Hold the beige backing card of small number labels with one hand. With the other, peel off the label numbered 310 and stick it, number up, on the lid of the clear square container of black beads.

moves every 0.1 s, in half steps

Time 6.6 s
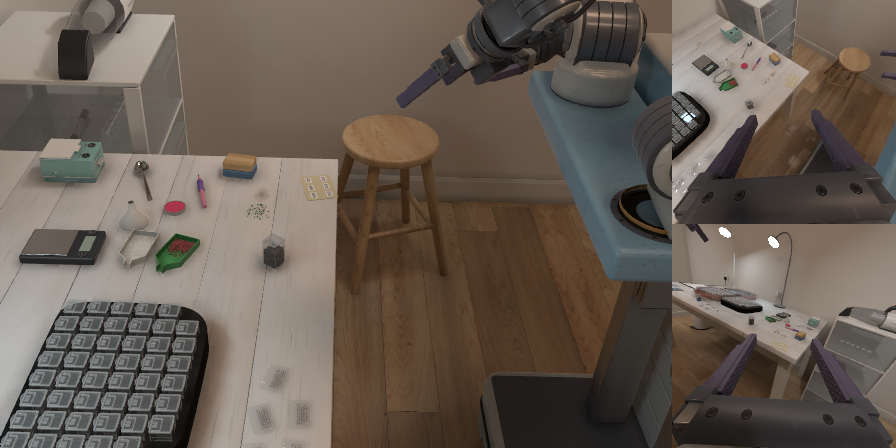C535 R563650597412507453452488587080e618573620 L532614496459573554574492566080e621531455

R500500500500500500460 L500500500500500500460
R486508495500500497460 L495512511496502499460
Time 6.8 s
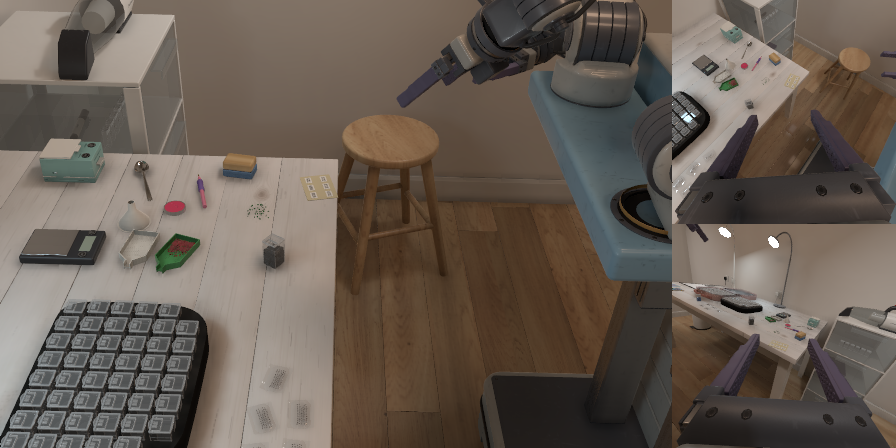C535 R563650597412507453452488587056e618573620 L532614496459573554574492566062e621531455

R466520487501500493460 L487532529490506496460
R437534476503502489460 L476558552484512493460
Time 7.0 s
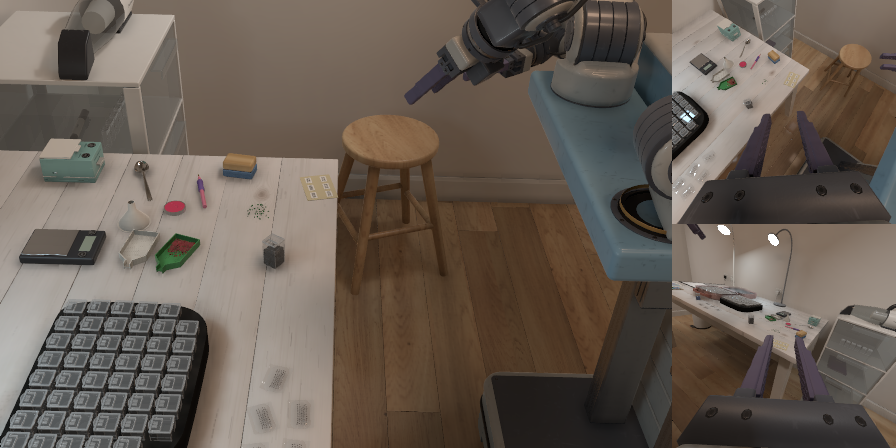C535 R560652596412509453452488587016e616573621 L531617498461575553575493565023e619531455

R413546467505502483500 L466578570479516491462
R400554460505504480500 L461590584474520489500
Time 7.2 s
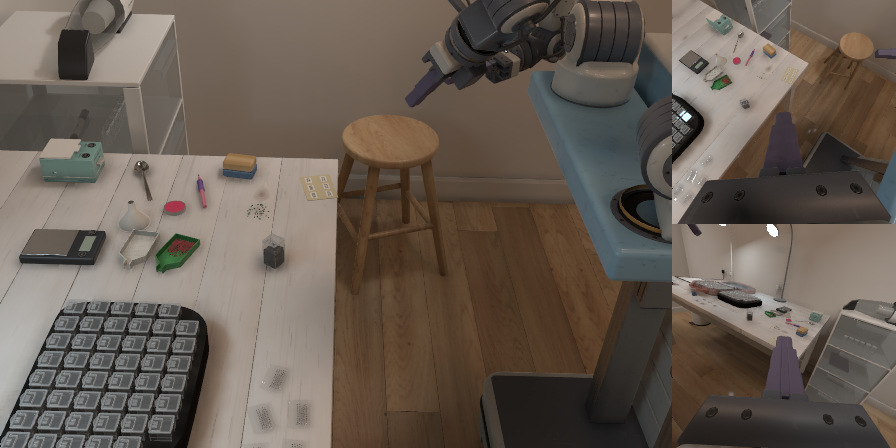C535 R552656593413513453452489587000e611574621 L528623503465579550578495562000e610530456

R391558458505504477500 L457594592471520489500
R390558456505504477500 L457596594471522489500
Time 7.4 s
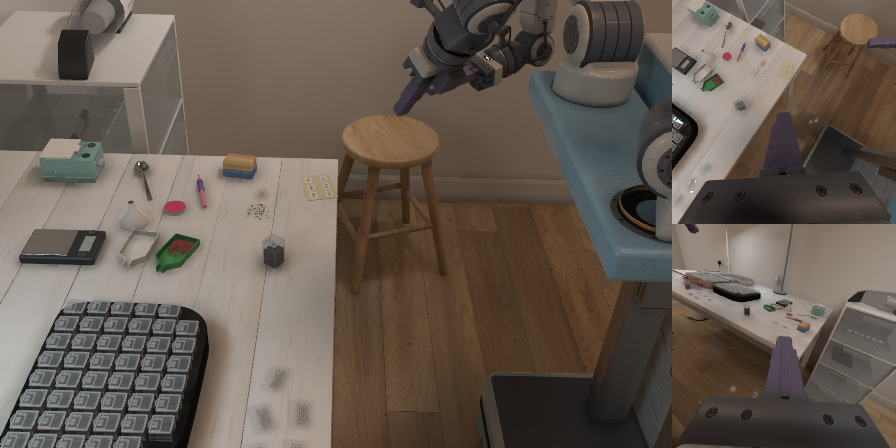C535 R546659590413517454452491587000e602575621 L525629509470583546581497559000e599531459

R390556456505504477500 L457596594471522489500
R390558456505504477500 L456596593471522489500
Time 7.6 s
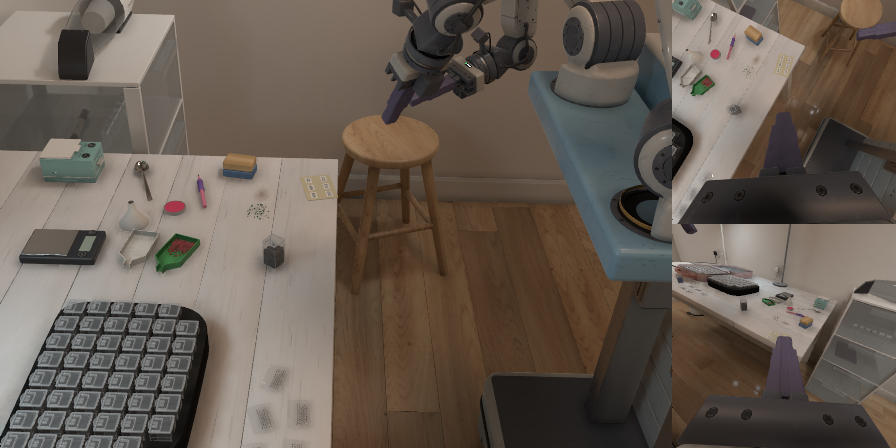C535 R537663587414523455452492588000e591575620 L522637516475588541584499554000e588533466

R390558456505504477500 L456596593471520489500
R391560458505504477500 L456598593471520489500
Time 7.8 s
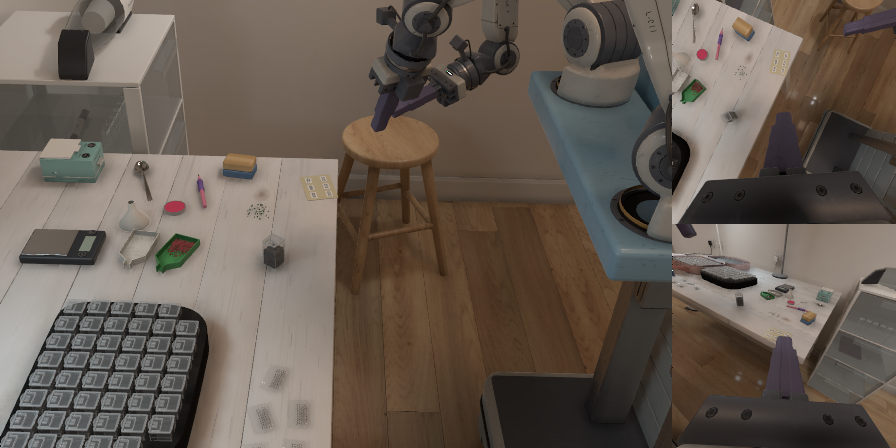C535 R526669583415531456453495588000e581576617 L518646525481592534588500548000e579537473

R390562459507504479500 L456598590473520491500
R393566459507504479500 L457600589473520491500
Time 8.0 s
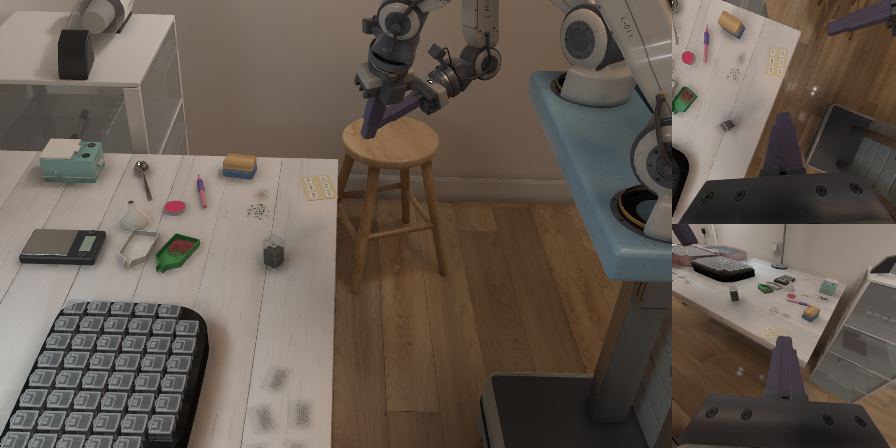C535 R518674579417536458453496588000e570577612 L514654533486595527590501543000e571544481

R394570460505504480500 L457600586473520491500
R397572460505504480500 L458602585473520491500
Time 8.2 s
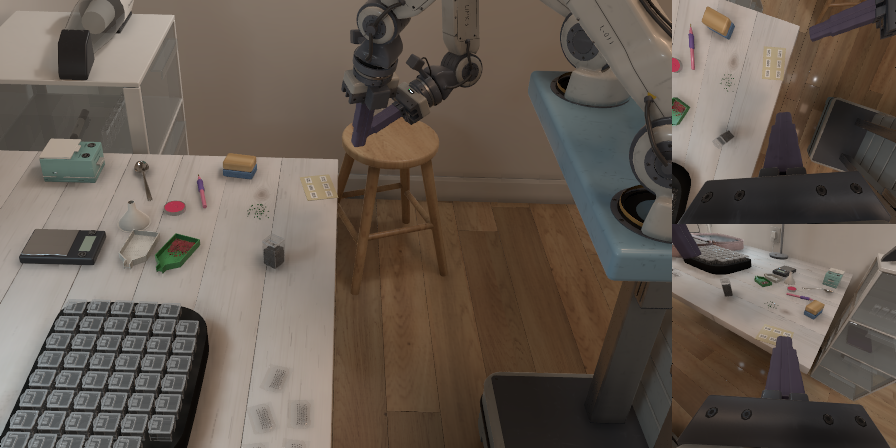C535 R509680576419541459454497589000e561579607 L511662540490597521593501538000e564552490

R400576463505504480500 L460604583473520491500
R411570466504504482500 L460606580474518489500
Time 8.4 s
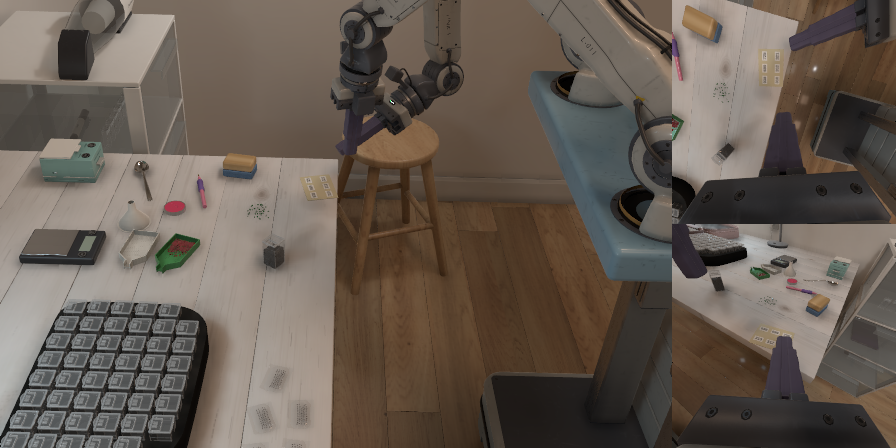C535 R501686573421546460454499589000e553582601 L507670546494599514595501532000e558562497

R427560472504504484500 L460608580476518491500
R450542480 L462598572477516492500
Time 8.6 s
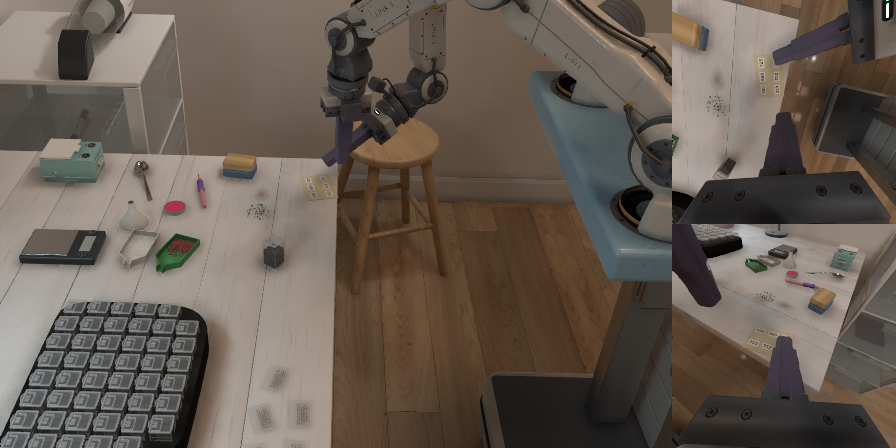C535 R496691571423550461455500589000e548585596 L504679552498600507596500528000e554574504

R471524489 L469582559483514495500
L478556540489510497500
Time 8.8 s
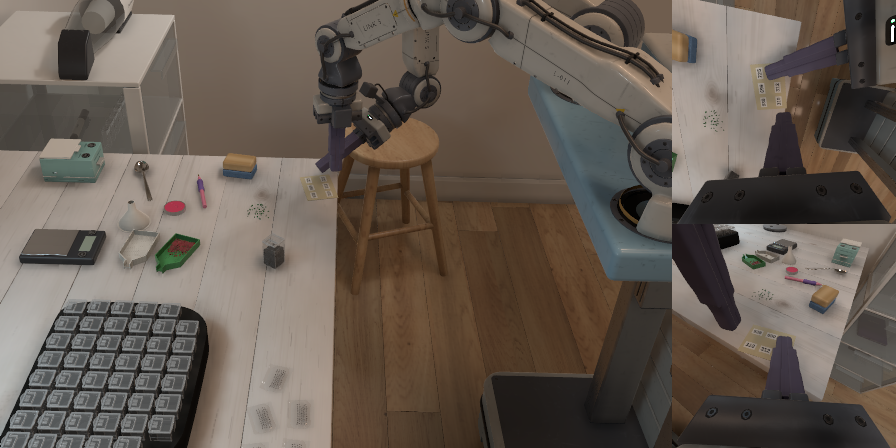C535 R493693570423551462455500590000e545587593 L502685557500600501597500524000e551588510

L488532522
hold
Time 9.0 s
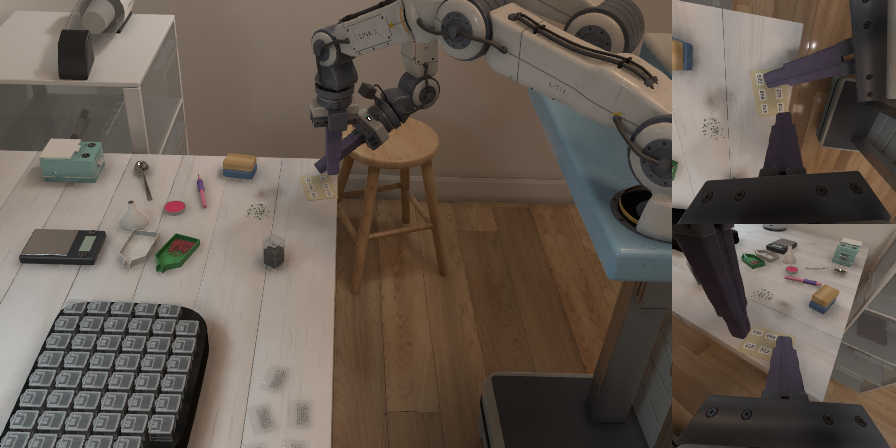C535 R493693570423551462456500590000e545587593 L501688558500600500597500522000e550595512

L499504504500500500500
R501500499
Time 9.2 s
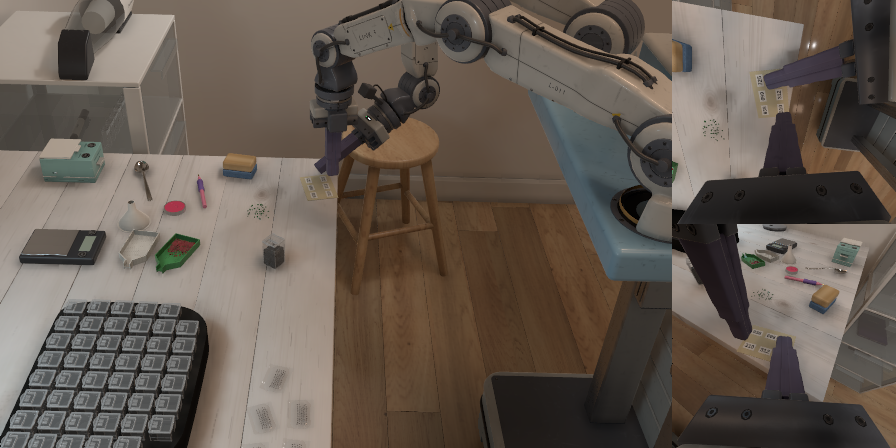C535 R493693570423551462456500590000e545587593 L501688559500600500597500522000e550596512

hold
hold
hold
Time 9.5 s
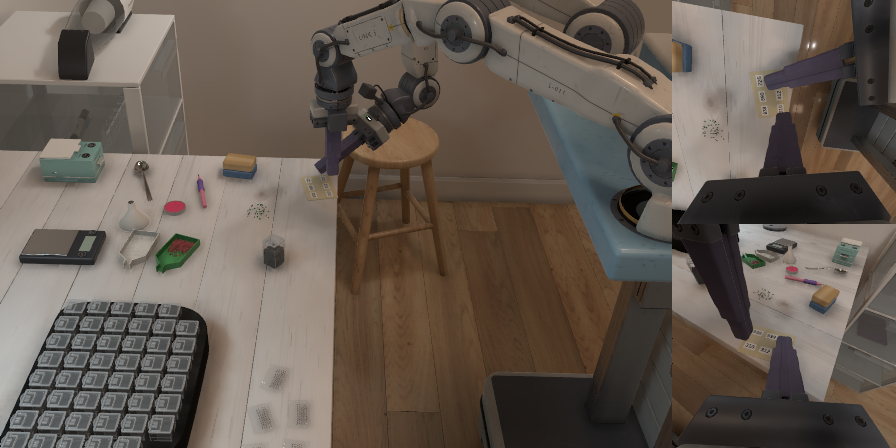C535 R493693570423551462456500590000e545587593 L501688559500600500597500523000e550597512

R494508497 L496516499
R489518495 L491532497
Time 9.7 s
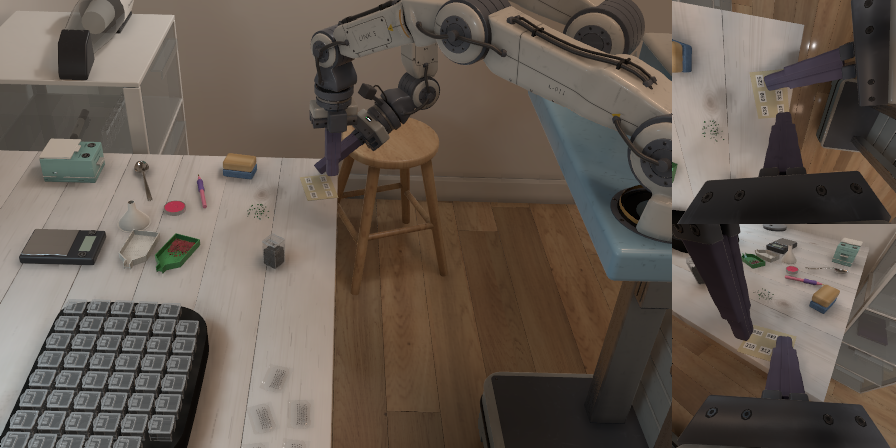C535 R493693570423551462456500590000e545587593 L500689559500600500597500523000e550597512

R489522495 L491548497
R493520496 L493552499
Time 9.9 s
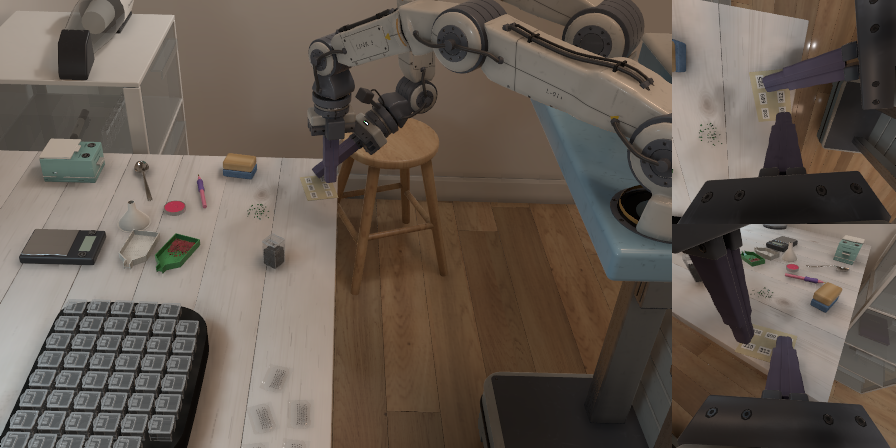C535 R492695569423551462456500590000e544589592 L500693559500600500597500523000e549600512

R497516500 L497544500
R500516500 L497532500
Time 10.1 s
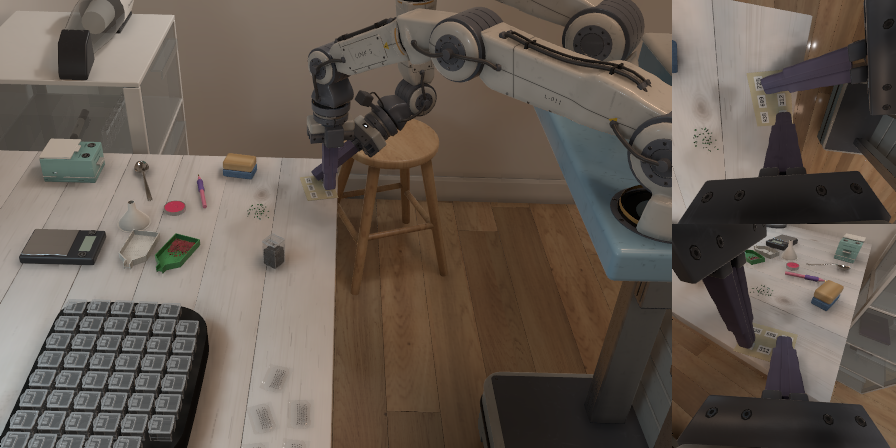C535 R492697569423551462456500590000e543590592 L499697559500600500597500523000e549604512

L497522500
L500516500
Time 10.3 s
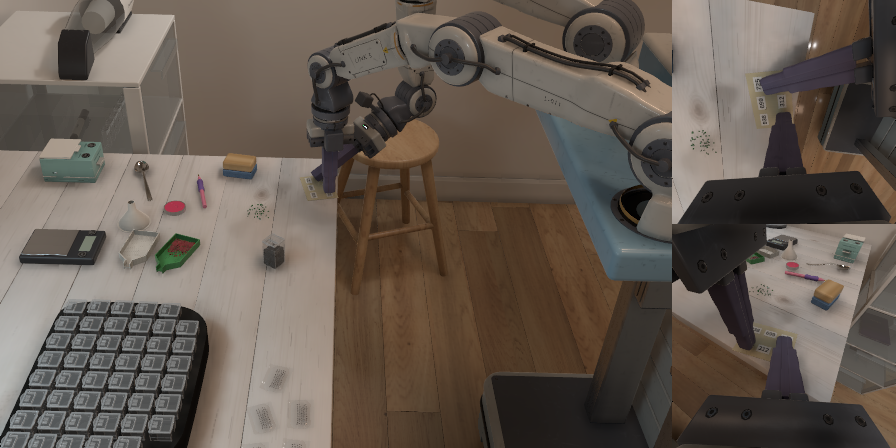C535 R492697569423551462456500590000e543591592 L499698559500600500597500523000e548605512

hold
hold
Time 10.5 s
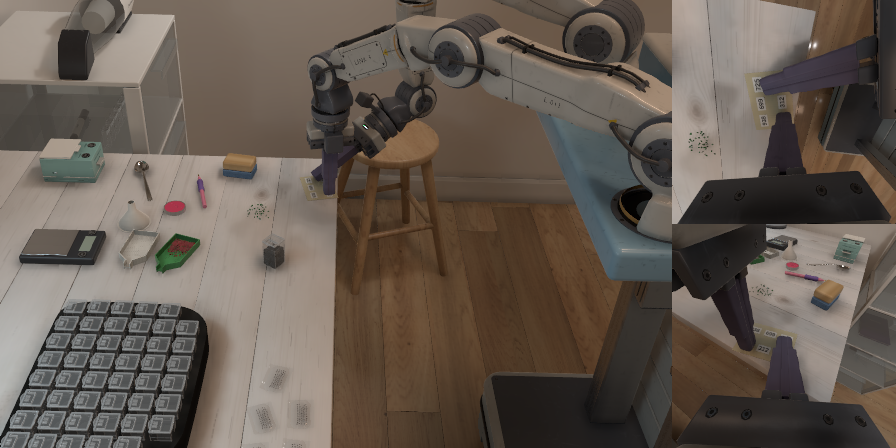C535 R492697569423551462456500590000e543591593 L499699559500600500597500523000e548606512

hold
L500504497
L501504493
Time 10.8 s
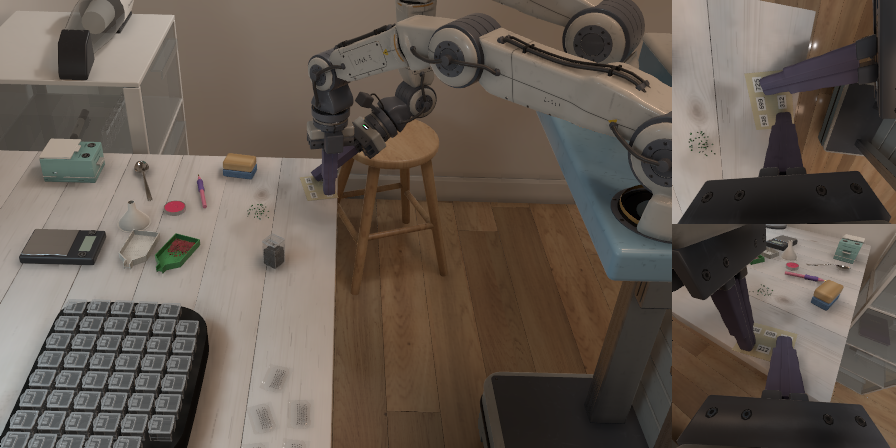C535 R492697569423550462456500590000e543591593 L499699559500600500597500523000e548606512

L503504489
L505504483
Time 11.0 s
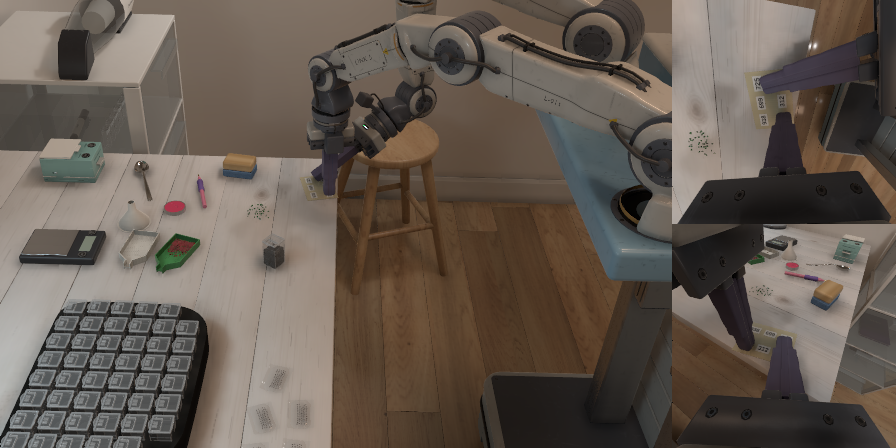C535 R492697569423550462456500590000e543591593 L499699558500600500597500523000e548605512

L505504480
L505504480
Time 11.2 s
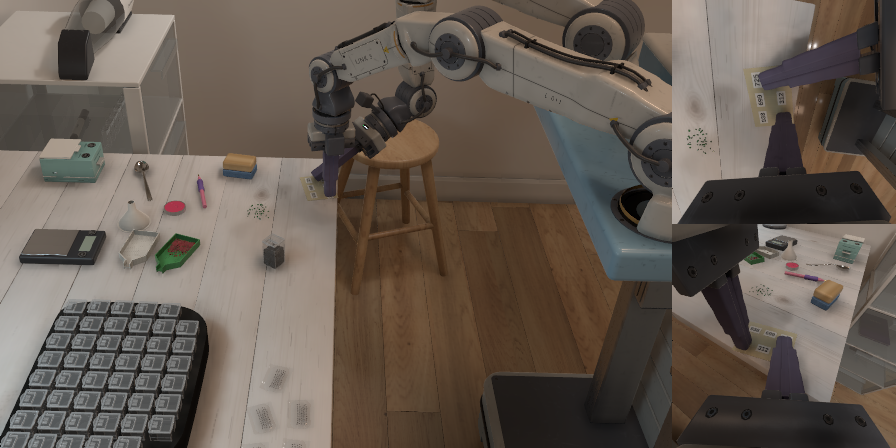C535 R492697569423550462456500590000e543591593 L500699557500600501597500523000e548603512

L504502484
hold
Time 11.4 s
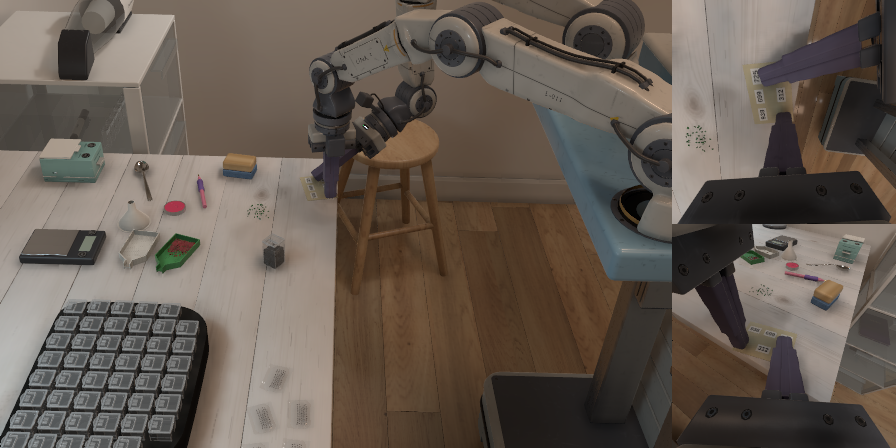C535 R492697569423550462456500590000e543591593 L500699556500600500597500523000e548602511

L501498496
L501494496
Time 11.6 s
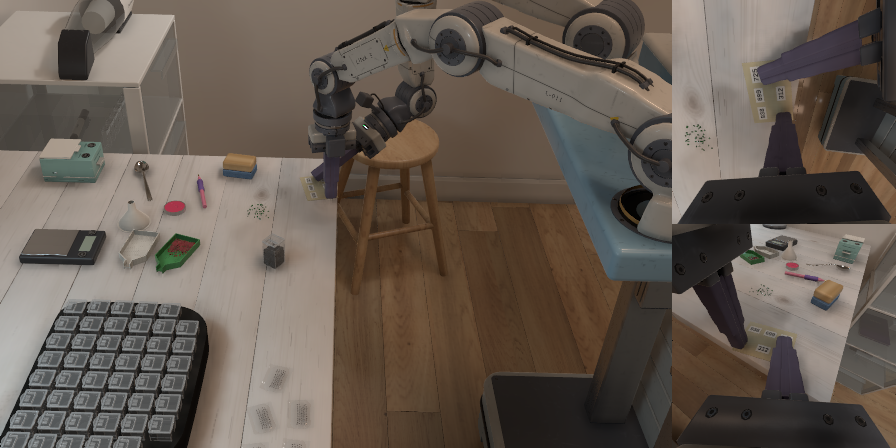C535 R492697569423550462456500590000e543591593 L500699555500600500597500523000e548601511

L502490483
L505488472
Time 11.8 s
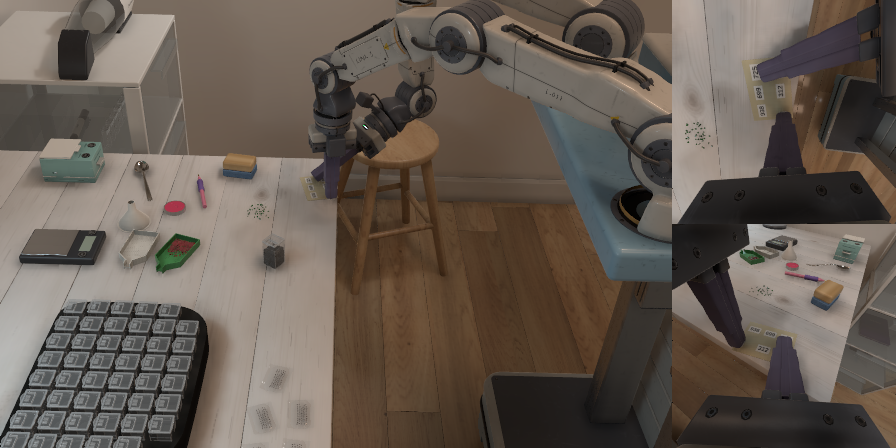C535 R492697569423550462456500590000e543591593 L500698555500600500597500523000e548600511

R501506499 L505490472
hold
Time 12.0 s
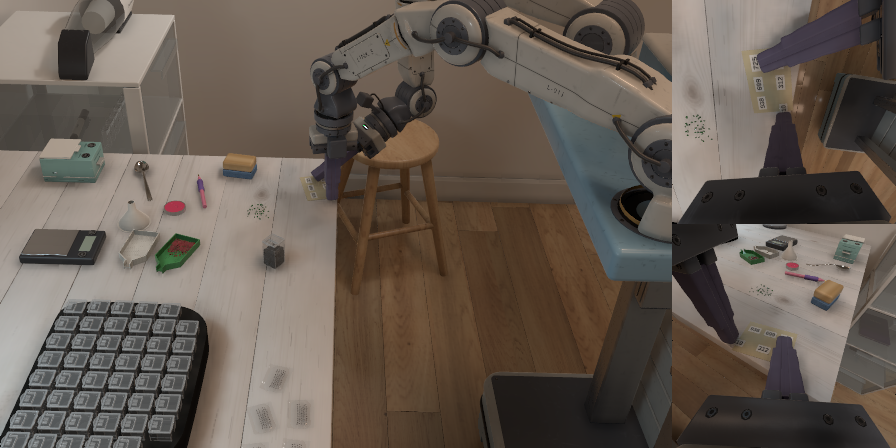C535 R492697569423550462456500590000e543591593 L501697552500600500597500523000e548597510

hold
hold
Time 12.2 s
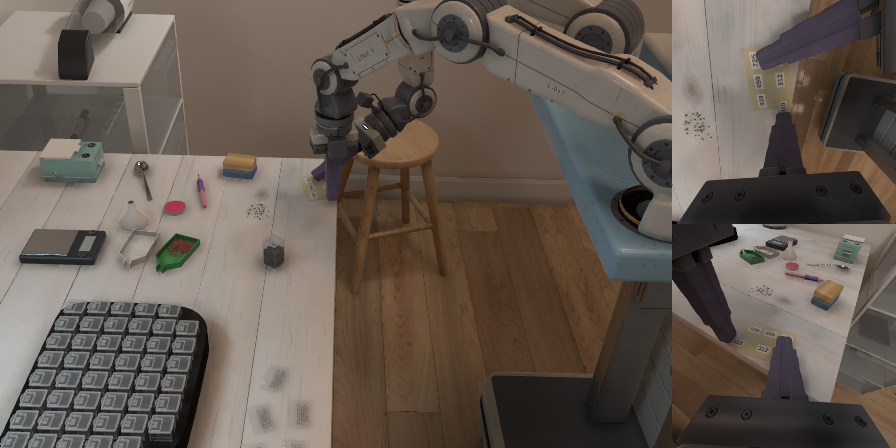C535 R492697569423550462456500590000e543591593 L501697551500600500597500523000e548595510

hold
hold
L500504500500500500520
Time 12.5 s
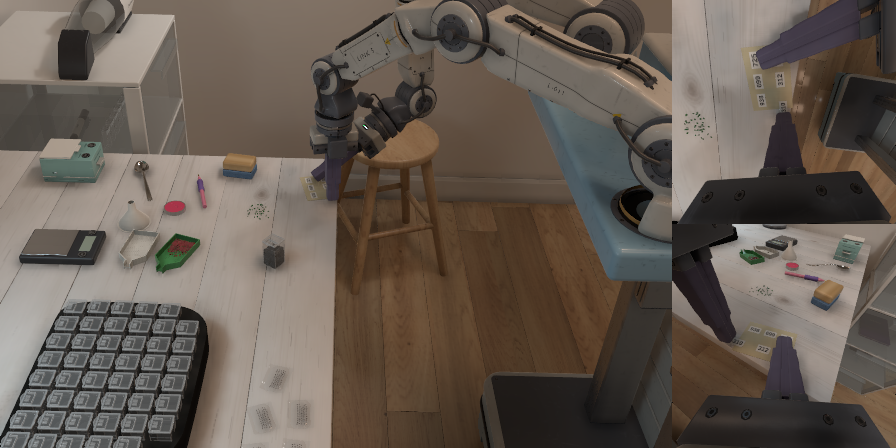C535 R492697569423550462456500590000e543591593 L501697551500600500597500523000e548595510

L499508501
L499510501
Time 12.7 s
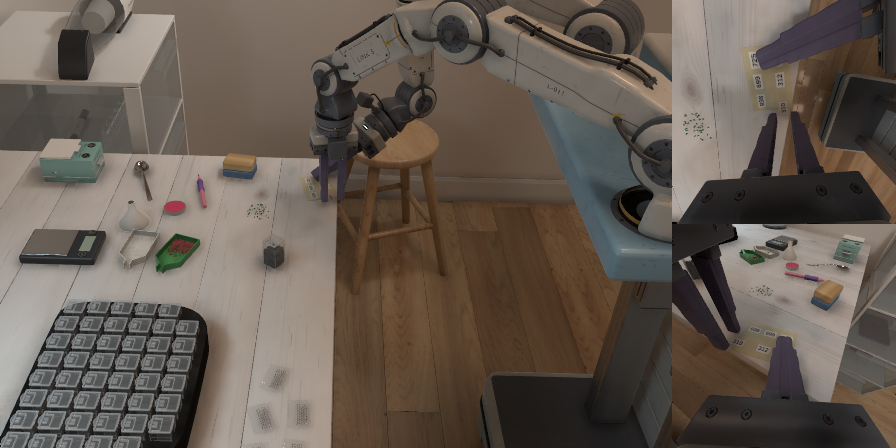C535 R492697569423550462456500590000e543591593 L501698551500600500597500523020e548596510

L499512501
hold
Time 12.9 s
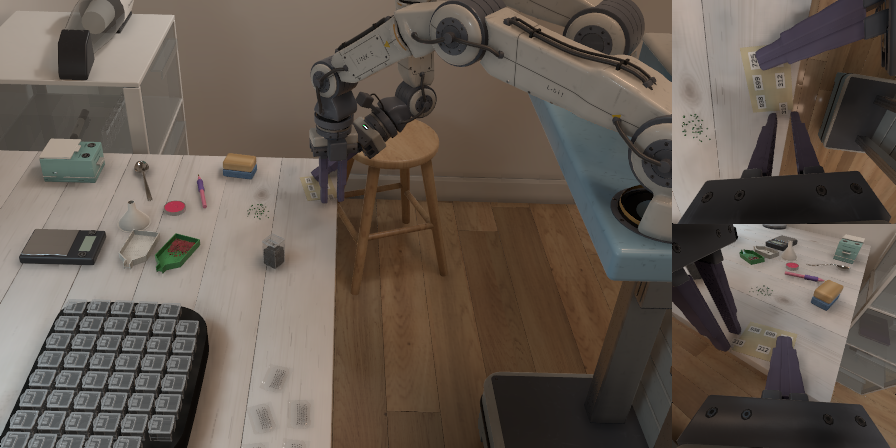C535 R492697569423550462456500590000e543591593 L501699551500600500597500523020e548597510

L500506500
L500504500
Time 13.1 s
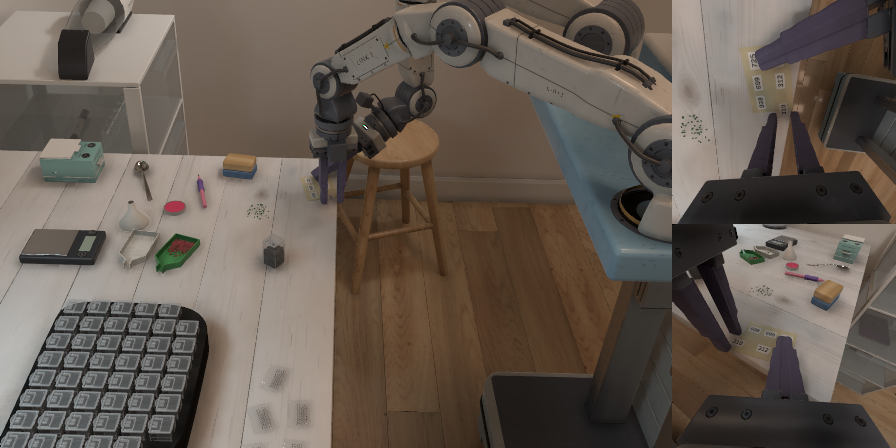C535 R492697569423550462456500590000e543591593 L501699551500600500597500523020e548597510

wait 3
L500502500500500500497
hold
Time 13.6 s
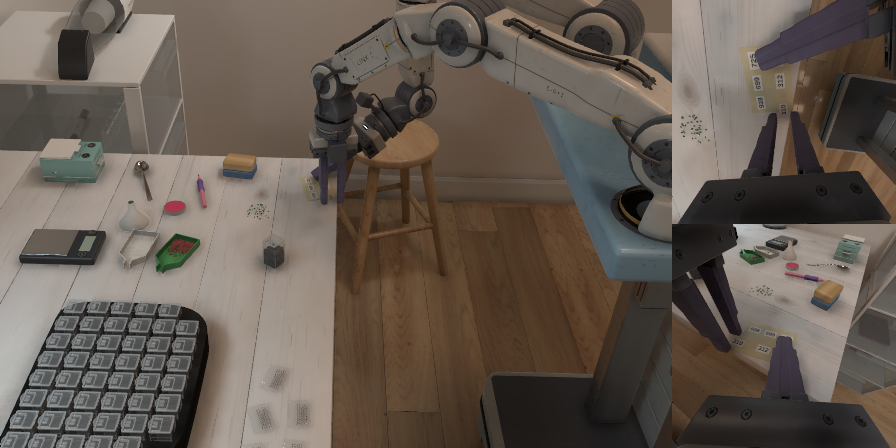C535 R492697569423550462456500590000e543591593 L501699551500600500597500523020e548597510

hold
L500502500500500500497
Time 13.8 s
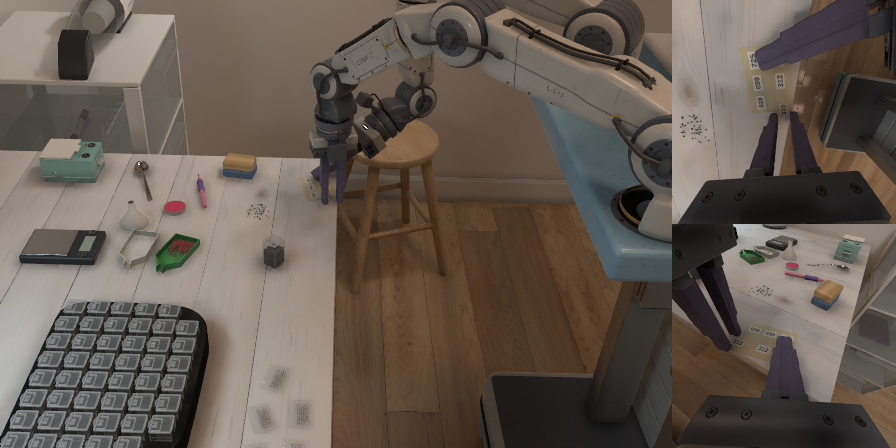C535 R492697569423550462456500590000e543591593 L501699551500600500597500523017e548597510

hold
L500502500500500500497
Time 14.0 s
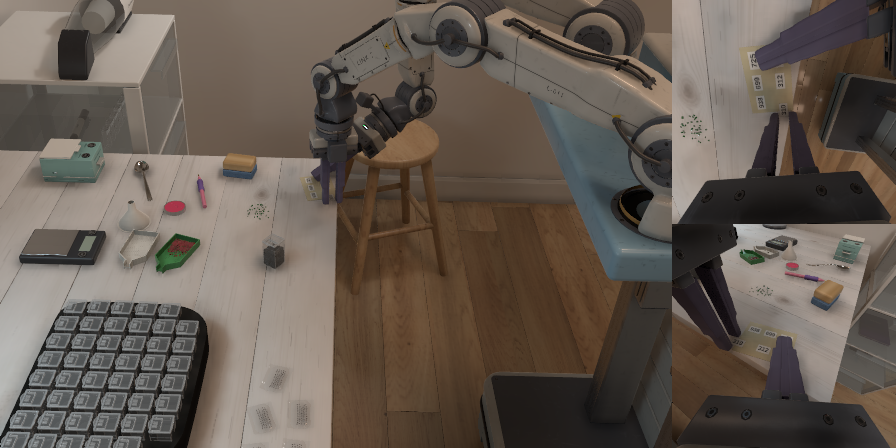C535 R492697569423550462456500590000e543591593 L501699551500600500597500523014e548597510

hold
L500502500500500500497
hold
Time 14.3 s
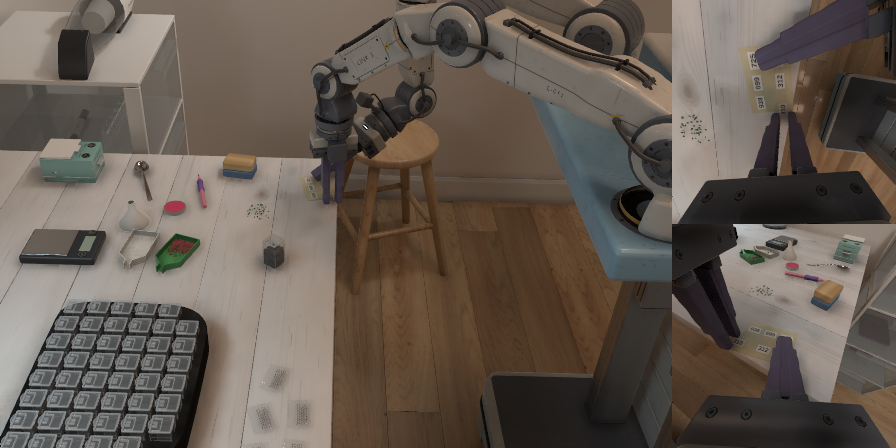C535 R492697569423550462456500590000e543591593 L501699551500600500597500523011e548597510

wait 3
L500498500
L500492500
L500482500
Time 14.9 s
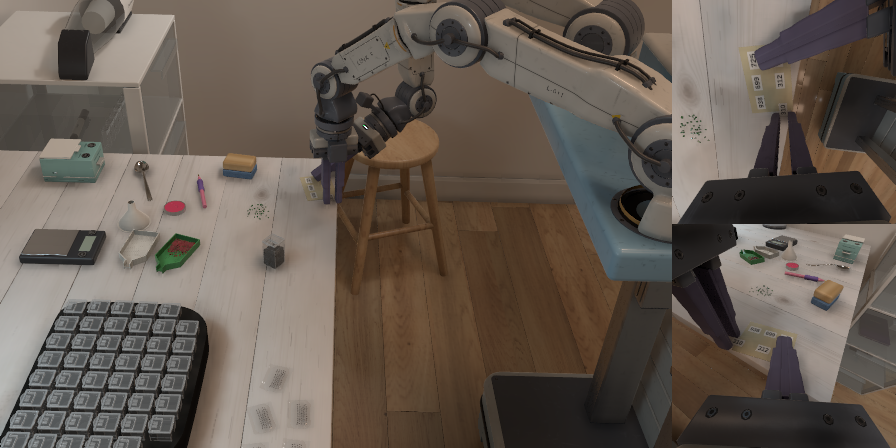C535 R492697569423550462456500590000e543591593 L501699551500600500597500523011e548597510

L499470499
L496452493500502500500
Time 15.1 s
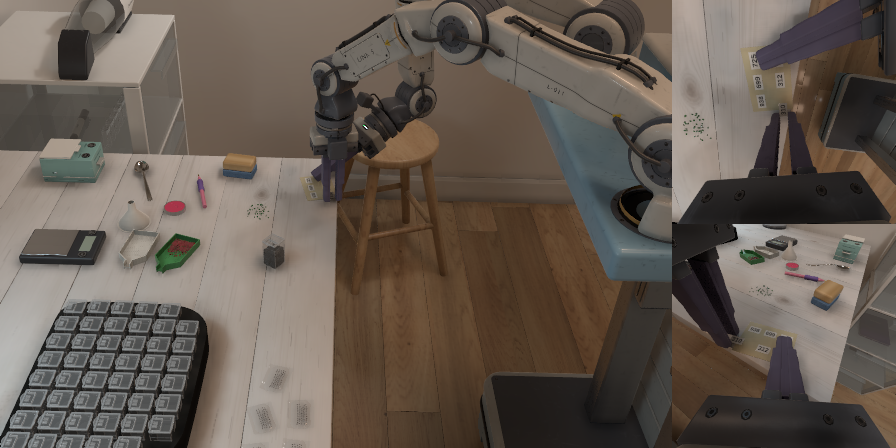C535 R492697569423550462456500590000e543591593 L501698551500600500597500523011e548595510

R501504499 L491438483500504500500
R501494499 L482432467500516500500
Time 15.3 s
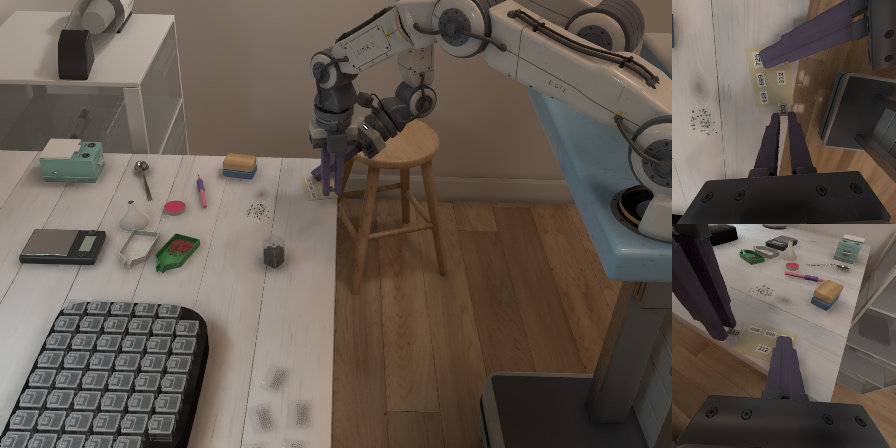C535 R492697569423550462456500590000e543591593 L500693550500600500598500522011e548592509

R503480500 L472432448500530500500
R506460503 L461438427500540500500
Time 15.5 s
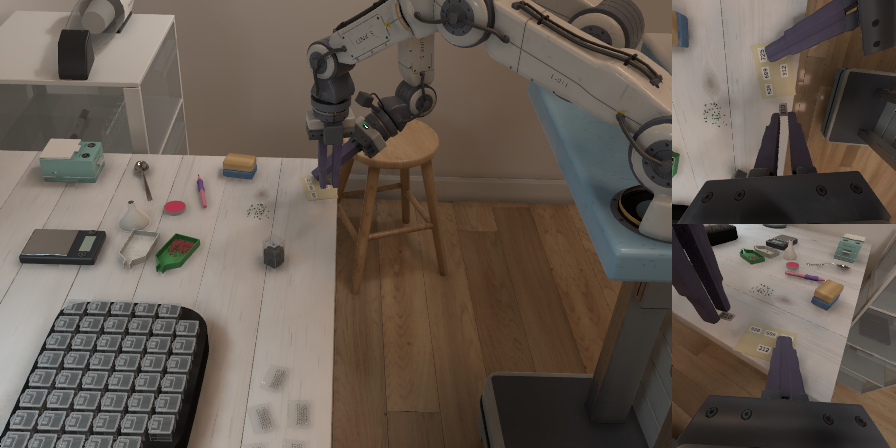C535 R492696569423551462456500590000e543590592 L499687547500600500599500516011e548587506

R512438508 L454444412499546499500
R520420516 L448456398499546499500
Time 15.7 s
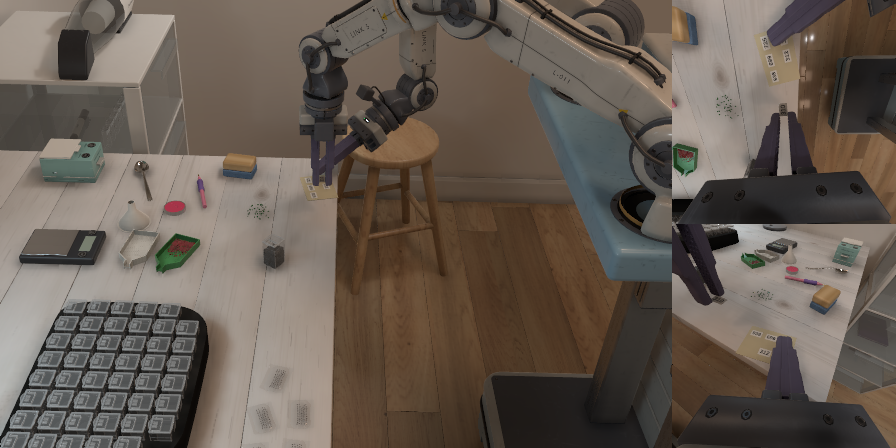C535 R492692569423551462456500590000e544586592 L495683541500600500600500504011e547583502

R526404525 L445464393499546499500
R531394532 L443474388500544500500
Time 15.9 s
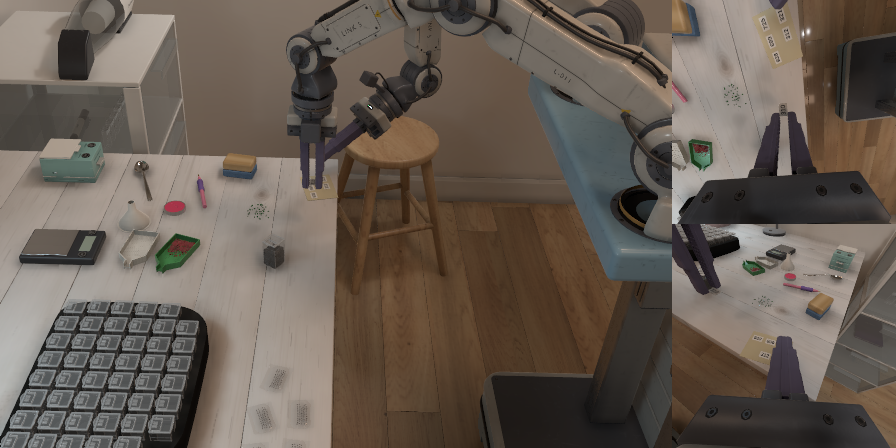C535 R494685571423551462456500590000e548579592 L491679532500600500600500491011e545580497

R534390537 L442480387500542500500
R535392542 L440488386500542500500
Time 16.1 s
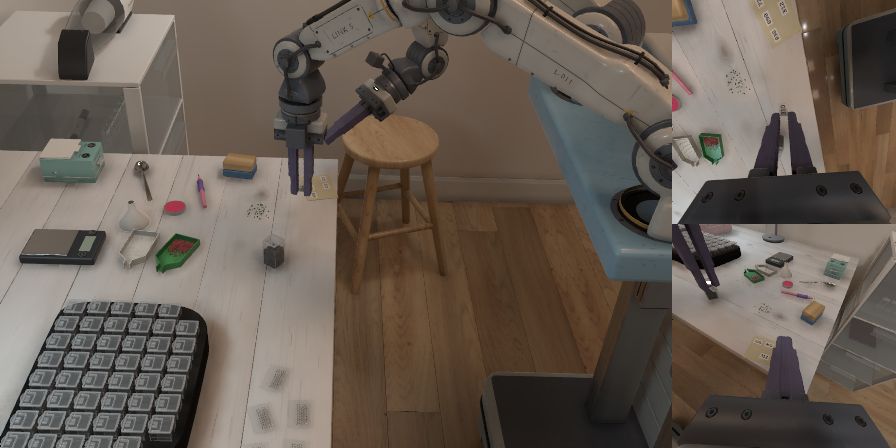C535 R497676574423551462456500590000e553571593 L486678524500600500598500479011e542579492

R535392544 L440490386500542500500
R535394547 L439494387499544501500
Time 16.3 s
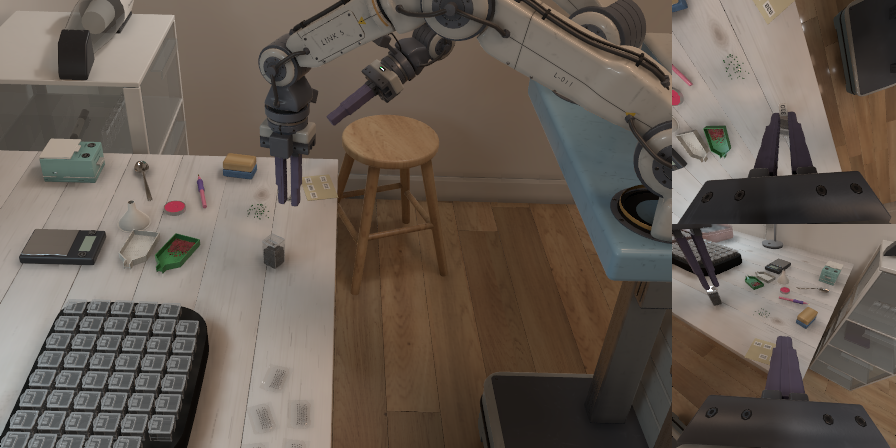C535 R499668578423551462456500590000e560563592 L482677515500600500595500468011e540578487

R534398546 L442500390499544501500
R529412542 L451502406499538501500
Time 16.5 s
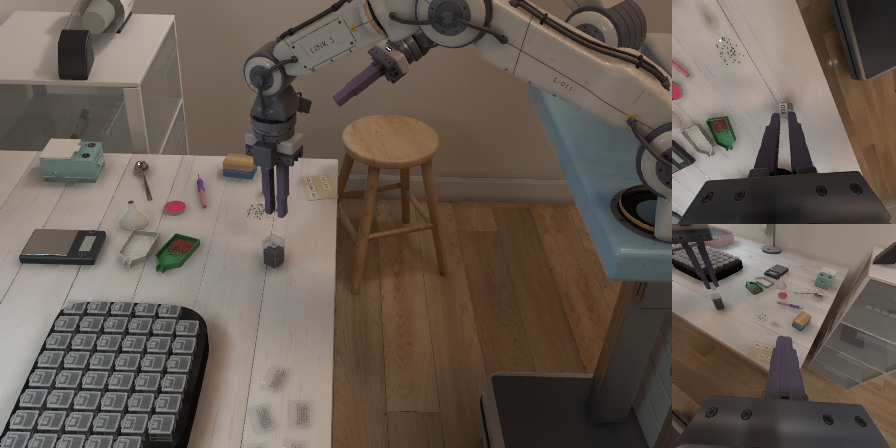C535 R502659581423551462456500590000e566556591 L477676506500600500590500457011e538579483

R524430533 L464504427500532500500
R516456521 L479504455
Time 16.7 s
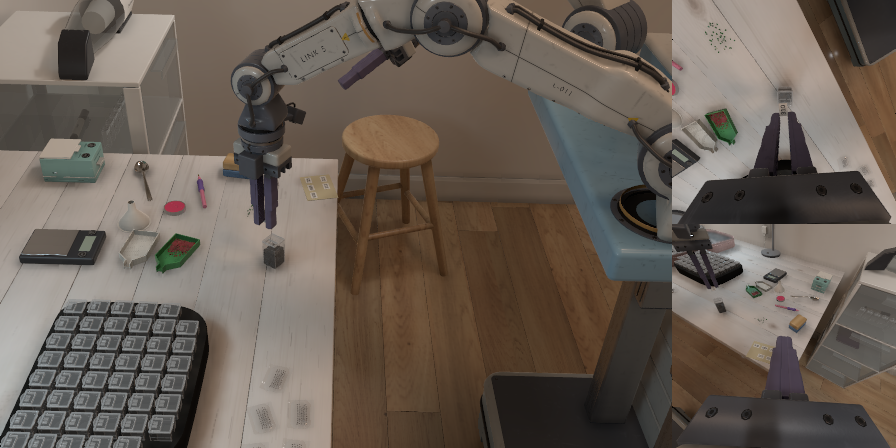C535 R504653584423551462456500590000e571552589 L473677499500600500586500448011e536580479

hold
hold
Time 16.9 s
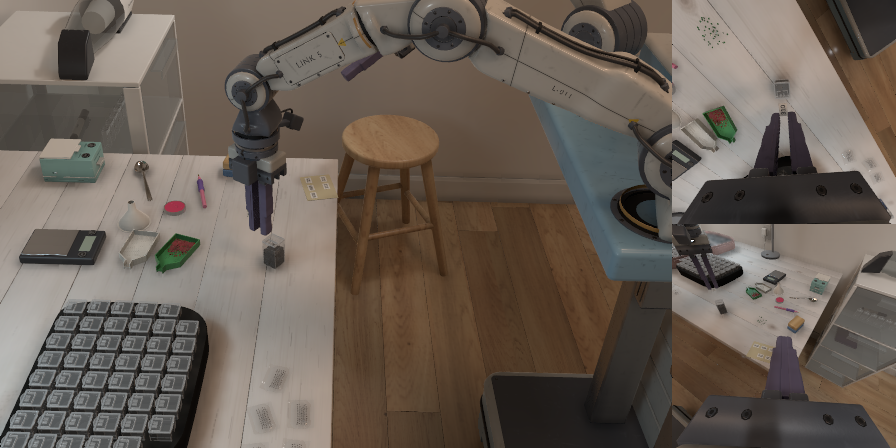C535 R505651585423551462456500590000e573550589 L472677497500600500584500445011e535581478

hold
hold
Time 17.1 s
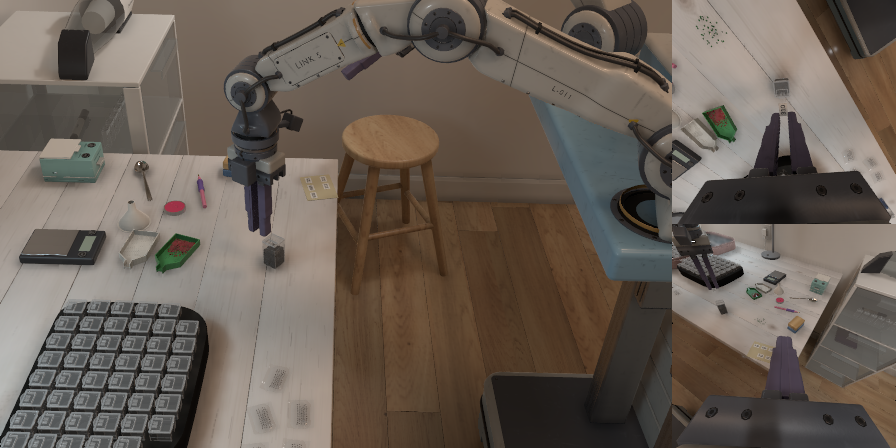C535 R505650586423551462455500590000e574550589 L472677496500600500583500445011e535581477

L504508510500502500500
L512516519
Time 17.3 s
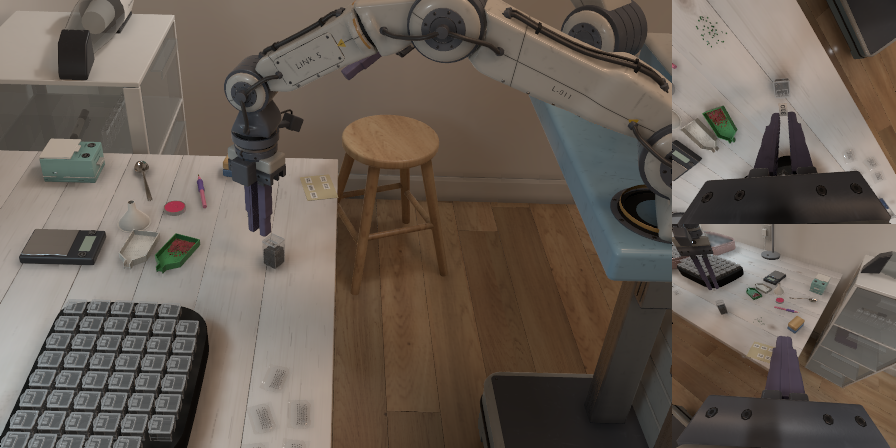C535 R505650586423551462455500590000e574550589 L472678497500600500583500444011e535581478

L515526525
L516532524
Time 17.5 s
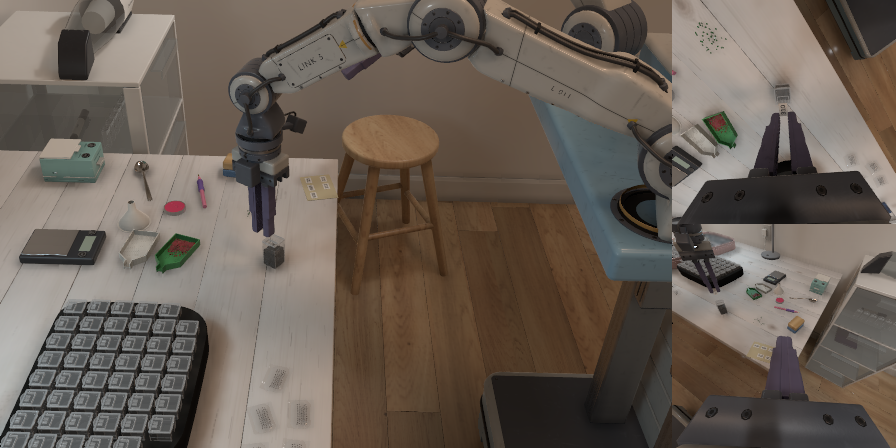C535 R505650586423551462455500590000e574550589 L474680499500600500583500444011e535581479

L512536517
L509540511500502500500
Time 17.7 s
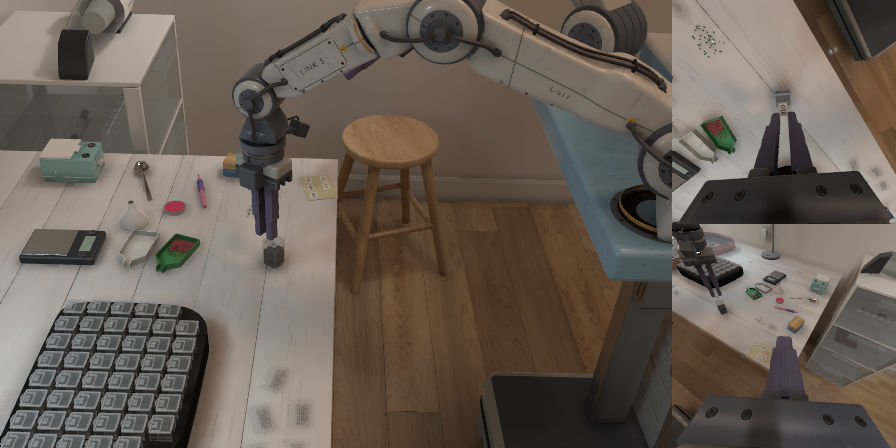C535 R505650586423551462455500590000e574550589 L475683500500600500583500444011e535582480

L504534507
L503526503
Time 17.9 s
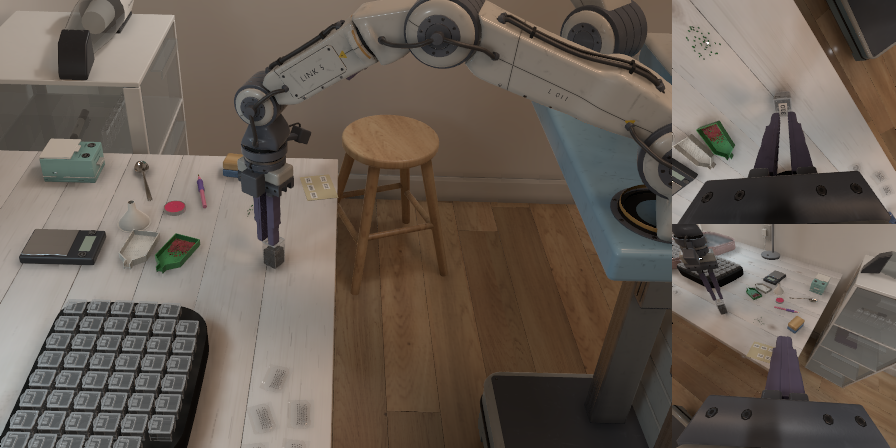C535 R505650586423551462455500590000e574550589 L475685501500600500582500443011e535584481

hold
L500508500
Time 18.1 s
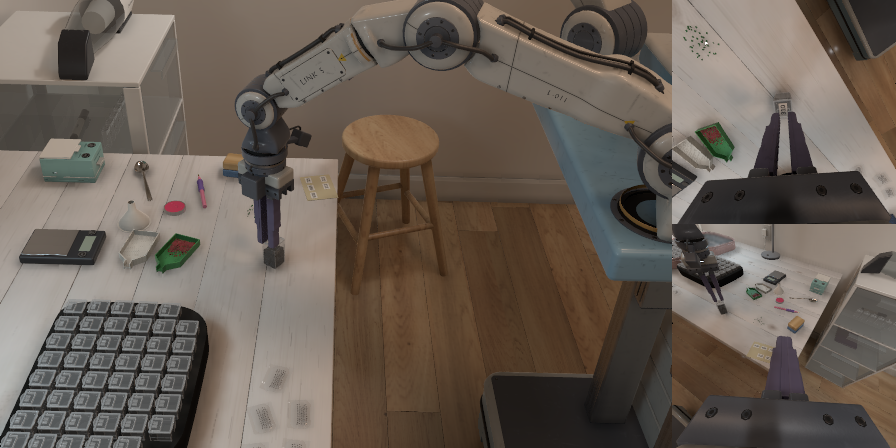C535 R505650586423551462455500590000e574550589 L475687501500600500582500443011e535585481

hold
hold
L500498500500500500506
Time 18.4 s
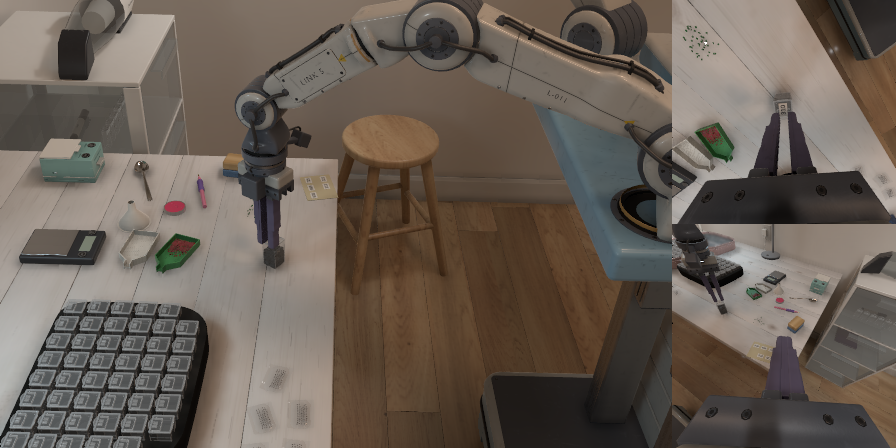C535 R505650586423551462455500590000e574550589 L475687501500600500582500443011e535585481

L501496501
L504490507
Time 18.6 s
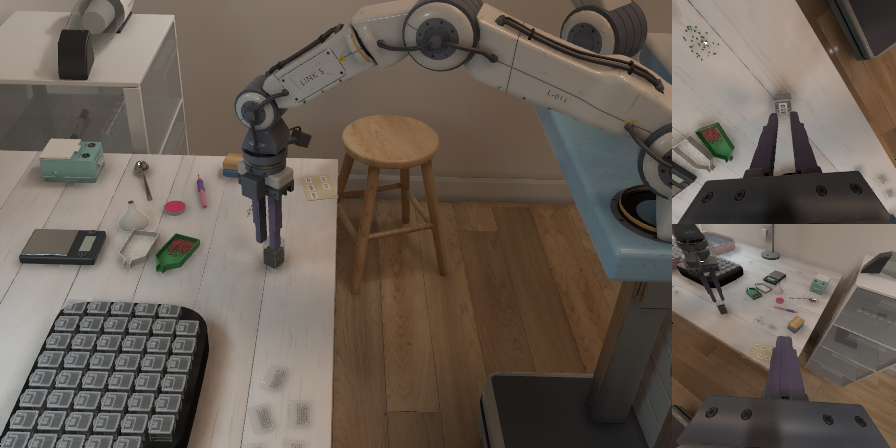C535 R505650586423551462455500590000e574550589 L475687501500600500582500443017e535585481

L506488511
L507490510
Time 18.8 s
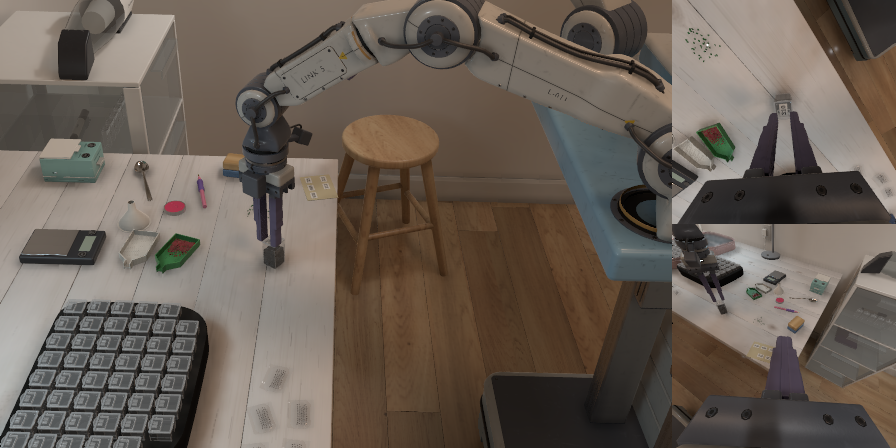C535 R505650586423551462455500590000e574550589 L475686502500600500582500443017e535584481

hold
hold
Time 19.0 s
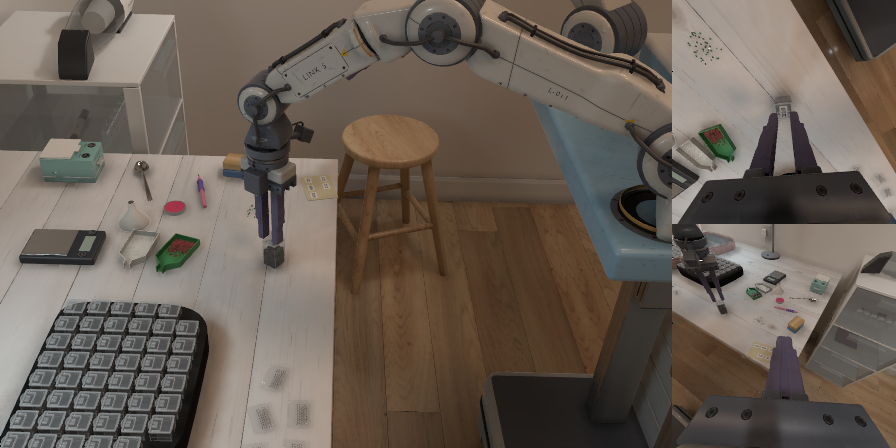C535 R505650586423551462455500590000e574550589 L476685502500600500582500443017e535584481

hold
hold
L503500506500500500483
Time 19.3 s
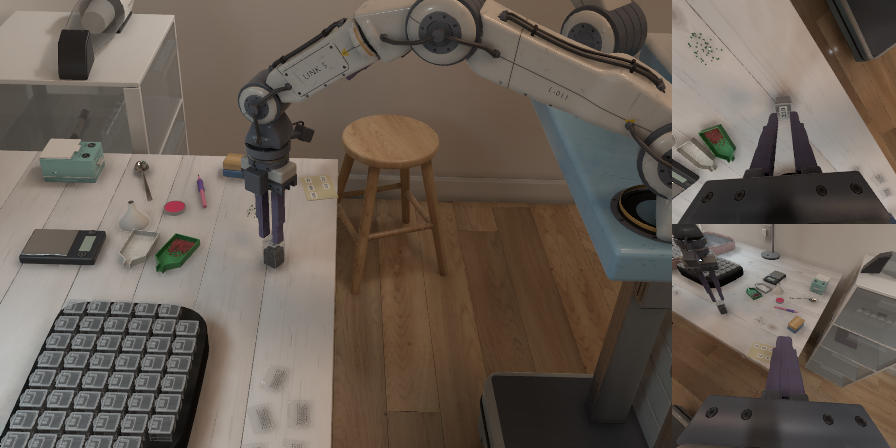C535 R505650586423551462455500590000e574550589 L476685502500600500582500443017e535584481

L507502510
L507508510
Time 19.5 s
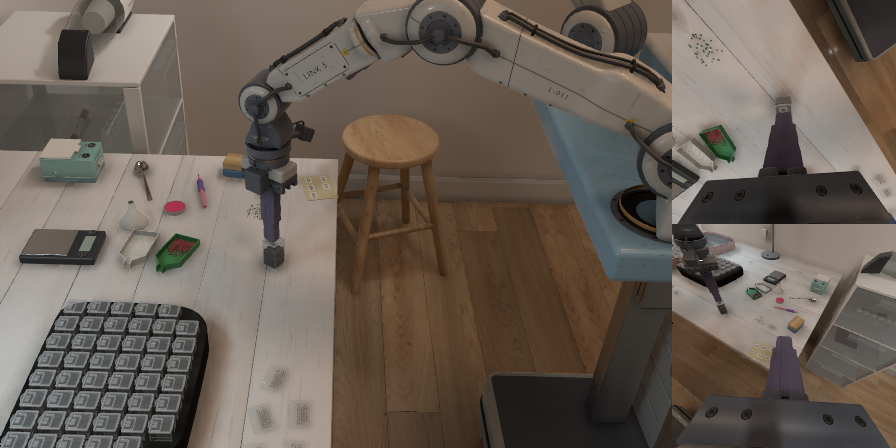C535 R505650586423551462455500590000e574550589 L476685503500600500582500443000e536584482

L504512507
L503514503
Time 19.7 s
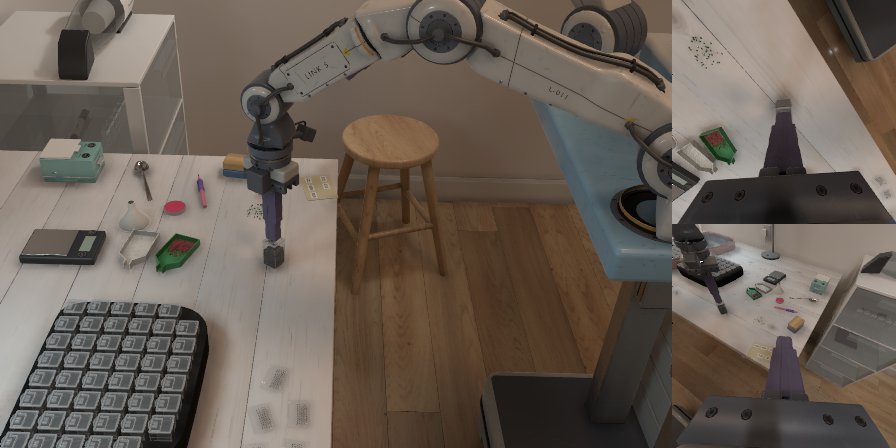C535 R505650586423551462455500590000e574550589 L477686503500600500582500443000e536584482

L501512501
hold
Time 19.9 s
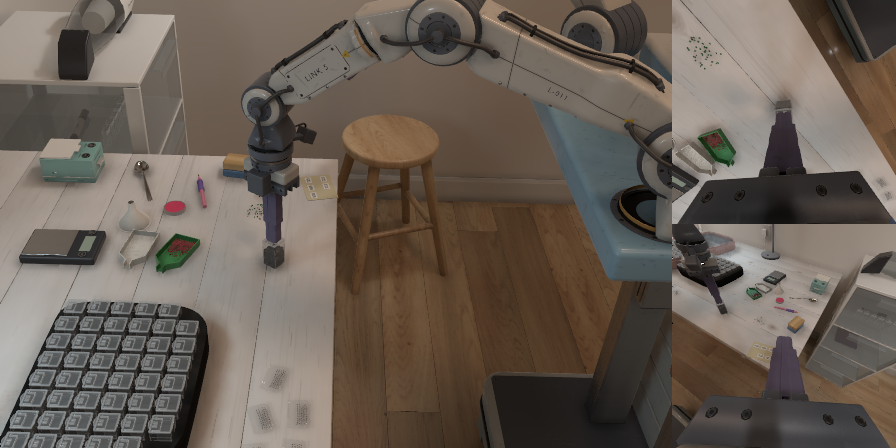C535 R505650586423551462455500590000e574550589 L477687504500600500582500443000e536584482

hold
L500502500
L500494500
L500476500
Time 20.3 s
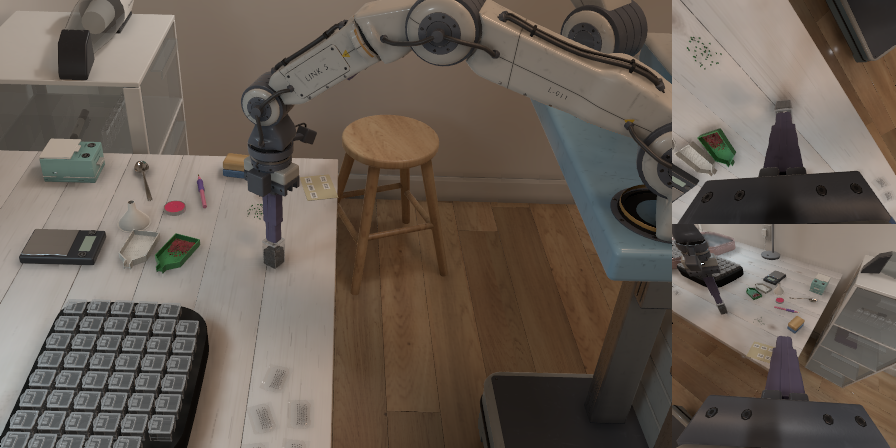C535 R505650586423551462455500590000e574550589 L477687504500600500582500443000e536584482

L500460500
L500462500
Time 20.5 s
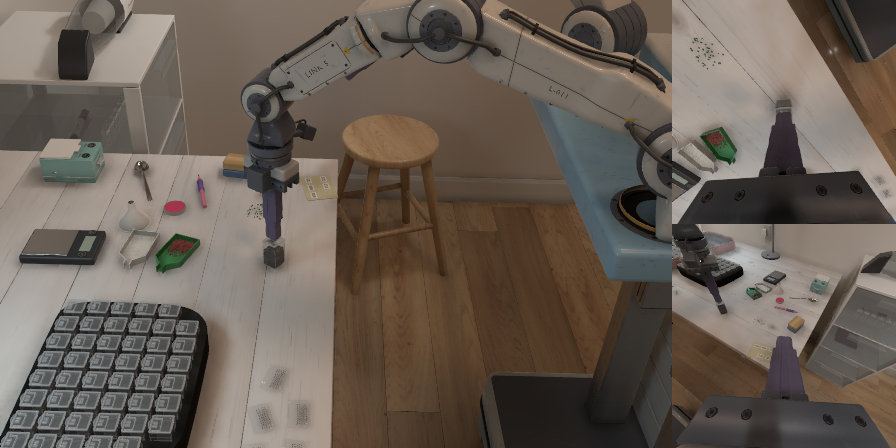C535 R505650586423551462455500590000e574550589 L477684504500600500582500443000e536583482

hold
hold
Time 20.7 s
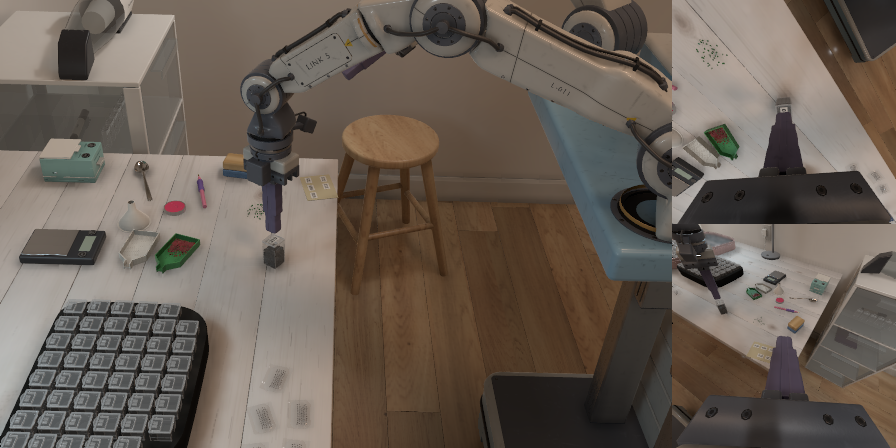C535 R505650586423551462455500590000e574550589 L477682504500600500582500443000e537581482

hold
hold
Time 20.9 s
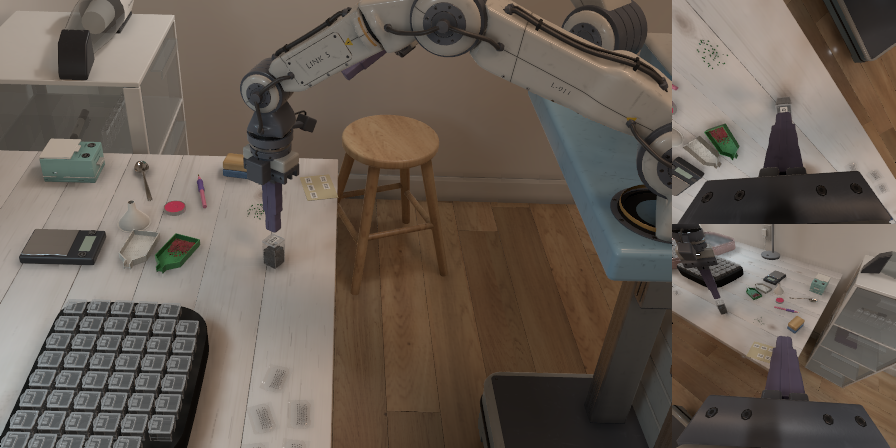C535 R505650586423551462455500590000e574550589 L477681504500600500582500443000e537581482

hold
R500500500500500500540 L501476499503500508540
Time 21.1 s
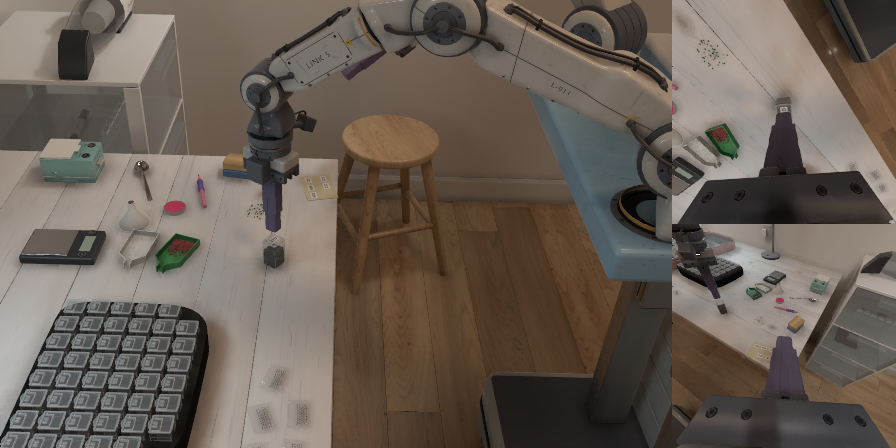C535 R505650586423551462455500590001e574550589 L477681504500600500582500443000e537581482

R500500500500500500540 L506450494506500520540
R500498500500500500540 L517420483511500529540
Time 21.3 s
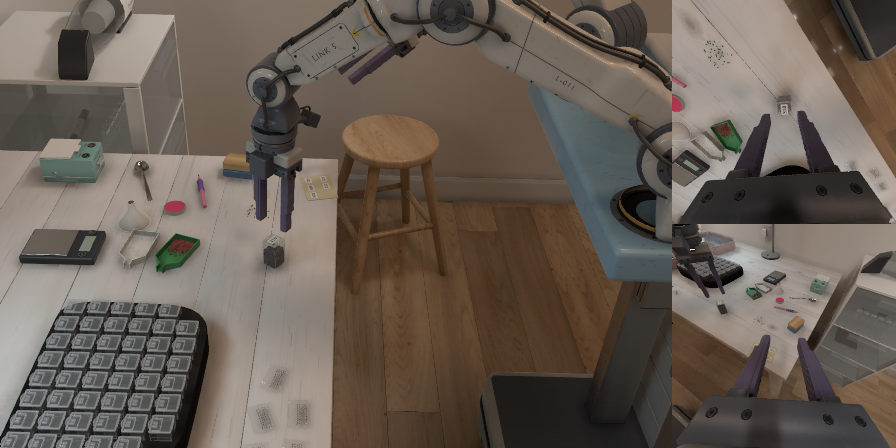C535 R505650586423551462455500590040e574550589 L477678504497600501582504443039e538577481

R500498500500500500540 L532404467514500535540
L547398451514500538530
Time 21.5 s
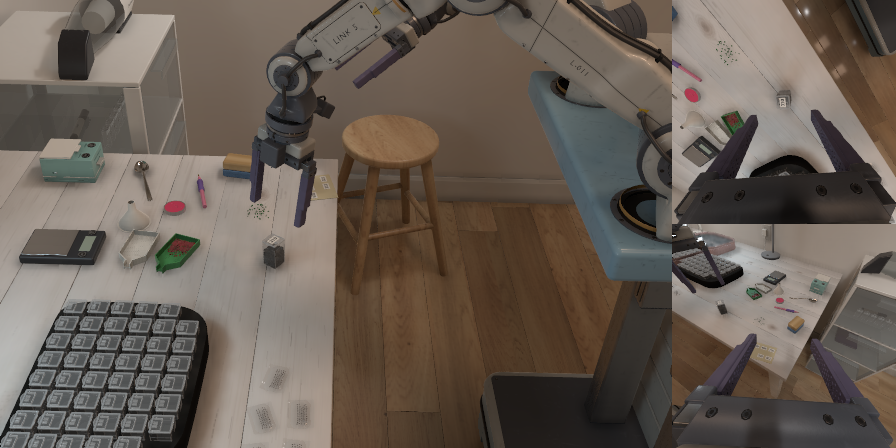C535 R505650586423551462455500590080e574550589 L480669501485599506581516444080e544566479

L558404442514500535500
L558422445509498528500
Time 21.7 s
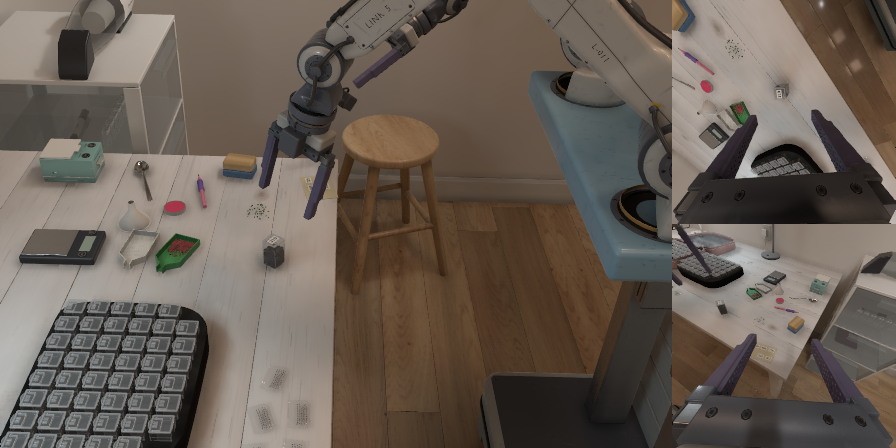C535 R505650586423551462455500589080e574550589 L484661496475596510579526444080e552555474

L551442452506500520500
L535466469505500513500
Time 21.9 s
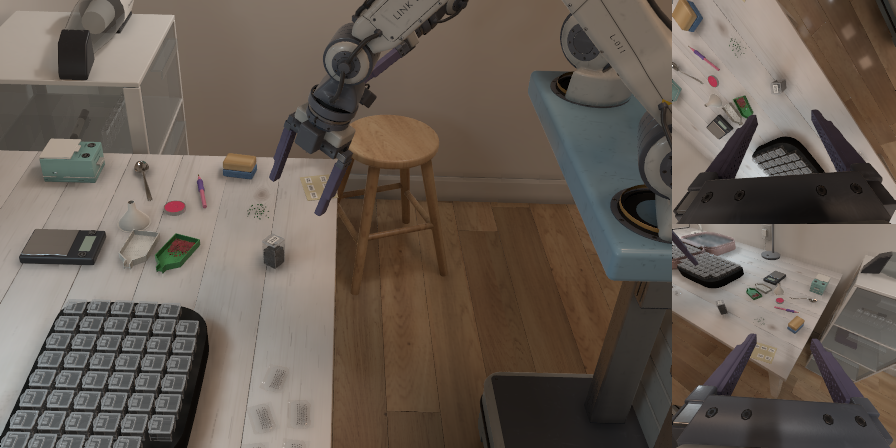C535 R505650586423551462455500589080e574550589 L488657493469595511577532445080e559548471

hold
L508494494
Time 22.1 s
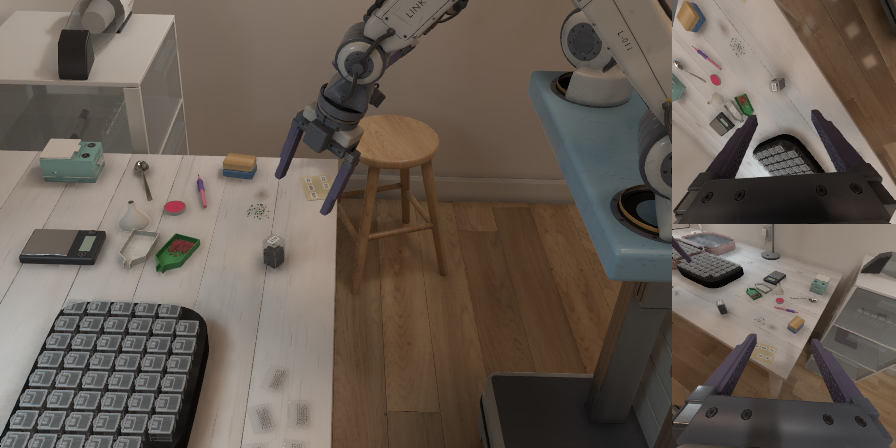C535 R505650586423551462455500590080e574550589 L489656492467594512577534445080e561546469

hold
hold
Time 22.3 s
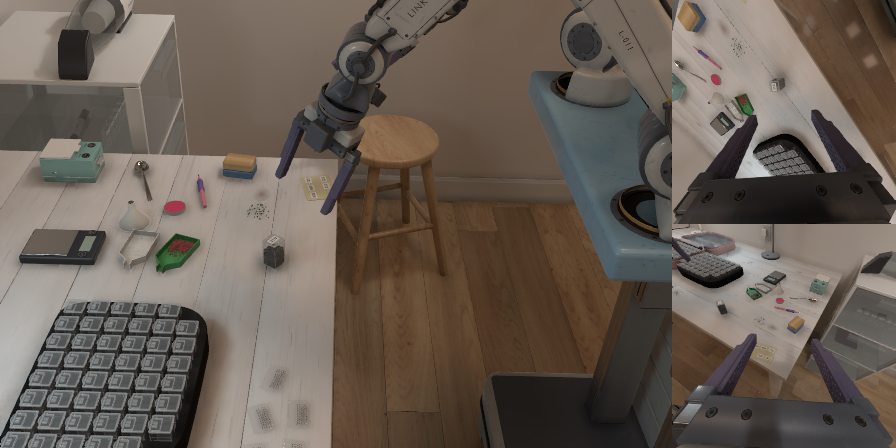C535 R505650586423551462455500590080e574550589 L489656491467594512577534445080e562546469

hold
hold
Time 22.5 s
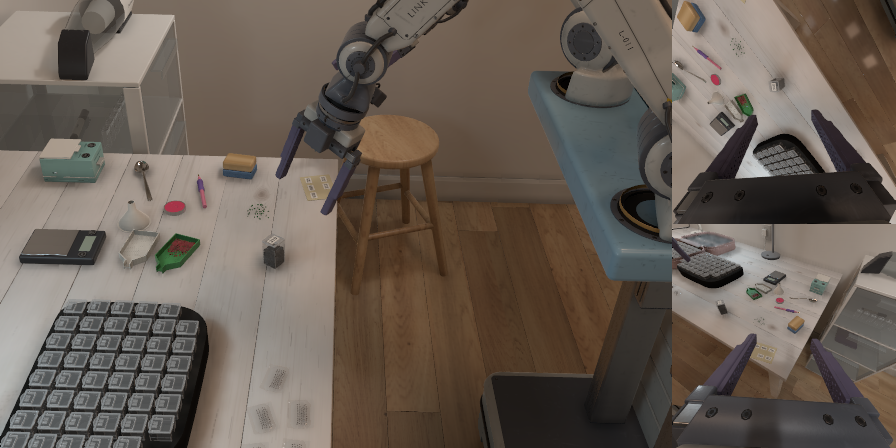C535 R505650586423551462455500590080e574550589 L490656491468594512577534445080e562546469

hold
hold
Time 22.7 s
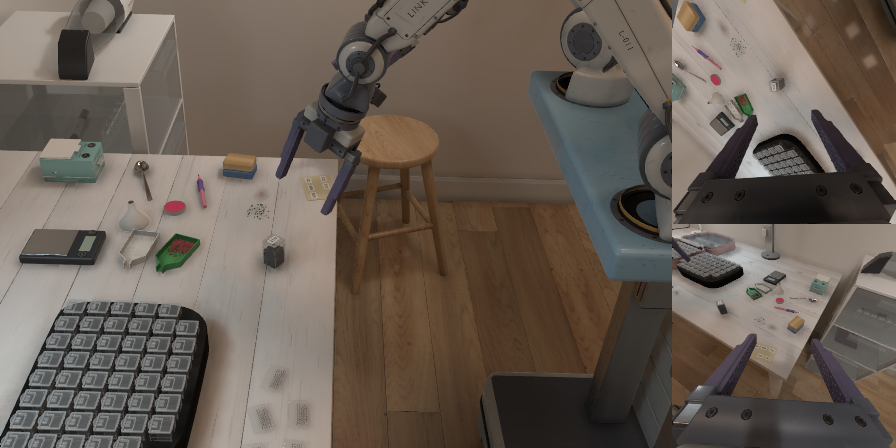C535 R505650586423551462455500590080e574550589 L490656491468594512577534445080e562546469

hold
hold
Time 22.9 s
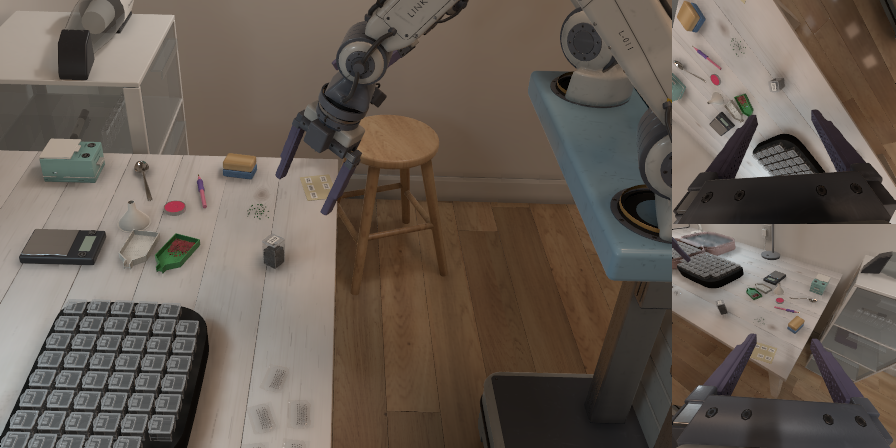C535 R505650586423551462455500590080e574550589 L490656491468594512577533445080e562546469

done
